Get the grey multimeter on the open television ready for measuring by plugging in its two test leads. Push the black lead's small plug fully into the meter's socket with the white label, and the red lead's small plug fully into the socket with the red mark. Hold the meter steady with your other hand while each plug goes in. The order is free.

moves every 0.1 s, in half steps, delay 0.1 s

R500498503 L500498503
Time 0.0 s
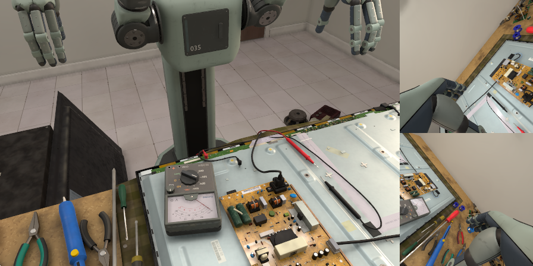C540 R443542359501600500532500405081t513490603i518589604m503590605r489590602e465501434 L560548367500600500468500595081t513510603i518411604m503411605r489410602e568507456

Rm500499500
Ri498500500m500484499r500491501
Ri496500500m500463488r500464495
Ri496500500m501453468r502446473
Ri497500500m502464463r502456456
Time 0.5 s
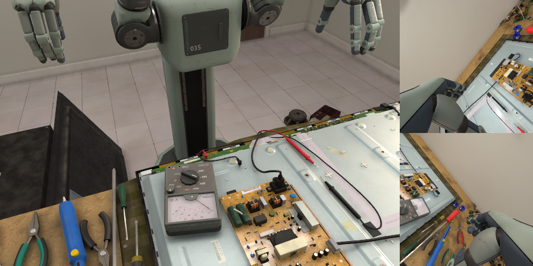C540 R443542359501600500532500405069t513490603i514589604m504553593r489554597e465501434 L560548367500600501468500595081t513510603i518411604m503411605r489410602e568507456

Rm502483472r502479460 L500500503
hold
Rm500498494
Rm500500496r500500497
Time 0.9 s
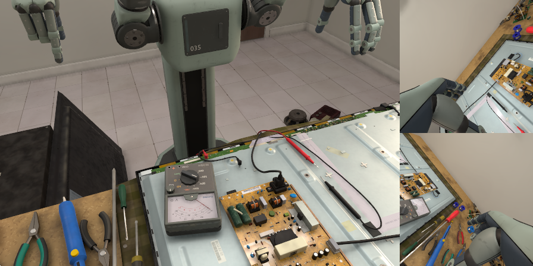C540 R443542359501600500532500405060t513490603i513589604m505537566r491533558e465501434 L560548367500600501468500595081t513510603i518411604m503411605r489410602e568507456

R509504502499496501500t500503501i500497501 L497504500499504501500t500497501i500503501m500504500r500504500
R523514505497488500500t500507501i500493501e507498510 L490512496496512502500t500493501i500507501m500507500r500507500
R537524507496482502500t500510501i500490501e508496521 L484520491494520503500t500490501i500510501m500510500r500510500
R549530509494476503500t500511500i500490500e514498521 L478528488494524503500t500489500i500511500m500511500r500511500
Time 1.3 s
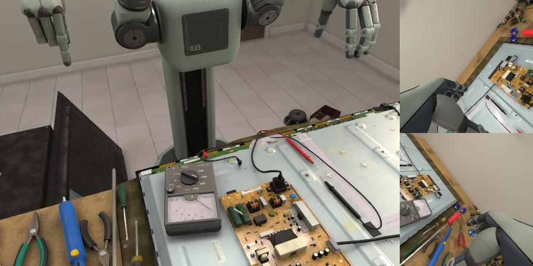C540 R448545360500600498539498408051t513496605i513582605m505537563r491533556e467501437 L558550365499600498476501597074t513504605i518418606m503417605r490417602e571508456

R558536510494470503500t500511500i500490500e520504510 L472532486492530503500t500489500i500510500m500511500r500511500
R563542509493466505500t500511500i500490500e519502509 L467536483490534505500t500489500i500510500m500511500r500511500
R565546509493464505500t500511500i500489500e520504508 L467538480490534505500t500489500i500511500m500511500r500511500
R566546511492464503500t500512500i500489500e519506503 L465538482490536505500t500488500i500511500m500511500r500511500
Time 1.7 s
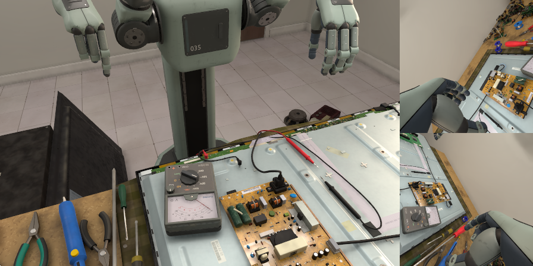C540 R459553361498600494557496418034t513507605i513571605m505537563r491533556e470501439 L552557362496600494496506600051t513492605i518429606m503429605r490429602e577511454

R566546511492464503500t500510500i500489500e513504504 L465540482490536505500t500499500i500501500m500501500r500505500
R564544510493466505500t500509500i500495500e513504498 L467538483490534505500t501483497i500508499m500505499r500505500
R564544510493466505500t500503500i500496500e511504494 L467538483490534505500t500501500i500503500m500502500r500501500
R564546510493466502500t500503500i500497500e505504491 L468540482492536506500t500498500i500505500m500505500r500504500
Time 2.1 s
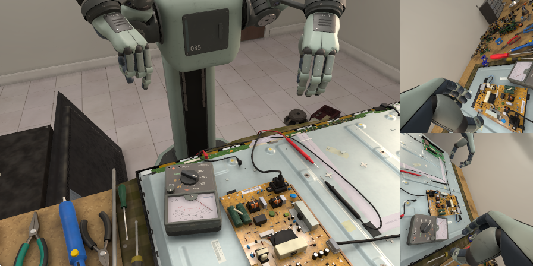C540 R473563363497599488577494436017t513519605i513560605m505537562r491533556e473502440 L544566357490599489522513597031t513481604i518438605m503436605r490437602e583517451

R563546509493466502500t500505499i500494499e508508486 L468540482492536506500t500492499i500506499m500503500
R563546509493464505500t502524492i503476492m500500498r500501498e505506483 L467540480490534505500t503468488i499518494m500509497r500502500
R564548510493464505500t500501500i500499500m499500500r500501500e503506481 L465540482490536505500t500499500i500501500m500501500
R564548510493464502500t501515495i502487495m500500499r500500499e498506479 L467540483492536503500t499510502i500494502
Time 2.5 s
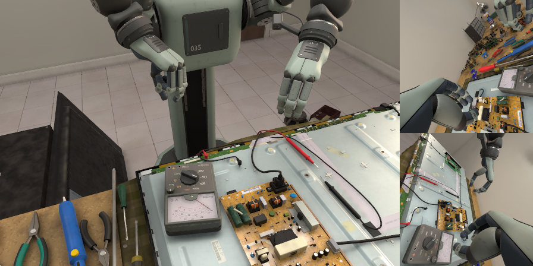C540 R489575364499598482592494462000t514533601i515545602m505537561r491534554e475503437 L536576352483597486549521585003t514463599i517451602m504444604r490440602e587526443

R563548509493466502500t499489503i498512503m500500501r500500501e490506475 L467540483492534503500
R560548509492466503500i498509502e486504471 L467542483490534505500
R560548509492464503500r500500501e486506465 L467542483490536505500
R561550510493464505500e487510461 L467542483490536505500
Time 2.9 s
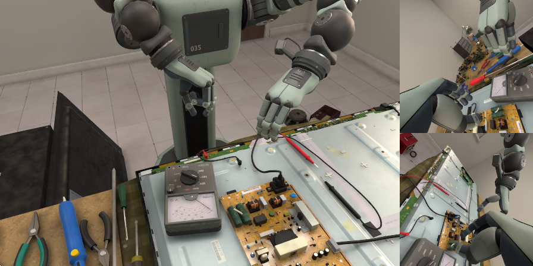C540 R502585366502597476599495487009t513524604i513555605m505537562r491534555e473504432 L529585348476596485568528568028t512481604i517441606m503440605r490440602e586535435

R560552509493464505500e497518456 L467542483490536505500
R558552507492464503500e502522453 L467544483492534506500
R554552509492466503500e508528453 L470542486492534506500
R550552508494468503500e514532456 L471540487492532503500
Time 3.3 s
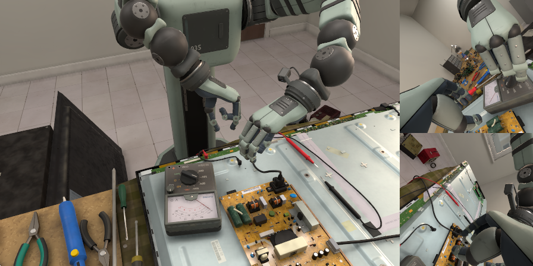C540 R515597368506596472599498514012t513522604i513556605m505537562r491534556e473508423 L522594344469594486582534546028t512481604i517441606m503440605r490440602e581546427

R540548507494474503500e508530456 L476536491492528503500
R526542505496478502500e503526462 L480530495494524503500
R512526505496486502500e503520473 L487518499496514502500
R504510504
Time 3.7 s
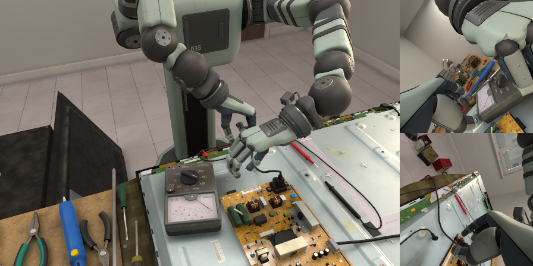C540 R521606368509595471596500529012t513522604i513556605m505537562r491534556e474513417 L518601342465593488588537530028t512481604i517441606m503440605r490440602e576554422

hold
R500500503500500500500 L500498503500500500500
R499500501
hold
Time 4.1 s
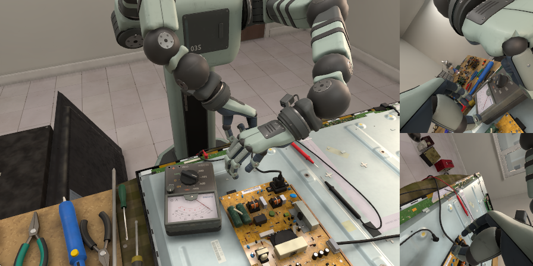C540 R522606368509595470595500531012t513522604i513556605m505537562r491534556e475514416 L517601342465593488588537529028t512481604i517441606m503440605r490440602e575555422

hold
hold
hold
R499496504 L500496506
hold
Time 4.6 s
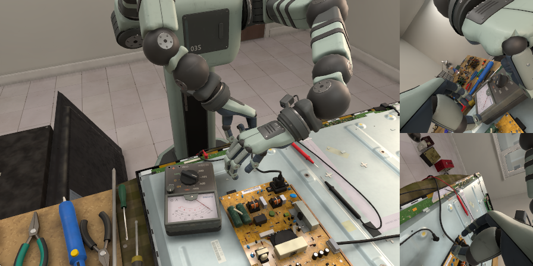C540 R521606368509595470595500530012t513522604i513556605m505537562r491534556e475513416 L517601342465593488588537529028t512481604i517441606m503440605r490440602e575555422

hold
hold
hold
R500512503
R500528503
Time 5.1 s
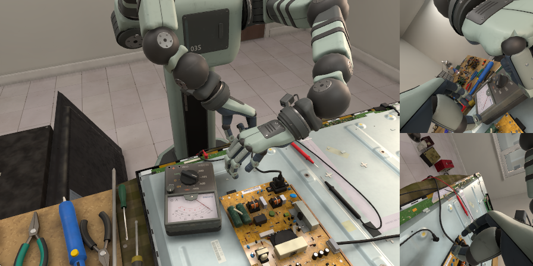C540 R521607369509595470595500530012t513522604i513556605m505537562r491534556e475514416 L518601342465593488588537529028t512481604i517441606m503440605r490440602e575555422

R500542503
R500550500500502500500
R499552501
R500546503
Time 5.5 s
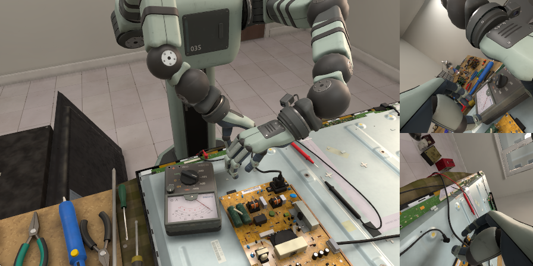C540 R522617369509595471596500530012t513522604i513556605m505537562r491534556e477519411 L518601342465593488588537529028t512481604i517441606m503440605r490440602e575555422

R500534503
R500524503
R499512501
hold
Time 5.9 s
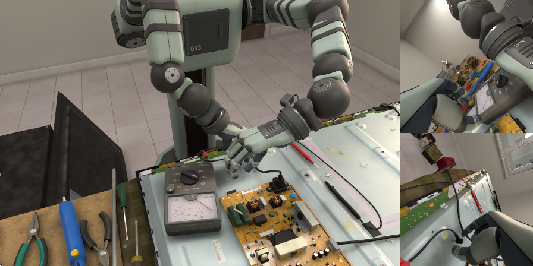C540 R522623369509595471596500530012t513522604i513556605m505537562r491534556e478522408 L517601342465593488588537529028t512481604i517441606m503440605r490440602e575555422

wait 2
Rt500503500i500498500
R499496501t500506499i501495499
Rt502524492i503478492m500500498r500500498
Rt500501500i500499500m500499500r500499500
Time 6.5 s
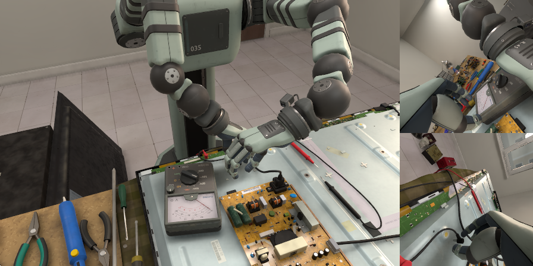C540 R521623369509595470596500530001t513530603i513549603m505537562r491534555e478522408 L518601342465593488588537529028t512481604i517441606m503440605r490440602e575555422

Rt501507498i501494499m500500499r500500499
Rt503521490i504480490m500500498r500500498
Rt504529484i506473484m500500497
Rt503521490i504481490m500500497r500500498
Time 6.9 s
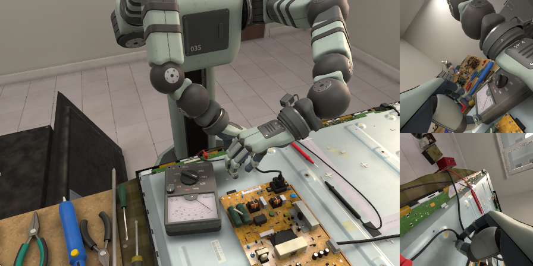C540 R521623369509595471596500530000t513534602i514545603m505537560r491534553e478522408 L518601342465593488588537529028t512481604i517441606m503440605r490440602e575555422

R499496501t502516493i503485493m500500497r500500498
R489484500t501511496i502488495r500500498
R477468498t501509497i502491497m500500497r500500498 L497500503
R462458497t501508497i501492497r500500498 L487512499
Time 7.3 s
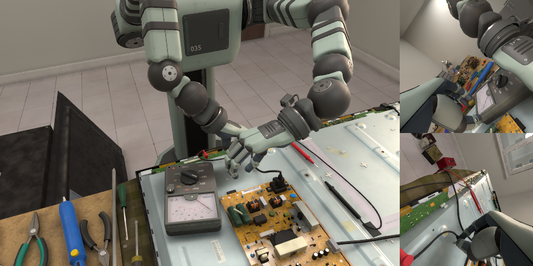C540 R519619368509595470596500530000t513534602i514545603m505537557r491534551e476520409 L517601342465593488588537529028t512481604i517441606m503440605r490440602e575555422

R446454494t501509497m500500498r500501498 L476528494
R430458490t501507498i501494498m500500498r500501498 L470542489
R416462488500498500500t501506498i501495498m500500498r500501498 L467554489
R409474487t500496503i499505503m500500508r500499506 L473556491
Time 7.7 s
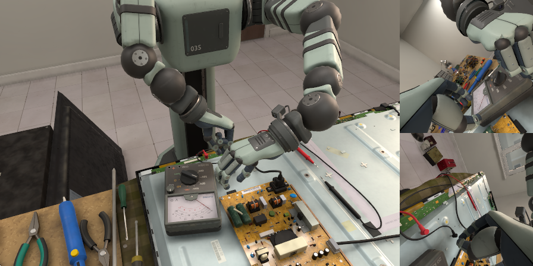C540 R505610366509595470595500530000t513536602i514544603m505537554r491535548e466514411 L512610340465593488588537529028t512481604i517441606m503440605r490440602e569561419

R412484490500498500500t500498502i499502502r500499507 L483550495
R423496492t500500502 L493538499
R439506493t500503500i500496500 L497526503
R460514496t500503500 L500512503
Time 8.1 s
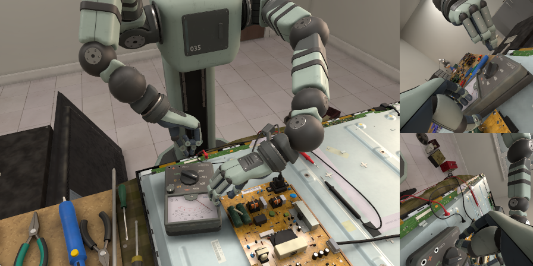C540 R488609363510595470595500531000t513535604i514546605m505537563r491534555e456513409 L509618338465593488588537529028t512481604i517441606m504440605r490440602e565567417

R503498503i501496500 L502498504
Rt501505498i501495498m500500499 Li500500499
Rt501511496i502490496m500500497r500500498
Rt501515494i502486494 Lm500501500
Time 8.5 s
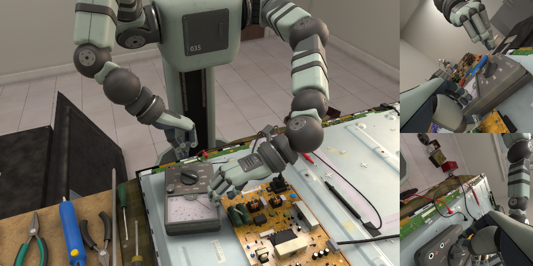C540 R489609363510595470595500531000t513536604i514544605m505537562r491534555e457513409 L509618338465593488588537529029t512481604i517440605m504439605r490440602e565567417

Rm500500497r500500497
Rt502513495i503488495m500500497
R514498502t502508496i502492496m500500499 L503488503
R530496503500502500500t501497499i499502499m500500502r500500501 L507472501
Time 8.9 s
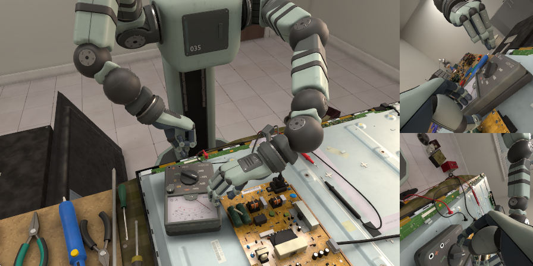C540 R490609363510595470595500531000t512537604i518543605m505537558r491534552e457513409 L509617338465593488588537529028t512481604i517440605m504440605r490440602e566567417

R548494504500504500500t500486500i496512500m500500504r500500503 L518464498
R561494504500506500500t500484501i498514501 L532464494
R574498505500508500500i498511501 L538472491
R582504505499508499500 L535484491
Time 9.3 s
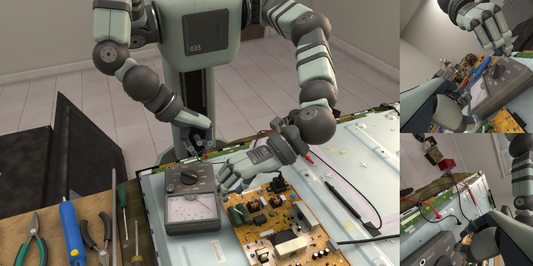C540 R500609364509595470596500528008t512525604i514555606m505537562r491534555e462513411 L514611337465593488588537529028t512481604i517440605m504441605r490440602e566564418

R581516504499506499500t500498500 L522494496
R571530503500506500500
R550542505
R526548505
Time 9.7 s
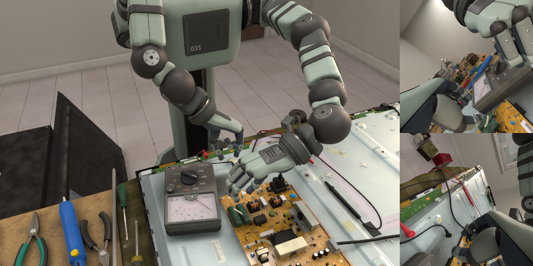C540 R517615364507595470597500523013t512521604i513557606m505537562r491534555e474517410 L518610335465593488588537529028t512481604i517440605m504441605r490440602e566566418

R509542502
R501530501
R500518503
hold
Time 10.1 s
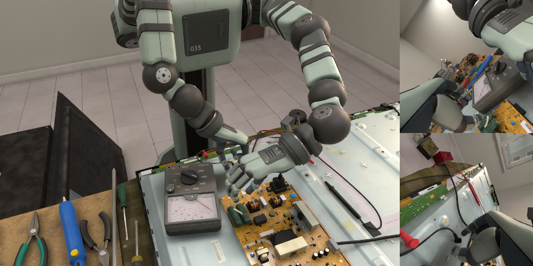C540 R518622364507595470597500523013t512521604i513557606m505537562r491534555e476522407 L518610335465593488588537529028t512481604i517440605m504441605r490440602e566565418

hold
Rt501501500
Ri500499500
Rt500504500i500495500
Rt500504500i500494500
Rt500504500i500494500
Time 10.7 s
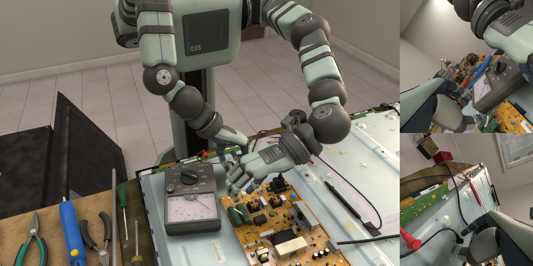C540 R518622365507595470597500523010t513523604i513555606m505537562r491534555e476522407 L518610335465593488588537529028t512481604i517440605m504441605r490440602e566565418

Rt500503500i501494500
Rt500503500i501494500
Rt500503501i501494500
Rt500503500i501494499
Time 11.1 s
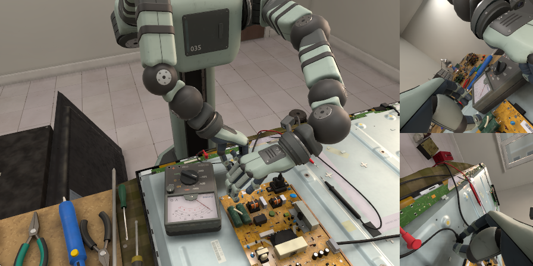C540 R518622365507595470597500523003t513527604i514548606m505537562r491534555e476522407 L518610335465593488588537529028t512481604i517440605m504441605r490440602e566565418

Rt500505500i501494499
Rt500504499
Rt501508497i501491497m500500499r500500499
Rt501512496i502487495m500500497r500500497
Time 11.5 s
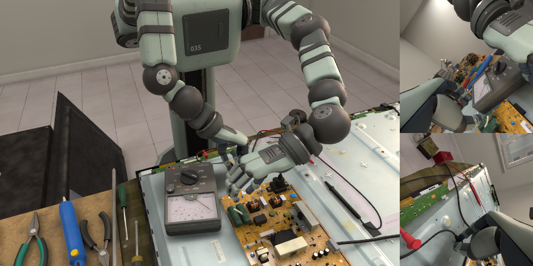C540 R518622365507595470597500523000t513528605i514546606m505537562r491534555e476522407 L518610335465593488588537529028t512481604i517440605m504441605r490440602e566565418

Ri502487495
Rt502514496i502487495m500500497
Ri501487495m500500497r500500498
Rr500500498
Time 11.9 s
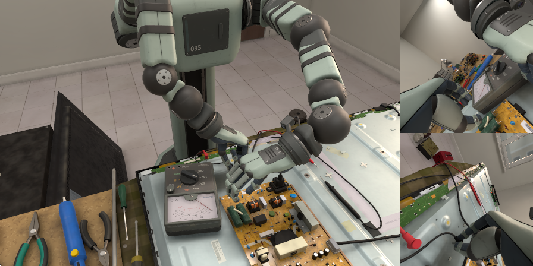C540 R518622364507595470597500523000t512530604i516544606m505537559r491534552e476522407 L518610335465593488588537529028t512481604i517440605m504441605r490440602e566565418

Ri501486494m500500497r500500498
Rt503509497i502490496r500500498
R499498501t503506498i501494498m500500498r500501498
R494486500
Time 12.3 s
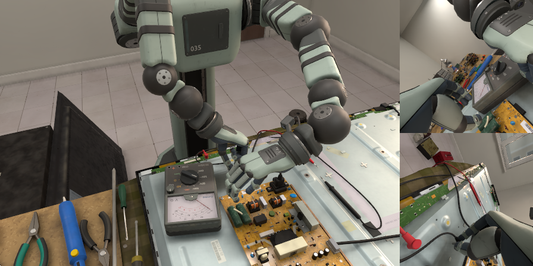C540 R518622365507595470597500523000t512530605i514543606m506537556r491534550e476522407 L518610335465593488588537529028t512481604i517440605m504441605r490440602e566565418

R487470502r500501499
R476458502500498500500t501506498
R462450500500496500500 L499498504
R441452500500494500500 L483502509
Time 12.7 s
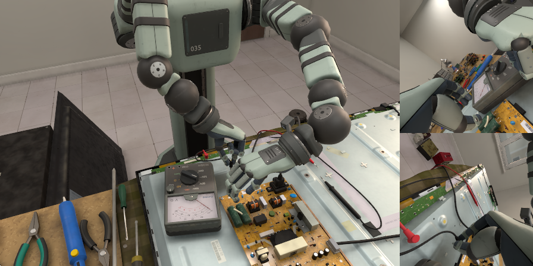C540 R514616364508595470597500524000t514530604i514544606m506537555r491535549e471517410 L518610335465593488588537529028t512481604i517440605m504441605r490440602e566566418

R426460500500494500500 L467510516
R418472498500494500500 L461522519
R415484498500494500500 L465534517
R425498499501494501500 L476538511
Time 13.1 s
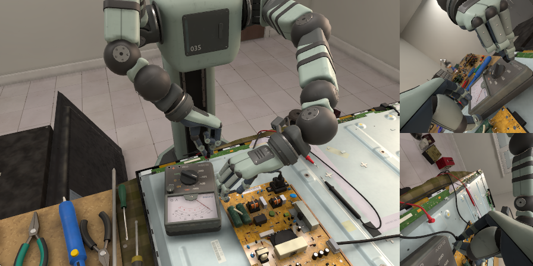C540 R498608363509595470596499528000t514530604i514544606m506537555r491535548e460513411 L511613338465593488588537529028t512481604i517440605m504441605r490440602e566565418

R439508501501494501500 L489530506
R457516499 L499518504
R475520501
R489514500
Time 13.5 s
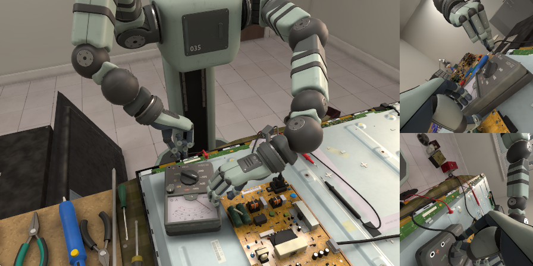C540 R487610363510595471595500531000t514530604i514544606m506537555r491535548e455514408 L509618338464593487588538529028t512481604i517440605m504440604r490440602e565567417

Lm500500501
hold
hold
Rt499506499m500500501r500500501
Lm499501501
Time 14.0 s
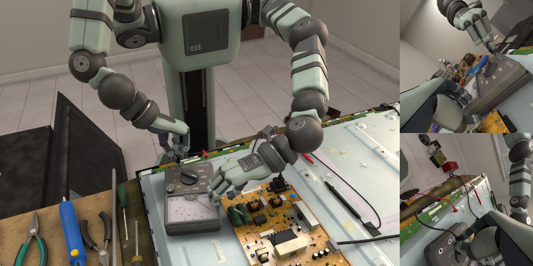C540 R486612363510595471595500531000t514530604i514544606m506537555r491535548e454515407 L509618338464592487588538528029t512481604i517440605m504440605r490440602e565568417

R501500501
R503500500 Lm499501502
Lm500501502
hold
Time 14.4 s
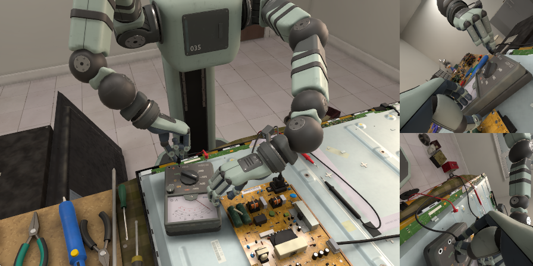C540 R486612363510595470595500531000t513530605i514544606m506537556r491535549e455515407 L509618338464592487588538528028t512481604i517440605m503440605r490440602e565568417

hold
R499500504t501506497i501492497
R500502508t501507497m500500499r500500499
R499502507
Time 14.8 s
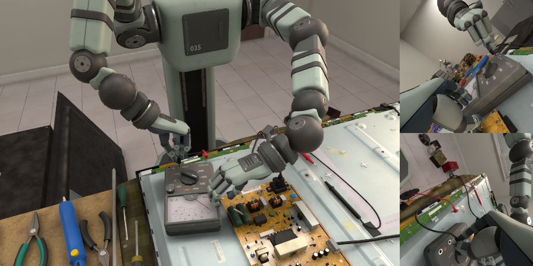C540 R486612363510595471595500531000t513530604i514543605m506537555r491535549e455515407 L509618338464592487588538528028t512481604i517440605m503441606r490440602e565568417

R500502503t501508498
R500502500
R501504501m500501499
R501508501t501509497r500501499
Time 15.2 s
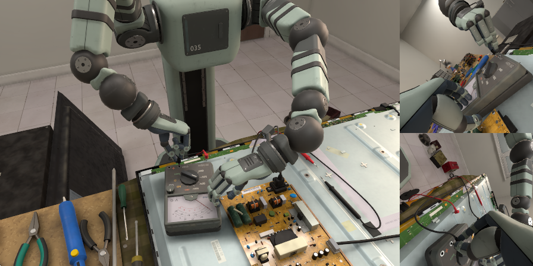C540 R486613364510595471595500531000t513530604i514544605m506537555r491535548e455515407 L509618338464592487588538528028t512481604i517440605m503440606r490440602e565568417

R500510500i501492497 Lm500500501
R500510500m500500499 Lm500501500
R500510500i502491497r500500499 Lm500501500
R501508501t501509497i502490496 Lm500501500
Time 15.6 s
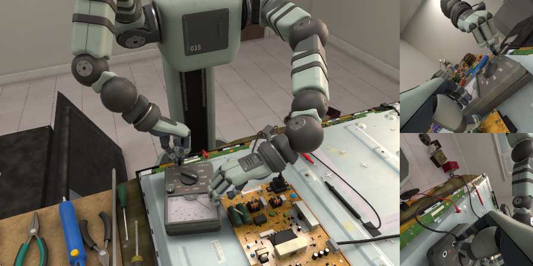C540 R486615364510595470595500531000t513531604i514544606m506538553r491536547e455516406 L509618338464592487588538528028t512481604i517440605m503440605r490440602e565568417

R503506500t501510497i502488496 Lm500501500
R501504499t502511496i502487495
R498504496t502512496i502487495
R496504499
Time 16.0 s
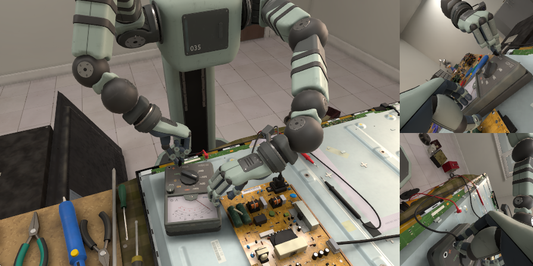C540 R486615363510595470595500531000t513530604i515543606m506538553r491536547e455516406 L509618338464592487588538528028t512481604i517440605m503440605r490440602e565568417

hold
Rt502513496
R500504500
hold
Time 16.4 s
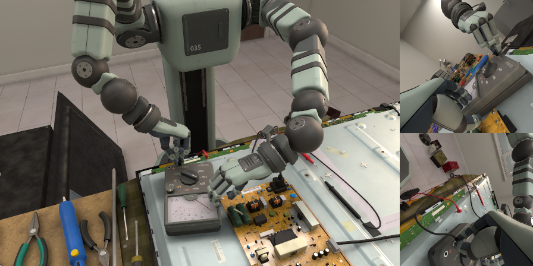C540 R486615363510595470595500531000t513531604i516543606m506538553r491536547e455516405 L509618338464592487588538528029t512481604i517440605m503440605r490440602e565568417

hold
R500504500t502509497i500490496
Rt501503499i500497499
Rt500499500i500501500
hold
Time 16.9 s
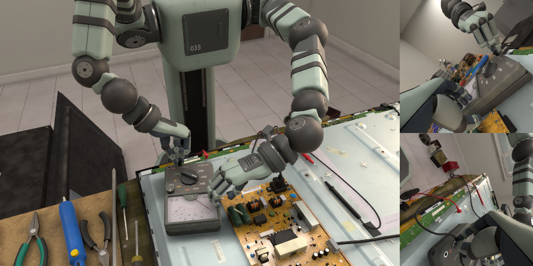C540 R486615364510595470595500531000t513530604i515544606m506538553r491536547e455516406 L509618338464592487588538528028t512481604i517440605m503440605r490440602e565568417

Rt500499500
Ri500501500 Lm500502501
Rt500497500i500502500
Rt500493500i499508500m500499503r500499502
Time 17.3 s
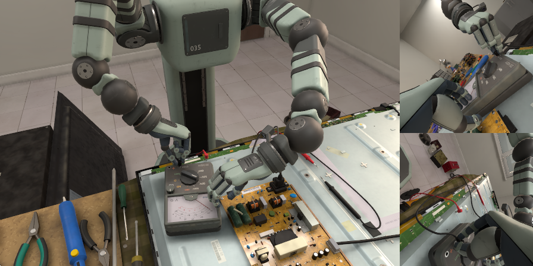C540 R486615363510595471595500531001t512528604i516546606m506538553r491536547e455517405 L509618338464592487588538528028t512481604i517440605m503440605r490440602e565568417

Ri498510499m500499506r500498505
Rt500497500i498506499m500499506r500498506
Rt500501500m500500505r500499505
Rm500500504r500500504
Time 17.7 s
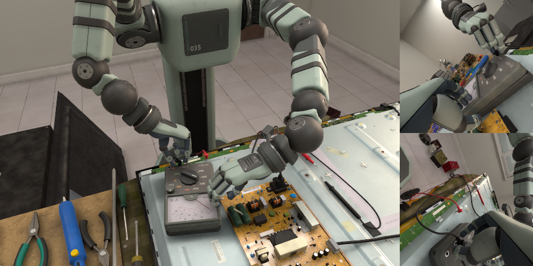C540 R486615363510595471595500531010t512523604i514554605m506536559r491534552e455517405 L509618338464592487588538528028t512481604i517440605m503440605r490440602e565568417

R501498501t500503500i499499500m500500502
R503494497m500500502
R502488491
R502476491
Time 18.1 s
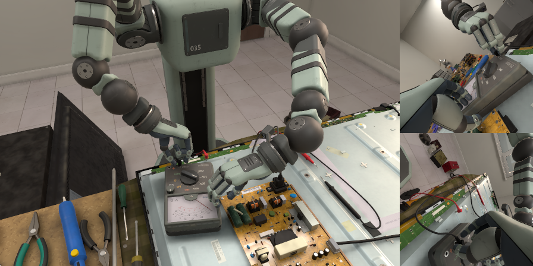C540 R486615363510595471595500531007t512525604i513553605m506536562r491534555e455516406 L509618338464592487588538528028t512481604i517440605m503440605r490440602e565568417

R501468496
R494478500
R484492499
R480502498
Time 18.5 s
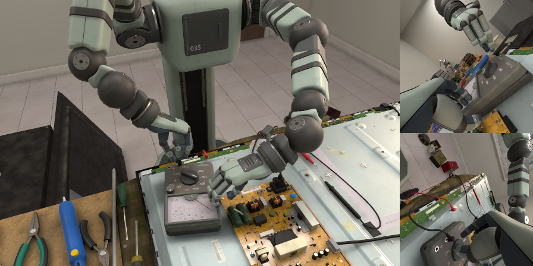C540 R485610362510595470595500531006t512526604i513553605m506536562r491534555e453514408 L509618338464592487588538528028t512481604i517440605m503440605r490440602e565568417

R482504499
R489506500
R497510500
R500512500 Lm499501501
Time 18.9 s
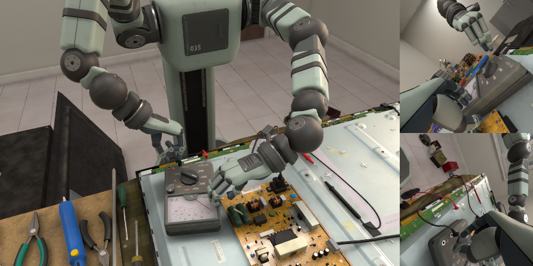C540 R482611361510595471595500531006t512526604i513553605m506536562r491534555e452515406 L509618338464592487588538528028t512481604i517440605m503441605r490440602e565568417

R501512501
R500514503
R499522501
R499526499i500502501 Lm500501500
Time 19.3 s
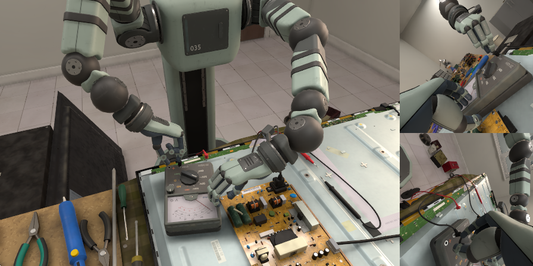C540 R483613361511595470595499531005t512526604i513551604m506536562r491534555e452516405 L509618339464592487588538528028t512481604i517440605m503440606r490440602e565568417

R499530499
R497530500i499506502 Lm501501500
R496536502i498508503
Ri498510503
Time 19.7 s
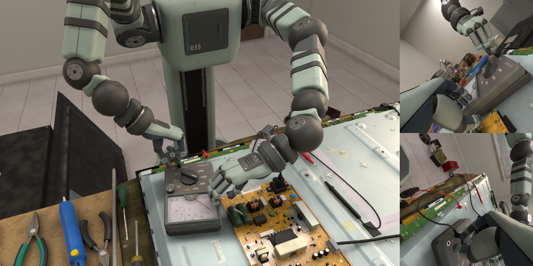C540 R483614361512594469595499531003t512526604i514547603m506536562r491534555e452517404 L509618339464592487588538528029t512481604i517440605m503440606r490440602e565568417

Ri498513504
Ri498515505
Ri497516505
Rt500498500i497520505 Lm500503499
R492522500t500496500i497524504
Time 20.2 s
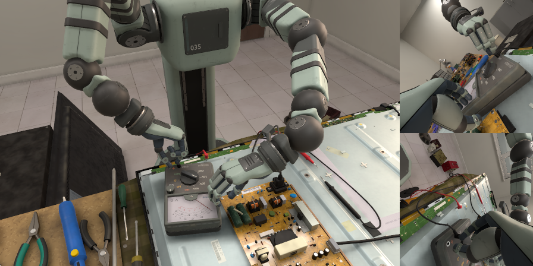C540 R483614361512594469595498532002t512526604i514546603m506536562r491534555e452518404 L509618339464592487588538529029t512481604i517440605m503439606r490440602e565568417

R494510500i497526503
R499498501i497526502
R504482501i498524501
R509464505i500507500 Lm500501501
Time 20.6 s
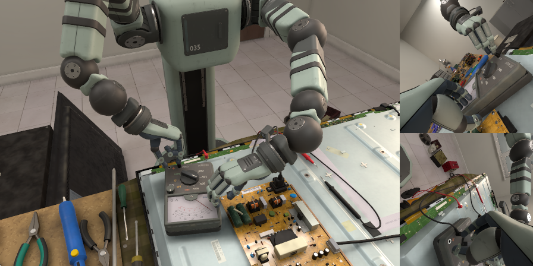C540 R482614361510595471595499531014t512522604i512562607m506537563r491534555e452517405 L509618338464593487588538528028t512481604i517440605m503441604r490440602e565568417

R515452514i501489499 Li500500501m500501502
R535454530i501485499
R558464543i501488499
R570490551500502500500 L502508504
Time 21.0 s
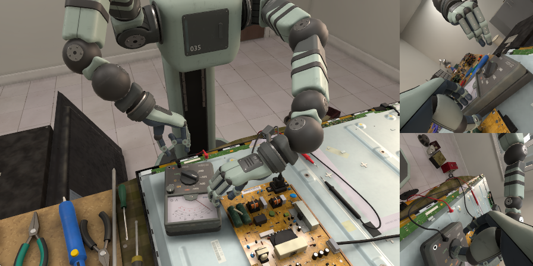C540 R487604365510595471595500531014t512522604i512561606m506536562r491534555e456510414 L509618338464592487588538528028t512481604i517440606m503441605r490440602e565568417

R570514551e557496520
R554530539
R534536525
R515524514
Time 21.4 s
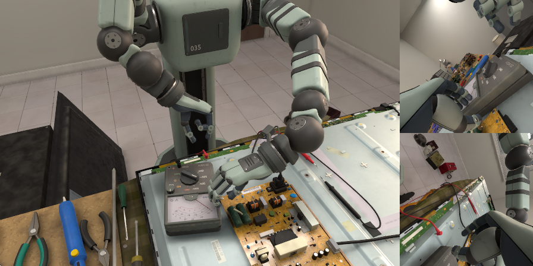C540 R499607374509595471595500530012t512522604i512557605m506536562r491534555e465509417 L509618338464592487588538528028t512481604i517440606m504440606r490440602e565568417

hold
hold
hold
hold
R500514500
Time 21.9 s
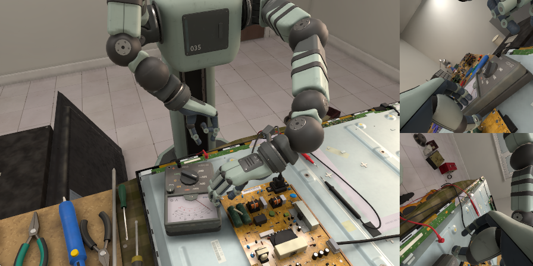C540 R501610375509595471595500530012t512522604i512557605m506536562r491534555e466510416 L509618338464592487588538528028t512481604i517440606m504441605r490440602e565568417

R500532500500498500500 Lm500501500
R500544497500496500500
R499548499
R499542501
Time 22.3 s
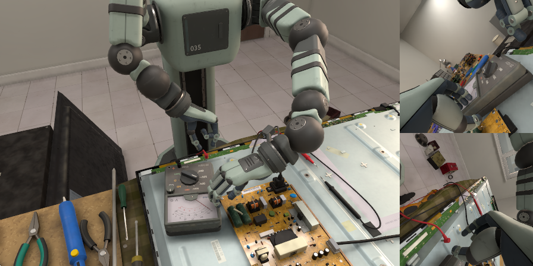C540 R501617375510595471595500532012t512522604i512557605m506536562r491534555e467515410 L509618338464592487588538528028t512481604i517440606m504440605r490440602e565568417

R500530503
R501514501
Li500501499m499501501
hold
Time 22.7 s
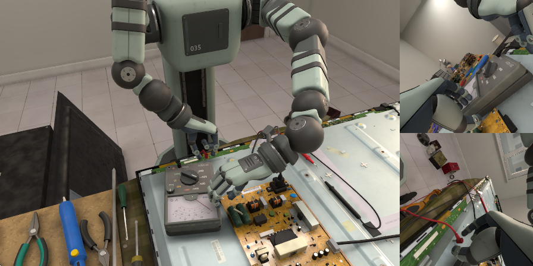C540 R501622375510595471595500532012t512522604i512557605m506536562r491534555e468518407 L509618338464592487588538528028t512481604i517441605m503440605r490440602e565568417

hold
R499500501t500503500i500496500
Rt500504500i500494500
Rt500504500
Rt500505500i501494500 Lm500501501
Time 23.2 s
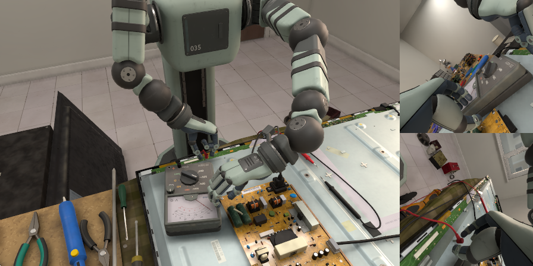C540 R501622375510595471595500532007t512525605i513552606m506536562r491534555e468518407 L509618338464592487588538528028t512481604i517441605m503440605r490440602e565568417

Rt500504500i501494500
Rt500505500i501494500
Rt500505500i501494500
Rt500501499i500497499
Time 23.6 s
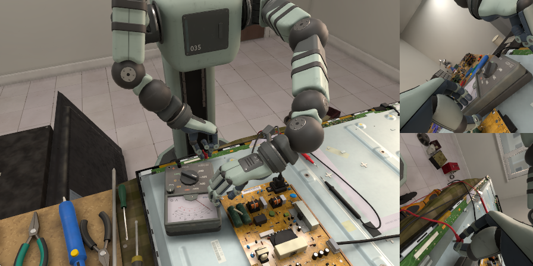C540 R501622375510595471595500532000t512529605i514548606m506536562r491534555e468518407 L509618338464592487588538528028t512481604i517441605m503440605r490440602e565568417

Rt501506498i501493497m500500499
Rt501510496i502488494m500500497r500500497
Rt502515495i502489495
Rm500500497
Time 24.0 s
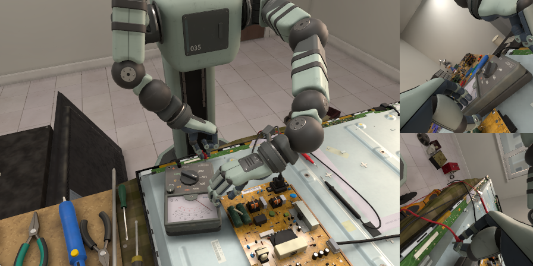C540 R501622375510595471595500532000t512529604i514545605m506537560r491534553e468518407 L509618338464592487588538528028t512481604i517441605m503440605r490440602e565568417

Rt502516495i502487495m500500497r500500498 Lm500500501
Rr500500498
hold
Rt502513496i503485494m500500497r500500498
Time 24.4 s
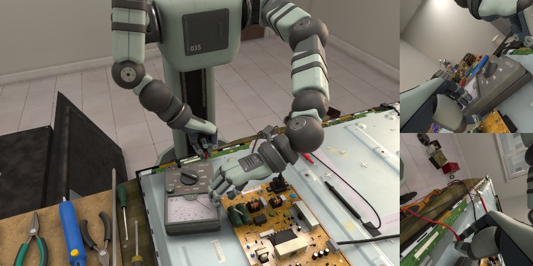C540 R501622375510595471595500532000t512531604i513546606m506537557r491534551e468518407 L509618338464592487588538528028t512481604i517441605m503440605r490440602e565568417

R499498501
R499484501r500501498
R496468499m500500498r500501498
R487456493
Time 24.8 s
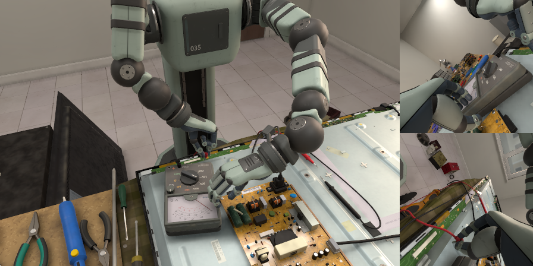C540 R501620375510595471595500532000t511531604i517545606m506537555r491535549e467517408 L509618338464592487588538528028t512481604i517441605m503440605r490440602e565568417

R477450487t505513496m500501498r500501499
R462452479 Lm500501500
R449458470
R440474464
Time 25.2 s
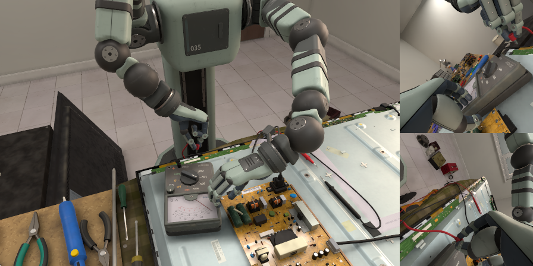C540 R493609370510595471595500532000t511531604i517545606m506538553r491536547e460511413 L509618338464592487588538528028t512481604i517441605m503440605r490440602e565568417

R440488464t506513495r500501499
R446504470500502500500
R458514475
R472518483
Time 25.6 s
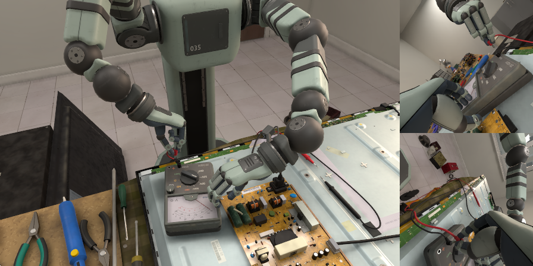C540 R482609363510595471595499531000t513531604i517545606m506538553r491537547e452513409 L509618338464592487588538528028t512481604i517441605m503440605r490440602e565568417

R486520492
Lm500500501
R499504501
hold
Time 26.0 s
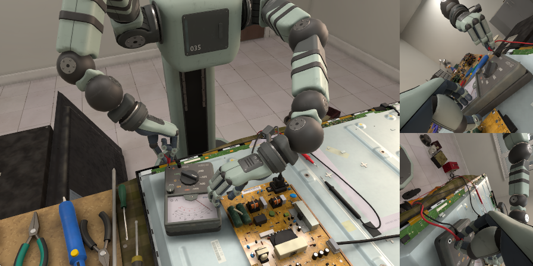C540 R480612362510595471595500531000t513531604i517545606m506538553r491537546e451515406 L509618338464592487588538528028t512481604i517441605m504440605r490440602e565568417

Rt505514495i499485494
hold
hold
Ri502486494 Lm500501502
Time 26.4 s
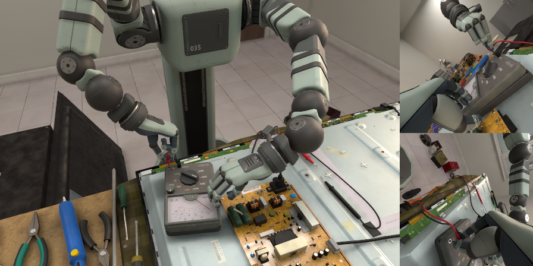C540 R480612362510595470595500531000t516530605i514546606m506538553r491537546e451515406 L509618338464592487588538528028t512481604i517441605m504440605r490440602e565568417

hold
hold
Rt500514495 Lm500500501
hold
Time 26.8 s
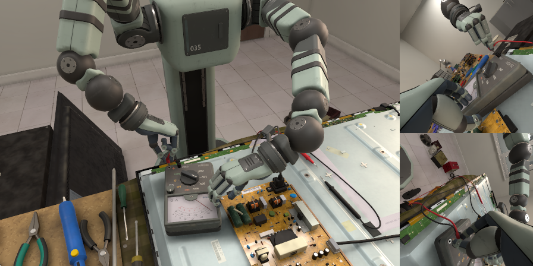C540 R480612362510595470595500531000t517531605i513545606m506538553r491537546e451515406 L509618338464592487588538528028t512481604i517441605m504441606r490440602e565568417

Rt499514495
hold
hold
R500502500t498514495
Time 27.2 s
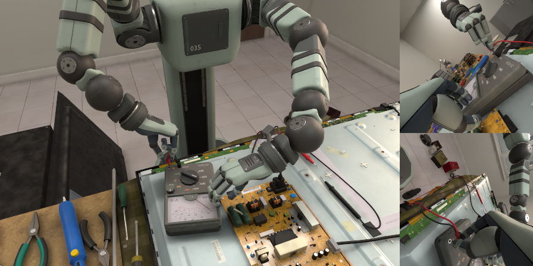C540 R480612362510595470595500531000t517531605i513545606m506538553r491537546e451515406 L509618338464592487588538528028t512481604i517441605m504440606r490440602e565568417

R500506497
R501506499 Lm499500500
R500504500
R500506503
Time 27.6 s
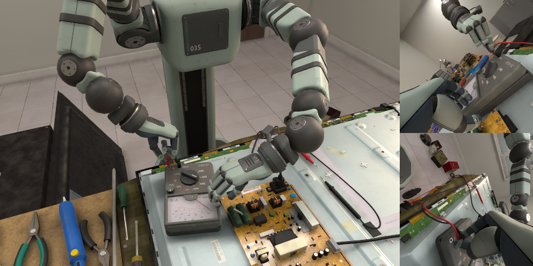C540 R480613361510595470595500531000t514531604i513546606m506538553r491537546e451516406 L509618338464592487588538528028t512481604i517441605m503440605r490440602e565568417

R500510503
R501512501
R500512500 Lm500500501
R501510499
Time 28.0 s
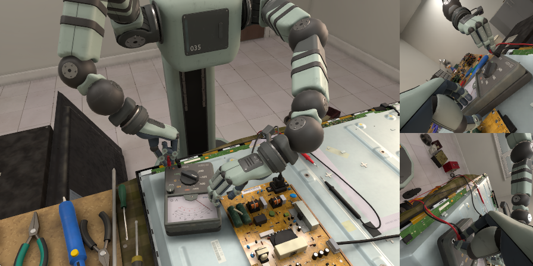C540 R480614362510595470595499531000t512531604i513546606m506538553r491537546e451517405 L509618338464592487588538528028t512481604i517441605m503440605r490440602e565568417

R503508497
R503504497t502509497i502490496
R499500499t500506498i501493498
R496498502t500502499i500497499r500499501
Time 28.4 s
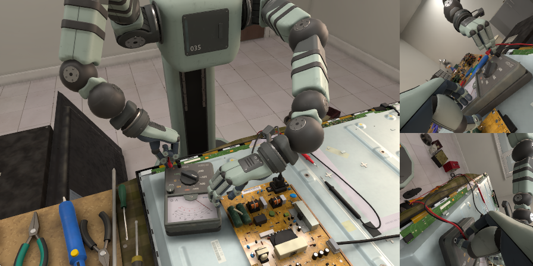C540 R480616361510595470595500531000t513535603i514542604m506538553r491537546e451518404 L509618338464592487588538528028t512481604i517441605m503440605r490440602e565568417

Rm500500501
R500498503t501503499i501495498m500500502r500499502
R503498503
hold
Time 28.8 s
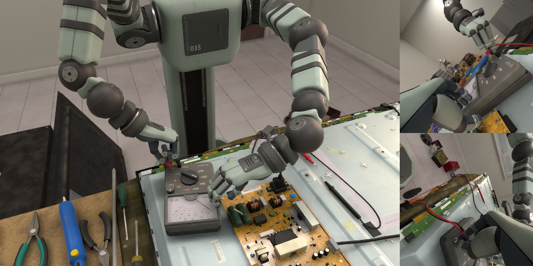C540 R480616361510595470595500531000t512533604i514542605m506538554r491536548e451517404 L509618338464592487588538528028t512481604i517441605m503440605r490440602e565568417

R501500501m500500501r500500501
hold
Lm500500502
Ri501496499
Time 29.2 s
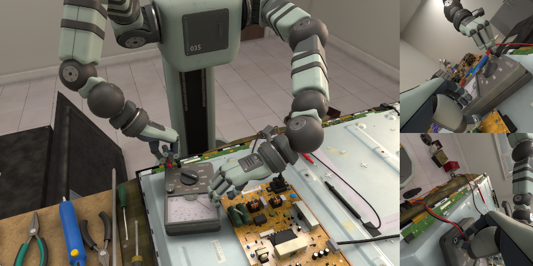C540 R480616361510595470595500531000t512533604i514542605m506538555r491536549e451518404 L509618338464592487588538528028t512481604i517441605m503440605r490440602e565568417

R501498501t501501500i500500499m500499502r500499502
Rt501496500i499507500m500500505r500499504
R500496500t500493501i498511501r500498506 Lm500500501
Rt500493501i498510501m500500505r500499504
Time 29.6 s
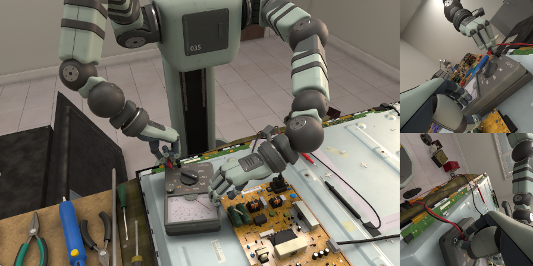C540 R480615361510595470595500531000t513532604i514545605m506537558r491534552e451517404 L509618338464592487588538528028t512481604i517441605m503440606r490440602e565568417

R499494499r500500503
R500494497i500502500
R501494496
R503494497
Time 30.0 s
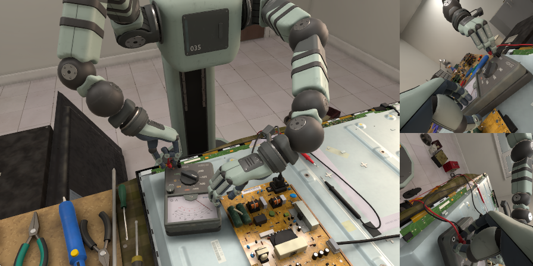C540 R480614361510595470595500531006t512526605i513553606m506537562r491534556e451517404 L509618338464592487588538528028t512481604i517441605m504440606r490440602e565568417

hold
hold
Lm500499500
Lm500499500
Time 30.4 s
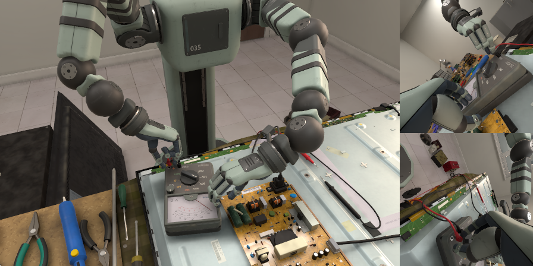C540 R480614360510595470595500531007t512526605i513553606m506537562r491534556e451517405 L509618338464592487588538528028t512481604i517441605m504440606r490440602e565568417

hold
R499500501 Lm500500501
Li500499501
hold
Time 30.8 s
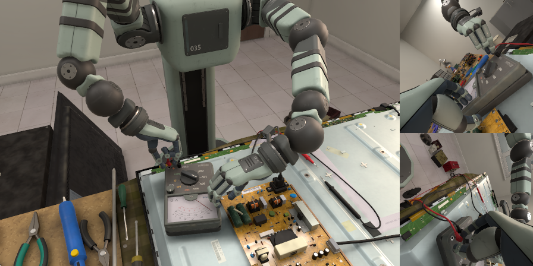C540 R480614360510595470595500531007t512526605i513553606m506537562r491534556e451517405 L509618338464592487588538528028t512481604i517441605m504440605r490440602e565568417

hold
Lm499501501
hold
R500500503501500496500
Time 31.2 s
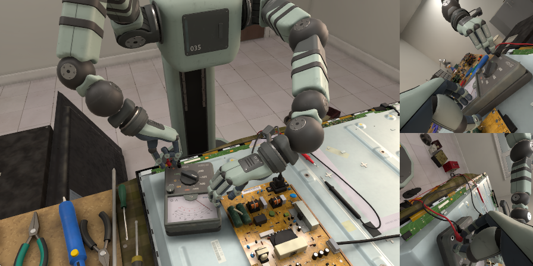C540 R480614360510595470595500531007t512526605i513553606m506537562r491534556e451517404 L509618338464592487588538528029t512481604i517440606m503440605r490440602e565568417

R499502504505500483500
R496504507510500471500
R493504507511500464500 Lm500501501
R493502505510500468500
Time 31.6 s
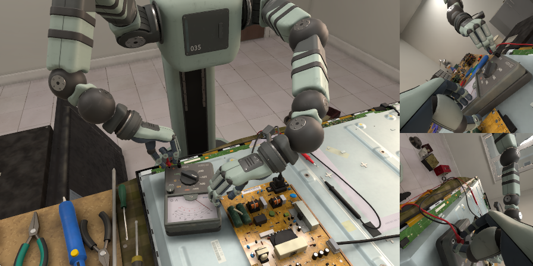C540 R480614362527593476593480530007t512526605i513553606m506537562r491534556e440522400 L509618338464592487588538528028t512481604i517440606m503441605r490440602e565568417

R496502504506500481500
R500500503 Lm500500501
hold
Lm500499501
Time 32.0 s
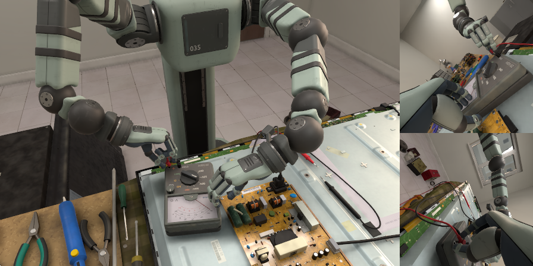C540 R479615362535591479591472530007t512526605i513553606m506537562r491534556e435526398 L509618338464592487588538528028t512481604i517440606m503440605r490440602e565568417

Rt500504500i500497500
R500496500t500507500i500494500
hold
Rt500506500i501494500 Lm500500501
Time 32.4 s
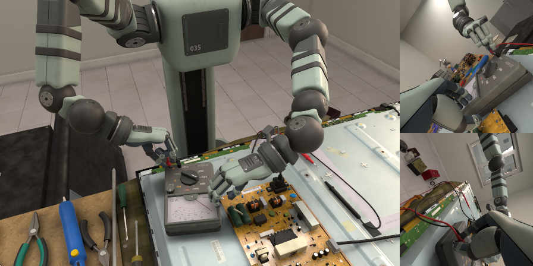C540 R479614362535591479591472530000t512530605i513549606m506537562r491534556e435526399 L509618338464592487588538528028t512481604i517440606m503440605r490440602e565568417

Rt500503499i500497499
Rt501507497i502492497m500500499r500500499
R500500500t501511495i502489495m500500497r500500497
Ri502489496
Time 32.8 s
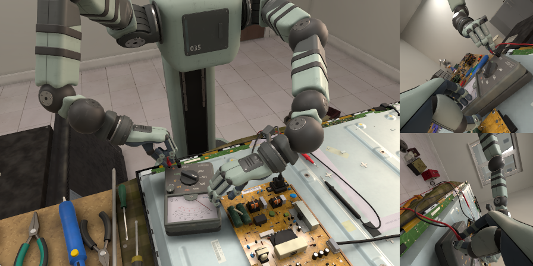C540 R479614362535591479591472530000t512531605i514547606m506537562r491534555e435526399 L509618338464592487588538528028t512481604i517440606m503440605r490440602e565568417

Rt501511496m500500497
Rm500500497r500500498
Rt502510497i502489496r500500498
hold
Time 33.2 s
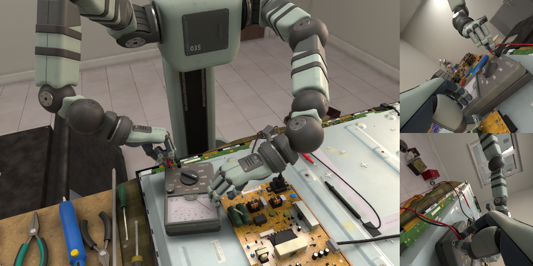C540 R479614362535591479591472530000t512532604i514547606m506537557r491534552e435526399 L509618338464592487588538528028t512481604i517440606m503440605r490440602e565568417

Rm500500497r500500498
R501498501500500503500
R503492503500500511500
R503488503502500521500m500500498r500501498
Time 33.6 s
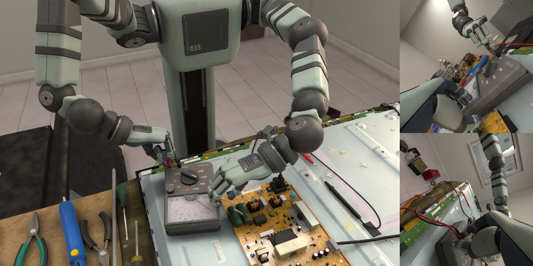C540 R479614362532592479592475530000t513533604i515547606m506537555r491534550e437524399 L509618338464592487588538528028t512481604i517440606m503441605r490440602e565568417

R503490503501500525500
R503494503501500525500
R503494503502500524500m500501499r500501498
R503496503502500521500 Lm500500501
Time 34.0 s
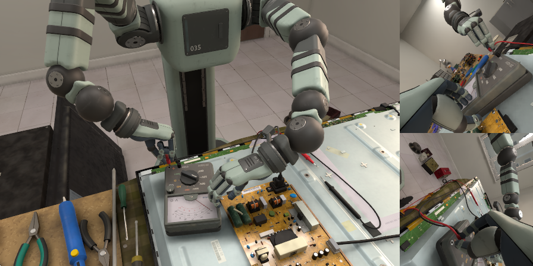C540 R479613362516597480595490529000t513533604i515547606m506537553r491535548e444519402 L509618338464592487588538528028t512481604i517440606m503440605r490440602e565568417

hold
R501498501499500504500
R500498500
R500498500500500500500
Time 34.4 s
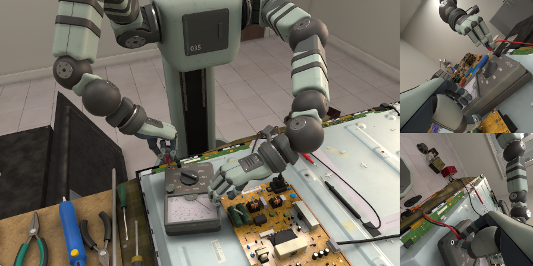C540 R479612362509598480596498530000t513533604i515547606m506538553r491536547e449517404 L509618338464592487588538528028t512481604i517440606m504440605r490440602e565568417

hold
hold
hold
R501504501t503510497
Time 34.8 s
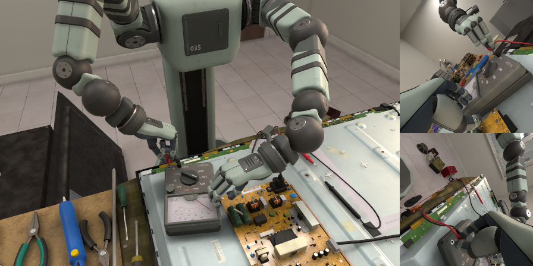C540 R479612362509598480596497529000t513533604i515547606m506538553r491536547e449517404 L509618338464592487588538528029t512481604i517440606m504440605r490440602e565568417

R501508501
R501508501
R500504500
R500506500
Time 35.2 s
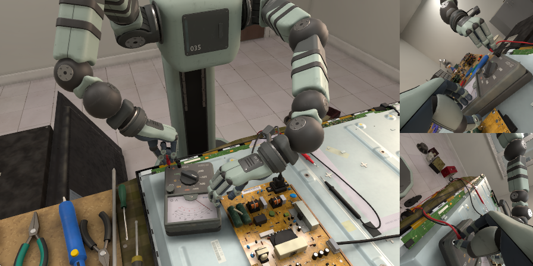C540 R479614362509598480596497529000t514533604i515547606m506538553r491536547e449518404 L509618338464592487588538528029t512481604i517440606m504440605r490440602e565568417

R501510501
R501510501
R500508503i501488495
Lm499501501
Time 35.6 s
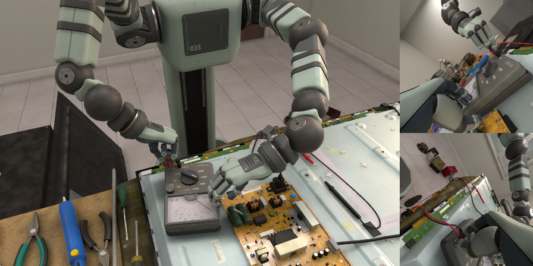C540 R479615362509598480596497529000t515533604i515546605m506538553r491536547e449519403 L509618338464592487588538528029t512481604i517440606m504440605r490440602e565568417

R500502500t501510496i501490496 L499508504
Rt501509497i501492497
Rt500510496i501491496
Rt500506498i501494498
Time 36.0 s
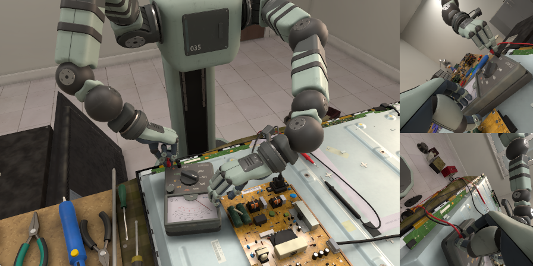C540 R479616362509598480596497529000t515534604i514545605m506538553r491536547e450519403 L509618338464592487588538528028t512481604i517440606m503441605r490440602e565568417

Rt500507498i501493498 Lm500500501
Rt500508497i501492497
Rt500509496i501490496
hold
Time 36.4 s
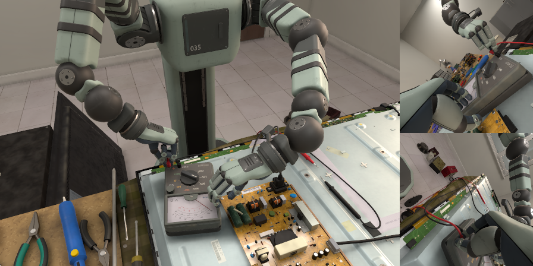C540 R479616362509598480596497529000t515536603i514543604m506538553r491536547e450519403 L509618338464592487588538528028t512481604i517440606m503441605r490440602e565568417

Rt499506498i501494498 Lm500500501
Rt499503499i501497499
Rt498498501i500501501m499498510r500498509
Rt498501501i500499501
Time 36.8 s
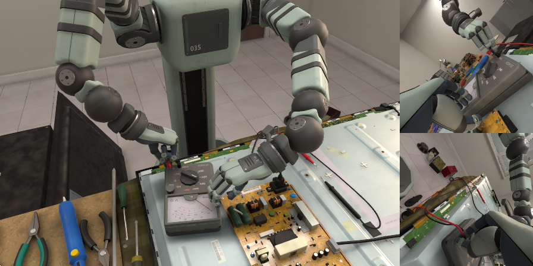C540 R479616362509598480596497529000t514535604i514544605m506537554r491535548e450519403 L509618338464592487588538528028t512481604i517440606m503441605r490440602e565568417

hold
Rt499500500i500498499
Rt500507498i501492497m500501500r500500499 Lm501500500
Rt501508497i502491497m501500497r500500497
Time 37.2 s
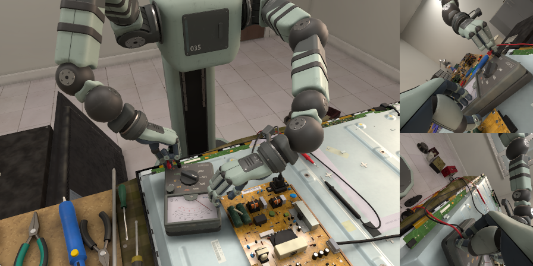C540 R479616362509598480596497529000t512533605i514544606m505536562r491534556e450519403 L509618338464592487588538528028t512481604i517440606m503441605r490440602e565568417

hold
Rt501510497i501493497r500500498 Lm500500501
Rm500500497r500500498 Li500501499
Rt500509498i500495498r500500498
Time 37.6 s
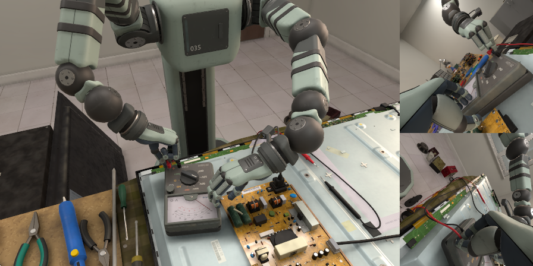C540 R479616362509598480596497529000t512533605i515541605m506536559r491534552e450519403 L509618338464592487588538529029t512481604i517440606m504440605r490440602e565568417

Ri501495498
Rt501510498m500501498r500501498
Ri501494498
hold
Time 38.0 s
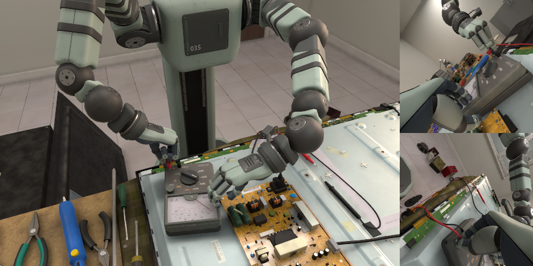C540 R479616362509598480596497529000t512533606i515541605m506537556r491535550e450519403 L509618338464592487588538529028t512481604i517441605m504440605r490440602e565568417

hold
Rm500500501 Lm499500501
R499498501t501504499i500499499m500499502r500499502 Lm499500502
R500496500t501496499i499507500m500500505r500499504
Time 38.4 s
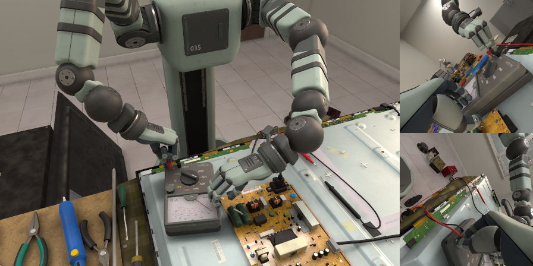C540 R479616362509598480596497529000t511534606i514542605m506537557r491535550e449519403 L509618338464592487588538528028t512481604i517441605m503440605r490440602e565568417

R500494500t501492499i498511500m500500505r500499505
R500494500500500492500t502491499i499511500m500500504r500500504
R499496501498500482500t500494499i499507500
R499498501498500476500t500497500
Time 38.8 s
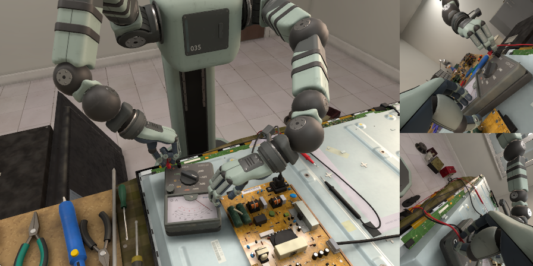C540 R479614362515597480595491529006t513526604i513553605m506537562r491534555e446520402 L509618338464592487588538528028t512481604i517441605m503440606r490440602e565568417

R499496501498500476500
R499496501498500476500
R499496501498498479500
R499498501498500487500 Lm500499500
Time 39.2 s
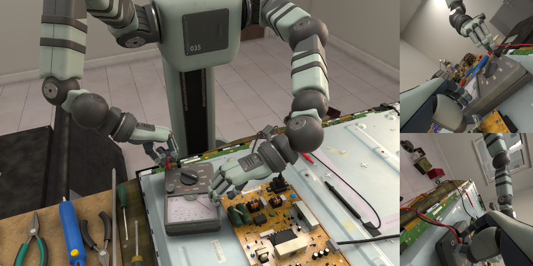C540 R479614362530593478593477530007t513525605i513553605m506537562r491534555e439523400 L509618338464592487588538528028t512481604i517441605m503441606r490440602e565568417

hold
R503498503500500500500
hold
hold
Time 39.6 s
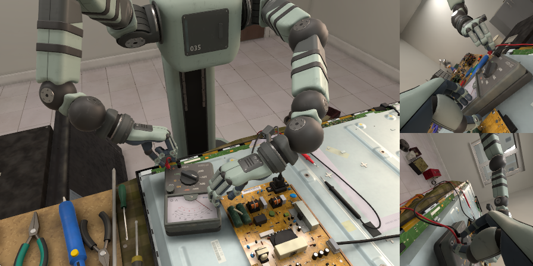C540 R479613362533592478592474530007t513525605i513553605m506537562r491534555e436524399 L509618338464592487588538528028t512481604i517441605m503440605r490440602e565568417

hold
R500500500
R500500497 Lm500500502
R500500494 Li500500501
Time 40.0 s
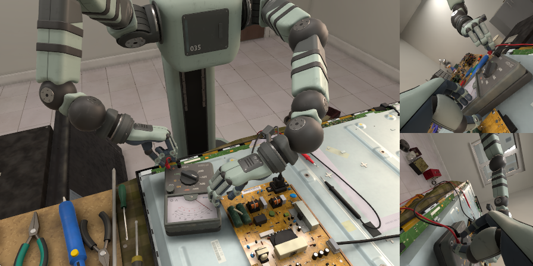C540 R479613362533592478592474530007t513525605i513553605m506537562r491534555e436524399 L509618338464592487588538528028t512481604i517441605m503440605r490440602e565568417

R501498493
R500498492
hold
hold
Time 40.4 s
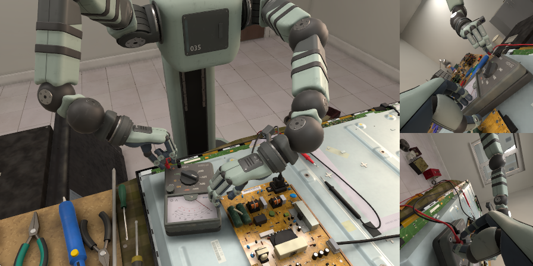C540 R479613360533592478592474530007t513525605i513553605m506537562r491534555e436525399 L509618338464592487588538528028t512481604i517441606m503441605r490440602e565568417

Lm500499501
hold
hold
Rt500504500i500498500
Rt500506500i500495500
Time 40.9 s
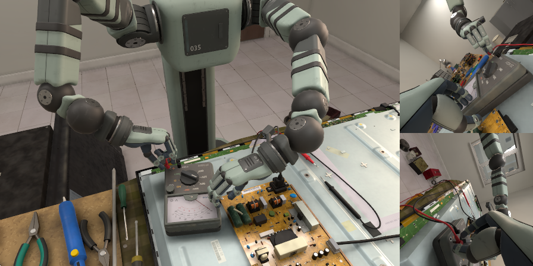C540 R479613360533592478592474530007t513525605i513553605m506537562r491534555e436525399 L509618338464592487588538528028t512481604i517441606m503440605r490440602e565568417

Rt500506500
Rt500506500i501495500
Rt500504500i501496500
Rt501504498i501495498
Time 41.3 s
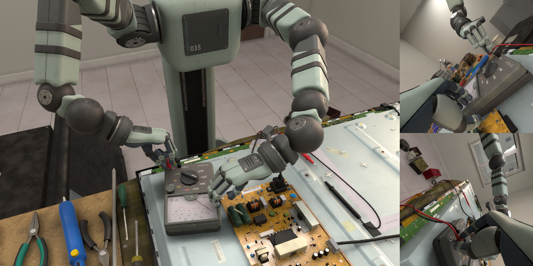C540 R479613360533592478592474530000t512531605i513549606m506537562r491534555e435525399 L509618338464592487588538528028t512481604i517441606m503440605r490440602e565568417

Rt501508497i501491497m500500498r500500498
Rt501509496i501491496m500500497
Rt501511497i501491497r500500498
Rt501510497i502490497m500500497r500500498
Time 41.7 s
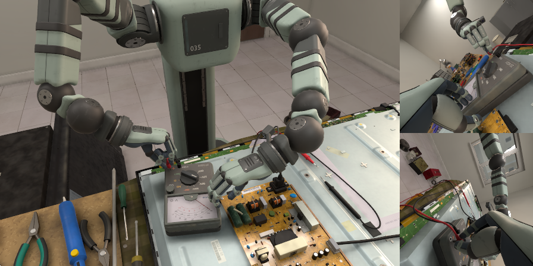C540 R479613360533592478592474530000t513531604i513547605m506537560r491534554e435525399 L509618338464592487588538528028t512481604i517441606m503440605r490440602e565568417

Rr500500498
Rt501510496i502489496m500500497r500500498
Rr500500498
Rt501511496m500500497r500500498
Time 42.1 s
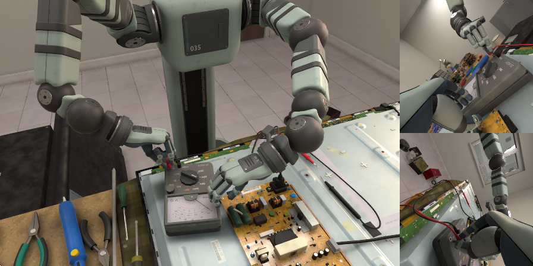C540 R479613360533592478592474530000t512532604i514547606m506537557r491534551e435525399 L509618338464592487588538528028t512481604i517441606m503440605r490440602e565568417

Rt502511496r500500498
R503498503500500503500t502512496m500500498r500501498
R503494506496500513500m500501498r500501498
R503490508492500520500r500501498
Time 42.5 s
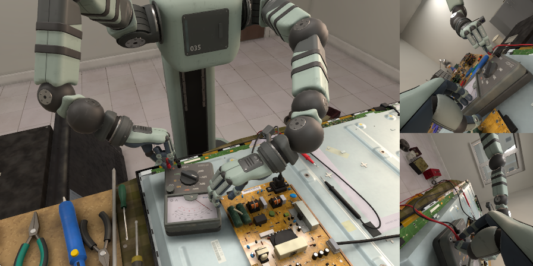C540 R479613360531592478592476530000t512532604i514547605m506537554r491535549e438523400 L509618338464592487588538528028t512481604i517441606m503441605r490440602e565568417

R503490511491500522500i502489496 Li500500499
R503492511494500521500t502512496i502488495r500501499
R505494510494500521500t502513496 Lm500499501
R503496508494500519500
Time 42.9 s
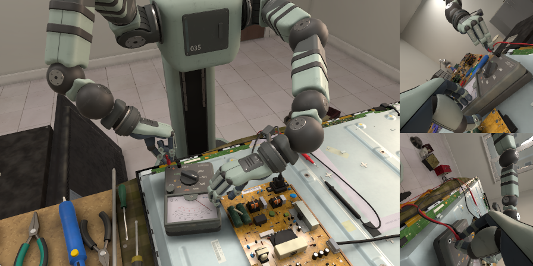C540 R479612362516595472595492531000t512532604i515547605m506538553r491536547e448516405 L509618338464592487588538528028t512481604i517441605m503440605r490440602e565568417

R500498506496500510500t503513495
R500498503499500504500
hold
hold
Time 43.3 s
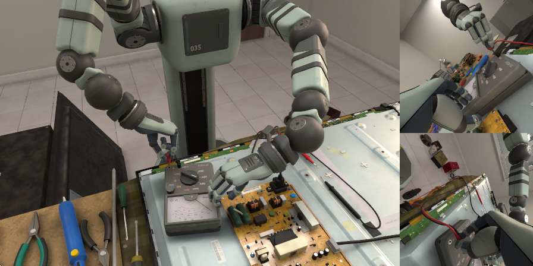C540 R479611363510595470595500531000t513532604i514547605m506538553r491536547e451515407 L509618338464592487588538529028t512481604i517441605m504440605r490440602e565568417

R499502499504500493500
R496504496508500486500
R493506496509500481500
R494504497508500483500
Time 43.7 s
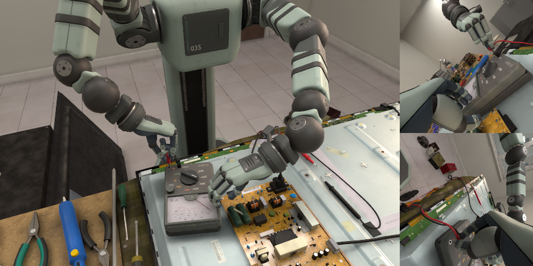C540 R479612362516595474595493531000t513532604i514547605m506538553r491536547e445518404 L509618338464592487588538529028t512481604i517441605m504440605r490440602e565568417

R497502500505500488500 Lm499500501
hold
hold
hold
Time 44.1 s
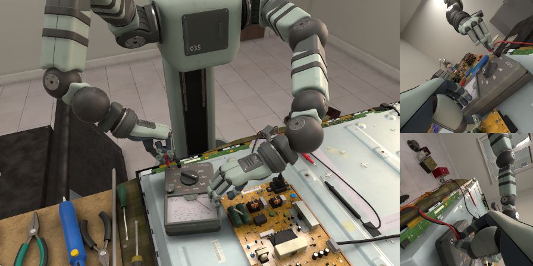C540 R478612362523595477594485531000t513532604i514547605m506538553r491536547e442520402 L509618338464592487588538528028t512481604i517441605m503440605r490440602e565568417

R503500500
R504502501
hold
Lm500500501
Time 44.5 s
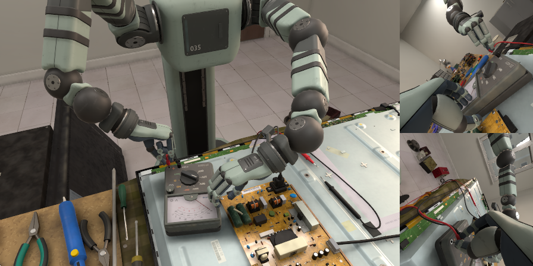C540 R479613362523595477594485531000t513532604i514547605m506538553r491536547e442520402 L509618338464592487588538528028t512481604i517441605m503440605r490440602e565568417

R501504501
R501508501t503510497i501490496
R500510500t503506498i500493497
R499510501i500494498r500500501 Lm501500501
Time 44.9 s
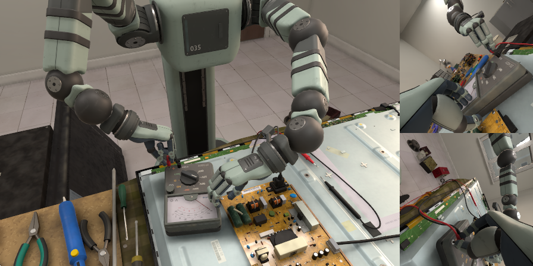C540 R479614362523595477594485531000t513532604i514547605m506538553r491536547e442521401 L509618338464592487588538528028t512481604i517441605m503440605r490440602e565568417

R501508501i501493498m500500501
R504504501t501509497i501492497
R503502500t501509497i502490496m499500500 Lm500500501
R499504499t501511497i502489496m500500499r500500499
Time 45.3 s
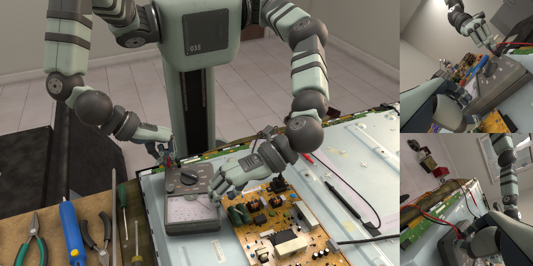C540 R479614362523595477594485531000t515532604i514547605m505538554r491536548e442521401 L509618338464592487588538529028t512481604i517441605m504440605r490440602e565568417

Rt501512496i502488495
R497502500
R499502501t500511496
R501504501
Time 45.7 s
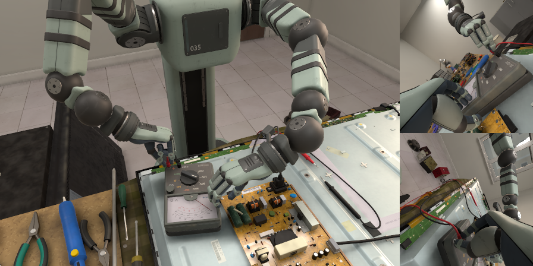C540 R479614362523595477594485531000t515533604i514547605m506538553r491536547e442521401 L509618338464592487588538529028t512481604i517441605m504440605r490440602e565568417

hold
hold
hold
R500502503
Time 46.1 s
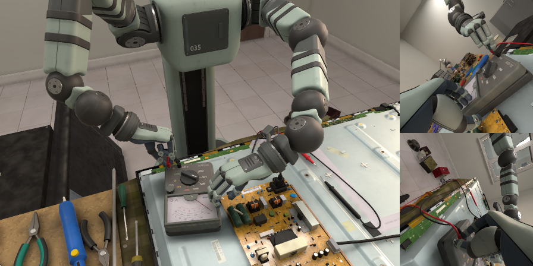C540 R479615362523595477594485531000t514532604i514547605m506538553r491536547e442521401 L509618338464592487588538529028t512481604i517441605m504440605r490440602e565568417

R502502504
R502502504
hold
R497502503
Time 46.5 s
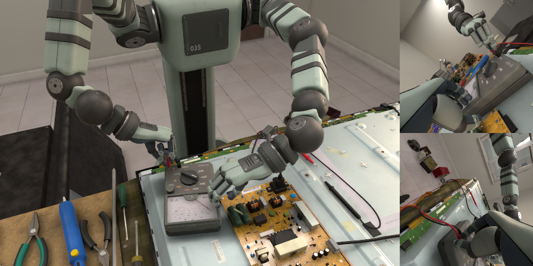C540 R479615362523595477594485531000t514532604i514547605m506538553r491536547e442521401 L509618338464592487588538529028t512481604i517441605m504440605r490440602e565568417

hold
hold
R501502501 Lm499500501
hold
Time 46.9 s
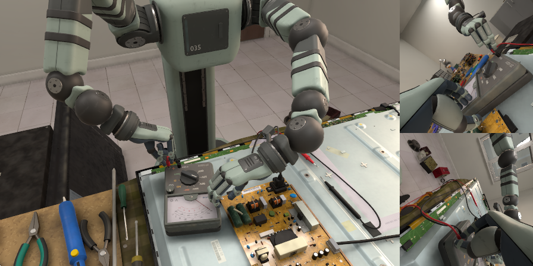C540 R479615362523595477594485531000t514532604i514547605m506538553r491536547e442521401 L509618338464592487588538529028t512481604i517441605m503440605r490440602e565568417

hold
hold
Lm500500501
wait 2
R501502499
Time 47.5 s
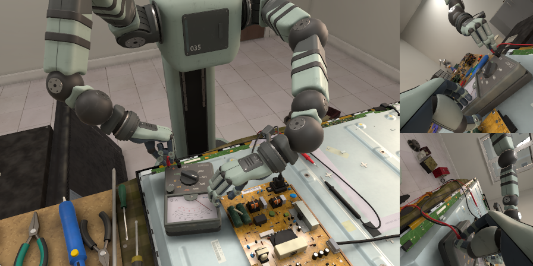C540 R479615362523595477594485531000t514532604i514547605m506538553r491536547e442521401 L509618338464592487588538528028t512481604i517441605m503440605r490440602e565568417

R500502497
hold
R500504500 Lm501500501
hold
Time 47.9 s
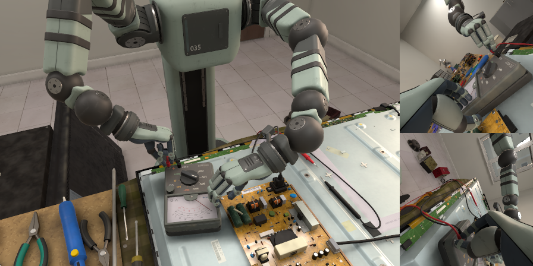C540 R479615362523595477594485531000t514532604i514547605m506538553r491536547e442521401 L509618338464592487588538528028t512481604i517441605m503440605r490440602e565568417

Rt499512496
R501502501
hold
hold
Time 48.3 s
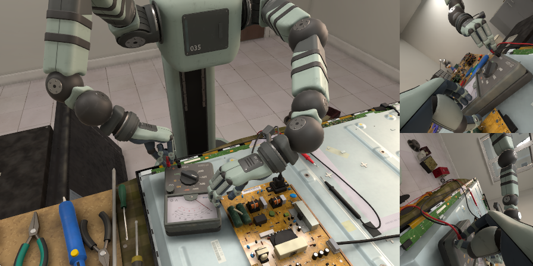C540 R479615362523595477594485531000t513532604i514547605m506538553r491536547e442521401 L509618338464592487588538529028t512481604i517441605m504440605r490440602e565568417

R499504501
Lm500501501
R500502500
Rt502512496 Lm499501501
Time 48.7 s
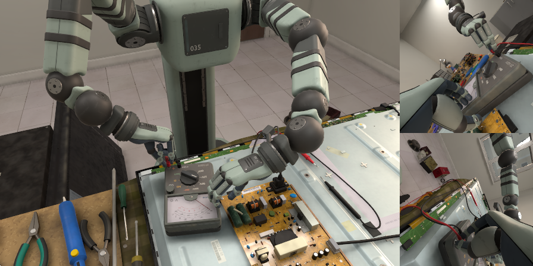C540 R479615362523595477594485531000t512533604i514547605m506538553r491536547e442521401 L509618338464592487588538529028t512481604i517441605m504440605r490440602e565568417

hold
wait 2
Rt501508497i501492497
R501500501t500502499i500498499 Lm500500501
Rt500499500i500501500
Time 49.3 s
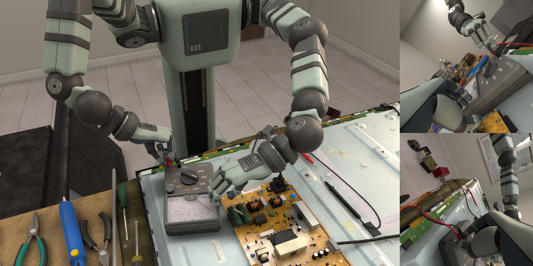C540 R479615362523595477594485531000t512532604i514547605m506538553r491536547e442521401 L509618338464592487588538528028t512481604i517441605m503441605r490440602e565568417

hold
R501498501t500499500i500501500
R501496501
R503494500t500497500i499503500
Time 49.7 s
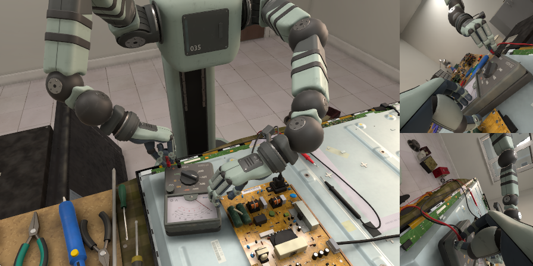C540 R479614362523595477594485531000t512530605i513549605m506538553r491536547e442521401 L509618338464592487588538528028t512481604i517441605m503441605r490440602e565568417

R501494501t500496500 Lm501500500
R501494501t500497500
Rt500498500i500501500m500499503r500499503
Rm500498504r500499504 Lm500500501
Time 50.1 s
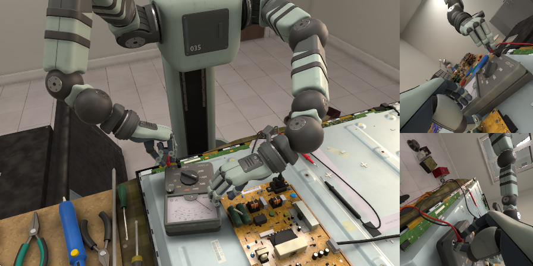C540 R479614362523595477594485531005t512527604i513551605m506538553r491536547e442520402 L509618338464592487588538529028t512481604i517441605m504440605r490440602e565568417

Rt501499500i500501500m500499506r500499504
Rt501502500i500499500m499500507r500499506
Rt500505500i500496500r500499505
R500498503t500505500
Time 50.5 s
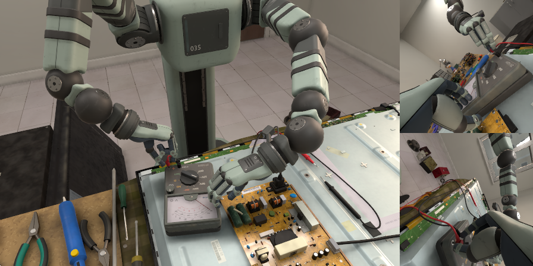C540 R479613362523595477594485531004t513527604i513552605m505536560r491534553e442520402 L509618338464592487588538529028t512481604i517441605m504440605r490440602e565568417

Rt500505500i500496500
Ri500495500
Rt501504499i501496499
Rt501507497i501493497m500500498r500500498
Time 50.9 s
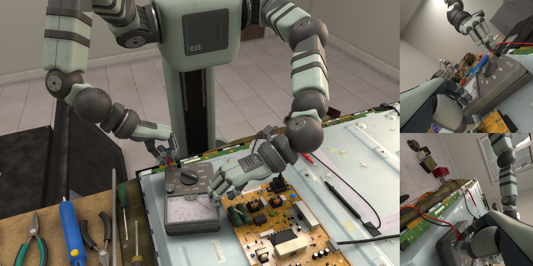C540 R479613362523595477594485531000t512531605i513548606m505537562r491534555e442520402 L509618338464592487588538529028t512481604i517441605m504440605r490440602e565568417

Rm501500497 Lm499501502
Rt500510497i501492497r500500497
Ri501492498m500500497
Rt501509498m500500497r500500498
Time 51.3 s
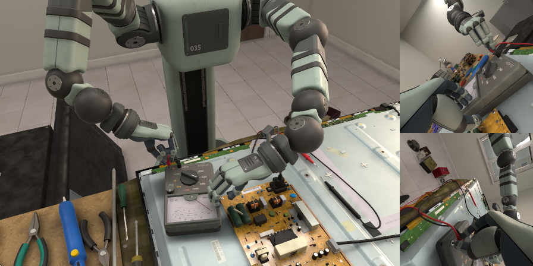C540 R479613362523595477594485531000t513532604i513547605m505537560r491534553e442520402 L509618338464592487588538528028t512481604i517441605m503441606r490440602e565568417

Rr500500498 Lm500500501
R501502501
R499504501m500500497r500500498
R499506501
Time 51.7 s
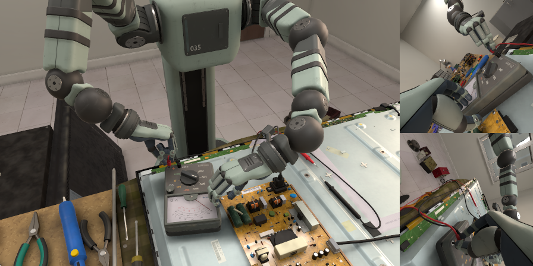C540 R479614362523595477594485531000t512532605i513547606m505537557r491534551e442520402 L509618338464592487588538528028t512481604i517441605m503441606r490440602e565568417

R500508500t502510497i502490497r500501498
R503508500t502511496i502488496m500501498r500501498
Rt502513496i502487495 Lm500499500
R499506499t502514495i502485494r500501499
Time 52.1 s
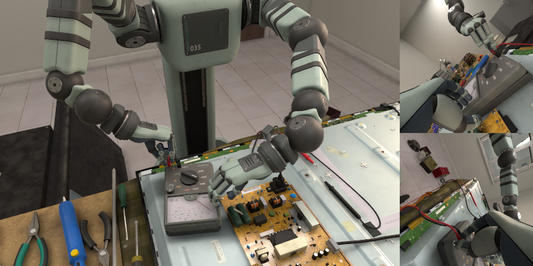C540 R479614362523594477594485531000t512533604i514547606m505537554r491535548e442521401 L509618338464592487588538528028t512481604i517441605m503440606r490440602e565568417

Rt503515494i503484493r500501499
R497506500
R497506503 Lm501501500
R500506503
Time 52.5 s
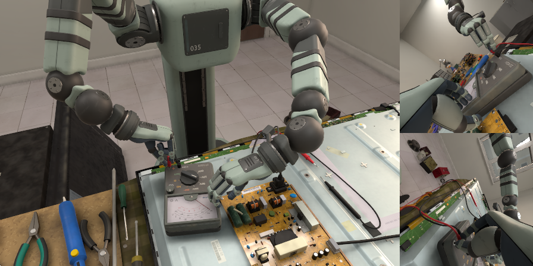C540 R479614362523594477594485531000t512534604i513547606m505538553r491536547e442521401 L509618338464592487588538529028t512481604i517441605m503440605r490440602e565568417

hold
R501504499501500501500 Li500500501m500501501
hold
hold
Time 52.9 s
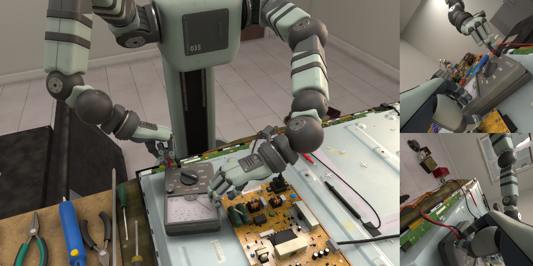C540 R479614362523595477594485531000t512534604i514547606m505538553r491536547e442521401 L509618338464592487588538529028t512481604i517441605m504440605r490440602e565568417

Lm500501501
hold
Li501499500
hold
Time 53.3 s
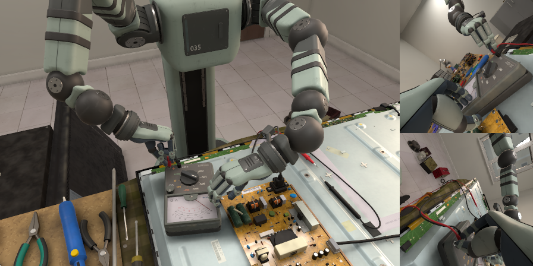C540 R479614362523595477594485531000t512534604i514547605m505538553r491536547e442521401 L509618338464592487588538529028t512481604i517441606m503440605r490440602e565568417

hold
Rt505515494 Lm500501500
hold
hold
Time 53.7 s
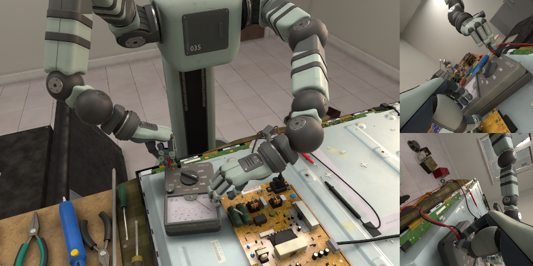C540 R479614362523595477594485531000t512534604i514547605m505538553r491536547e442521401 L509618338464592487588538529029t512481604i518440606m503440605r490440602e565568417

R499504499 Li499501500
R496506499
Lm500502501
hold
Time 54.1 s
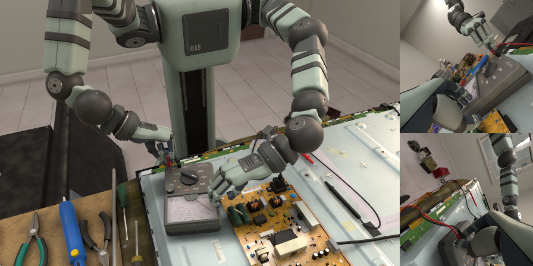C540 R479614362523595477594485531000t513534604i514547606m505538553r491536547e442521401 L509618338464592487588538529029t512481604i518440606m503440605r490440602e565568417

R497504500 Li500501499
hold
R499506499
Li500499500
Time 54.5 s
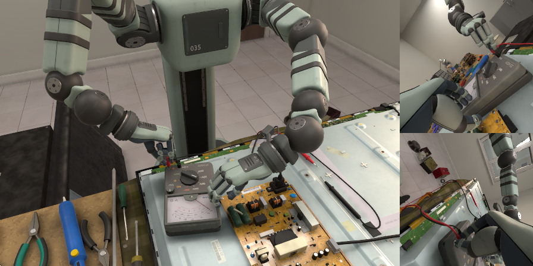C540 R479614362523595477594485531000t513534604i514547605m505538553r491536547e442521401 L509618338464592487588538529028t512481604i517441605m503440605r490440602e565568417

hold
hold
R499508499t503516494i503482492
R497508497t503518493i503480491
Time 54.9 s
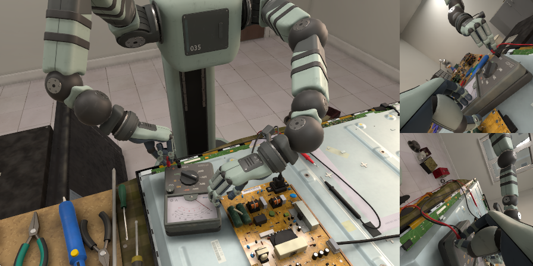C540 R479615362523595477594485531000t513534604i514547605m505538553r491536547e442521401 L509618338464592487588538529028t512481604i517440605m503440605r490440602e565568417

R496508496t503518492i503480491
R497508497
hold
R497510497 Lm500502500
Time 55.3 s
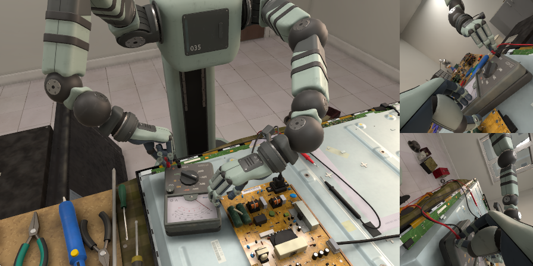C540 R478615362523595477594485531000t513534604i515547605m505538553r491536547e441522401 L509618338464592487588538529028t512481604i517440605m503440606r490440602e565568417

hold
hold
R500504500t503514495i501485494
R501500501t501505498i500495498
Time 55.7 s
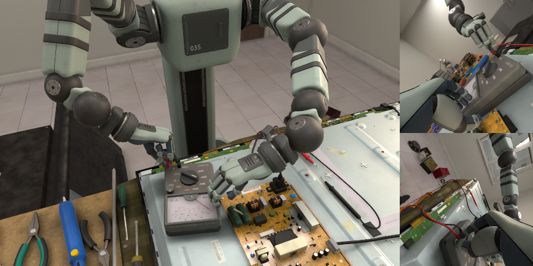C540 R478615362523595477594485531000t512534604i514547605m505538553r491536547e441522401 L509618338464592487588538529028t512481604i517440605m503440605r490440602e565568417

R503500500t500499500i501500500
Ri501501500
R503498494i501501500
R504492490t500500499i500501500 Lm501501500
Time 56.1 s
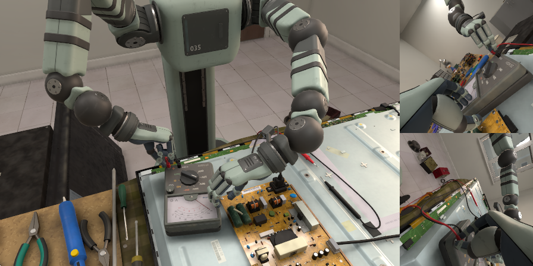C540 R479615362522595477594485531000t513532604i515548606m505538553r491536547e442522401 L509618338464592487588538528028t512481604i517440605m503441605r490440602e565568417

R504478493t500498500i500503500
R503466497t500494500i499505500m500499503r500499502
R496474502496500507500t500494500i498505499m500500505r500498505
R493492505492500514500t500496500i498502500m500500505r500498506 Lm500501501
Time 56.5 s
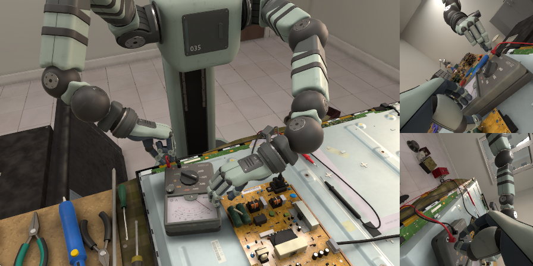C540 R478610360521595476594487531005t513527604i514553606m506537555r491535549e442519403 L509618338464592487588538529028t512481604i517440605m504440605r490440602e565568417

R493500505489500517500m500500505
R492502503491500516500m500500502r500500504
R494506503495500512500m500500502 Lm499501501
R497510503m500500502
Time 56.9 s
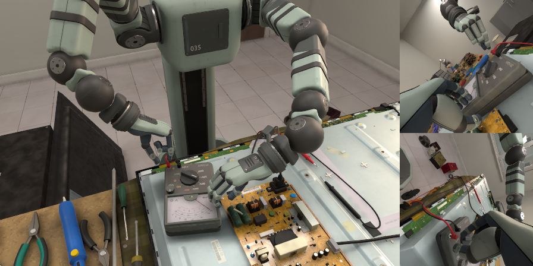C540 R477611360510595471595499531007t513526604i513553606m506537560r491534555e448515406 L509618338464592487588538529028t512481604i517440605m504440605r490440602e565568417

R501512501
R501514501 Lm500502501
R501516501m500500501
R500520503
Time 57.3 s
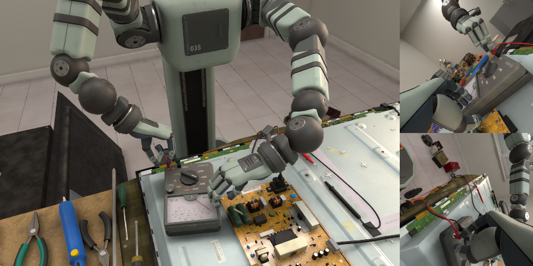C540 R477613361510595470595500531007t513526604i513553606m506537561r491534555e449516405 L509618338464592487588538528028t512481604i517440605m503440605r490440602e565568417

R499526501
R497530500
R496534499
R493540499
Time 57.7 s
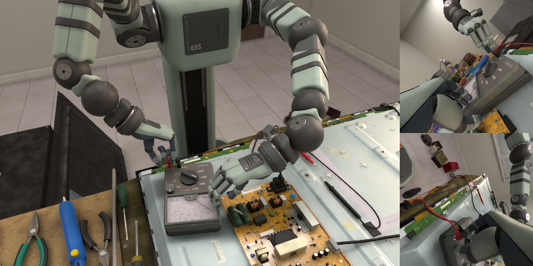C540 R478614361512594469595498532006t513526604i513552605m506537562r491534555e449518404 L509618339464592487588538529029t512481604i517440605m503440606r490440602e565568417

Lm501503499
R487538496
L499508499503500500500
Ri499504502 L499508499
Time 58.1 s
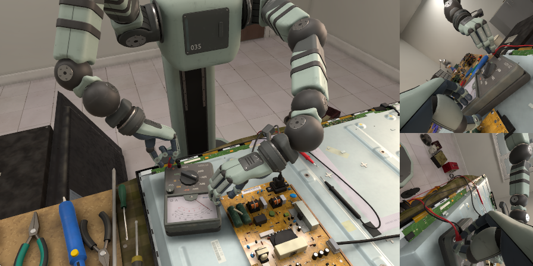C540 R479614361513594469595498532006t513526604i513551604m506537562r491534555e449518403 L509618339464592487588538529028t512481604i517440605m504440605r490440602e565568417

R486536495
R486528495i499505502
R486518495
R488508495i499504502
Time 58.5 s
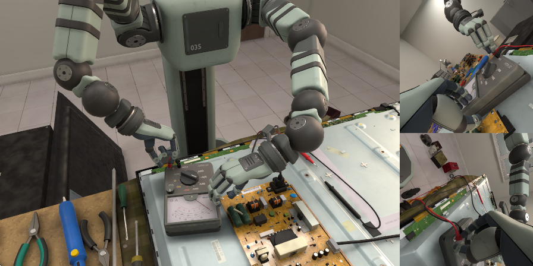C540 R478614361512595470595498532007t513526604i513553604m506537562r491534555e448518403 L509618339464592487588539529028t512481604i517440605m504440605r490440602e565569417

R491500495
R493492496
R496486499
R497488500i500498500
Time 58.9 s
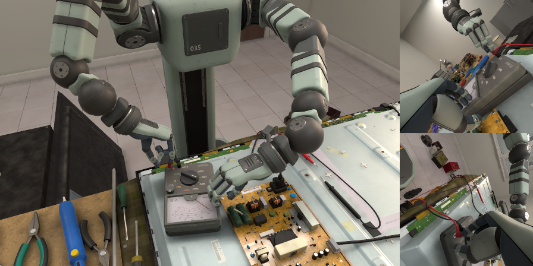C540 R476612360510595471595500531009t513526604i512557606m506537562r491534555e448516405 L509618338464592487588539529028t512481604i517440605m504441604r490440602e565568417

Ri500497500 Lm499501501
Ri500497499
Lm499501501
Ri500499499
R502504504
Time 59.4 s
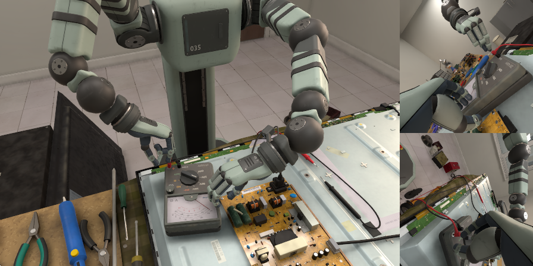C540 R476612360510595471595500531007t513526604i513553606m506537562r491534555e448516406 L509618338464592487588538529028t512481604i517440605m503441605r490440602e565568417

R502510504
R500512503
R499514501 Lm499500501
R499520501
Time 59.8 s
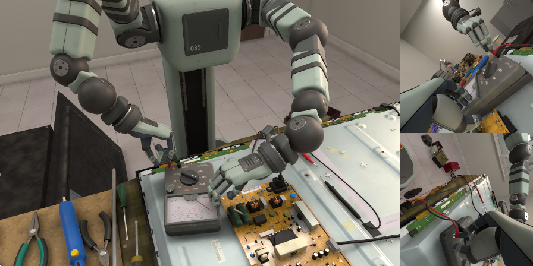C540 R477612361511595470595499531006t513526604i513552605m506537562r491534555e449516405 L509618339464592487588538529028t512481604i517440605m503441605r490440602e565568417

R499522501
R497522500 Lm500501501
Ri499503501
Ri499504502
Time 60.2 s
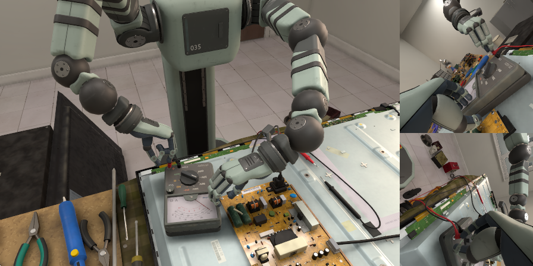C540 R477613361511595470595499532006t513526604i513550604m506537562r491534555e448517405 L509618339464592487588539529028t512481604i517440605m503440606r490440602e565568417

Lm501501500
Ri499505502
R494522495
Ri499506502
R493524493i499507502
R493526493 Lm500502500
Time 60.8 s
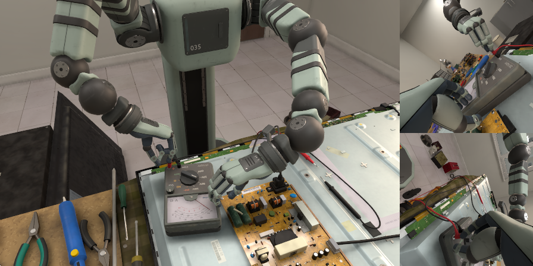C540 R477613361512595470595498532006t513526604i513551605m506537562r491534555e448517404 L509618339464592487588538529028t512481604i517440605m503440606r490440602e565568417

R494528495i499508502
R494530495
Ri499508502
Ri499507502
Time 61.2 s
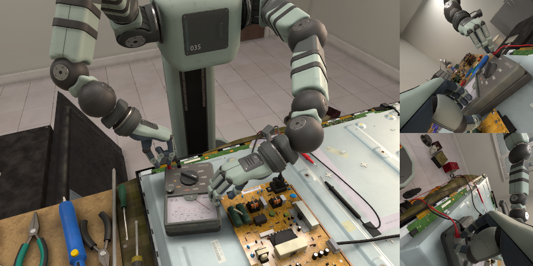C540 R477614360512595470595498532007t513526604i513553605m506537562r491534555e448518404 L509618339464592487588538529028t512481604i517440605m503440605r490440602e565568417

L499508501
hold
hold
hold
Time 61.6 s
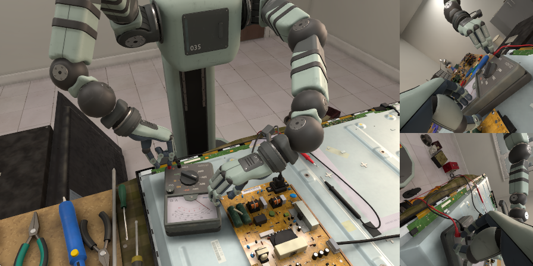C540 R477614360512595470595498532007t513526604i512554606m506537562r491534555e448518404 L509618339464592487588538529028t512481604i517440605m503440605r490440602e565568417

Ri500505500
R496524499
R494526500
R493530502i500504501
R492532500
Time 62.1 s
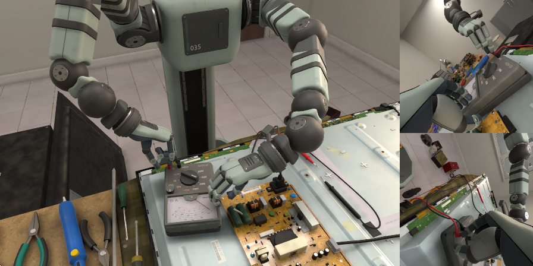C540 R477614360512595470595498532008t513526604i513554605m506537562r491534555e448518403 L509618339464592487588538529028t512481604i517440605m503440605r490440602e565568417

R490534502 Lm501502500
Ri500503502
hold
hold
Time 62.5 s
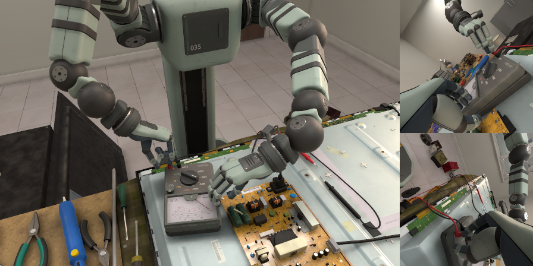C540 R477614360513594469595497532007t513526604i513554605m506537562r491534555e447518403 L509618339464592487588538529028t512481604i517440605m504440605r490440602e565568417

hold
R490536499i500503501
R487536496
R484538496i500502501
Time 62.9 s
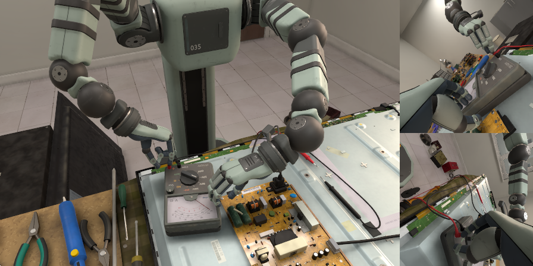C540 R477614360513594469595497532008t513526604i512555606m506537562r491534555e447518403 L509618339464592487588538529028t512481604i517440605m504440605r490440602e565568417

Lm500502499
R487538496
Ri500499501
Lm499502500
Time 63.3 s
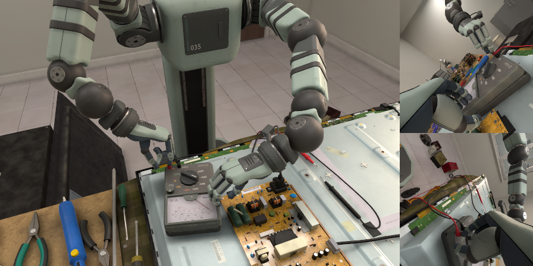C540 R476614360514594469595497532008t513526604i512556606m506537562r491534555e446519403 L509618339464592487588538529028t512481604i517440605m504440605r490440602e565569417

Ri501498500
R490536499t500498500i501499500
R493524499t500496500i501501500
R497510500 Lm500501501
R503498503t500498500i501500500
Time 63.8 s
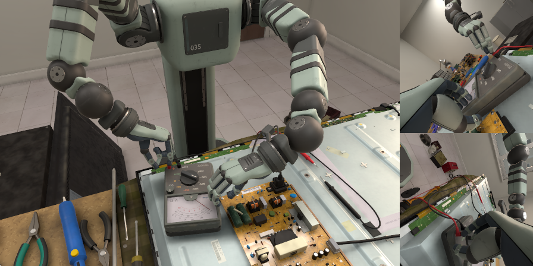C540 R476614360513595470595497532011t512523604i512557606m506537562r491534555e447518404 L509618339464592487588538529028t512481604i517440605m503441604r490440602e565568417

R506484505e520486513 L501504501
R503464506e515480519 L502488504
R497450506i500500499 L503470508m500501501
R485436511 L509446514
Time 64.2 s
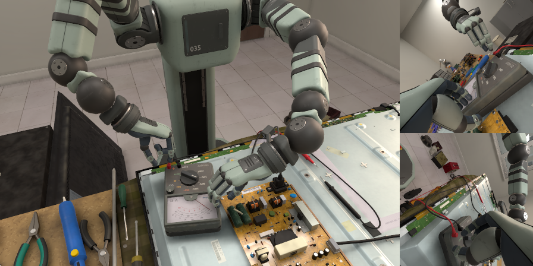C540 R476610360510595471595499531012t512522604i513557606m506537562r491534555e449515406 L509617338464592488588538529028t512481604i517440605m503441605r490440602e565567417

R473426521 L515432522m500499500
R457424529 L524422530
R446430532 L533422538
R445444531 L540430545
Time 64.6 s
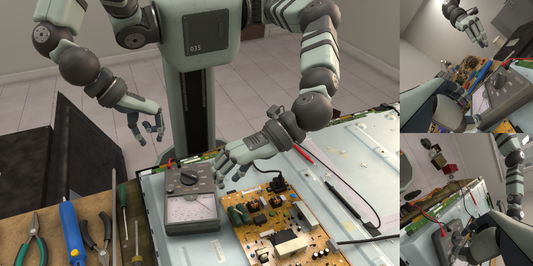C540 R469594364510595470595500531012t512522604i513556605m506537562r491534555e444506419 L513602343464593488588538529028t512481604i517440605m503441606r490440602e575553422

R453462527 L542440549
R474480517 L539454544
L533466535500502500500
R500500500 L521482522
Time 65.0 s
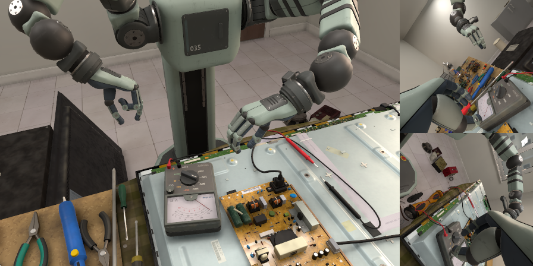C540 R461587369510595470595500531012t512522604i513556605m506537562r491534555e440504424 L520591351464593488588538529028t512481604i517440605m503440606r490440602e583544429

Le510506504
hold
hold
hold
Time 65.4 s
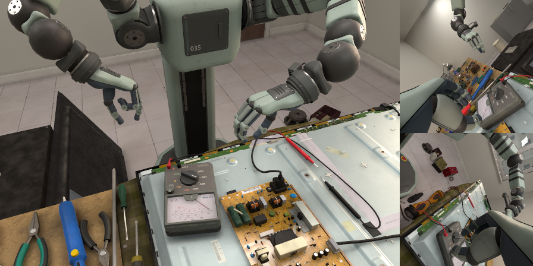C540 R461587368510595471595500531012t512522604i513556605m506537562r491534555e440504424 L522589353464593488588538529028t512481604i517440605m503440606r490440602e587543431

hold
hold
L501500501
hold
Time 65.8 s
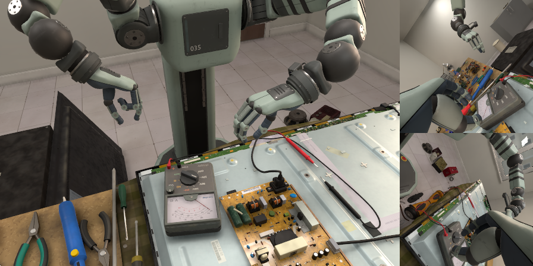C540 R461587368510595470595500531012t512522604i513556605m506537562r491534555e440504424 L522589354464593488588538529028t512481604i517440605m503440606r490440602e586543431

hold
hold
hold
hold
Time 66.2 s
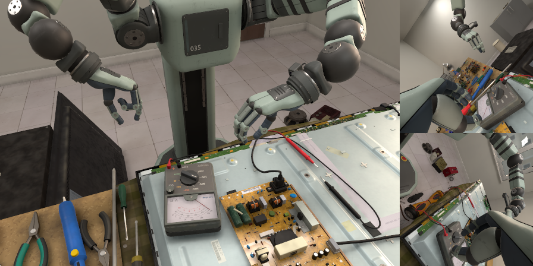C540 R461587368510595470595500531012t512522604i513556605m506537562r491534555e440504424 L523589353464593488588538529028t512481604i517440605m503440606r490440602e586543431

done
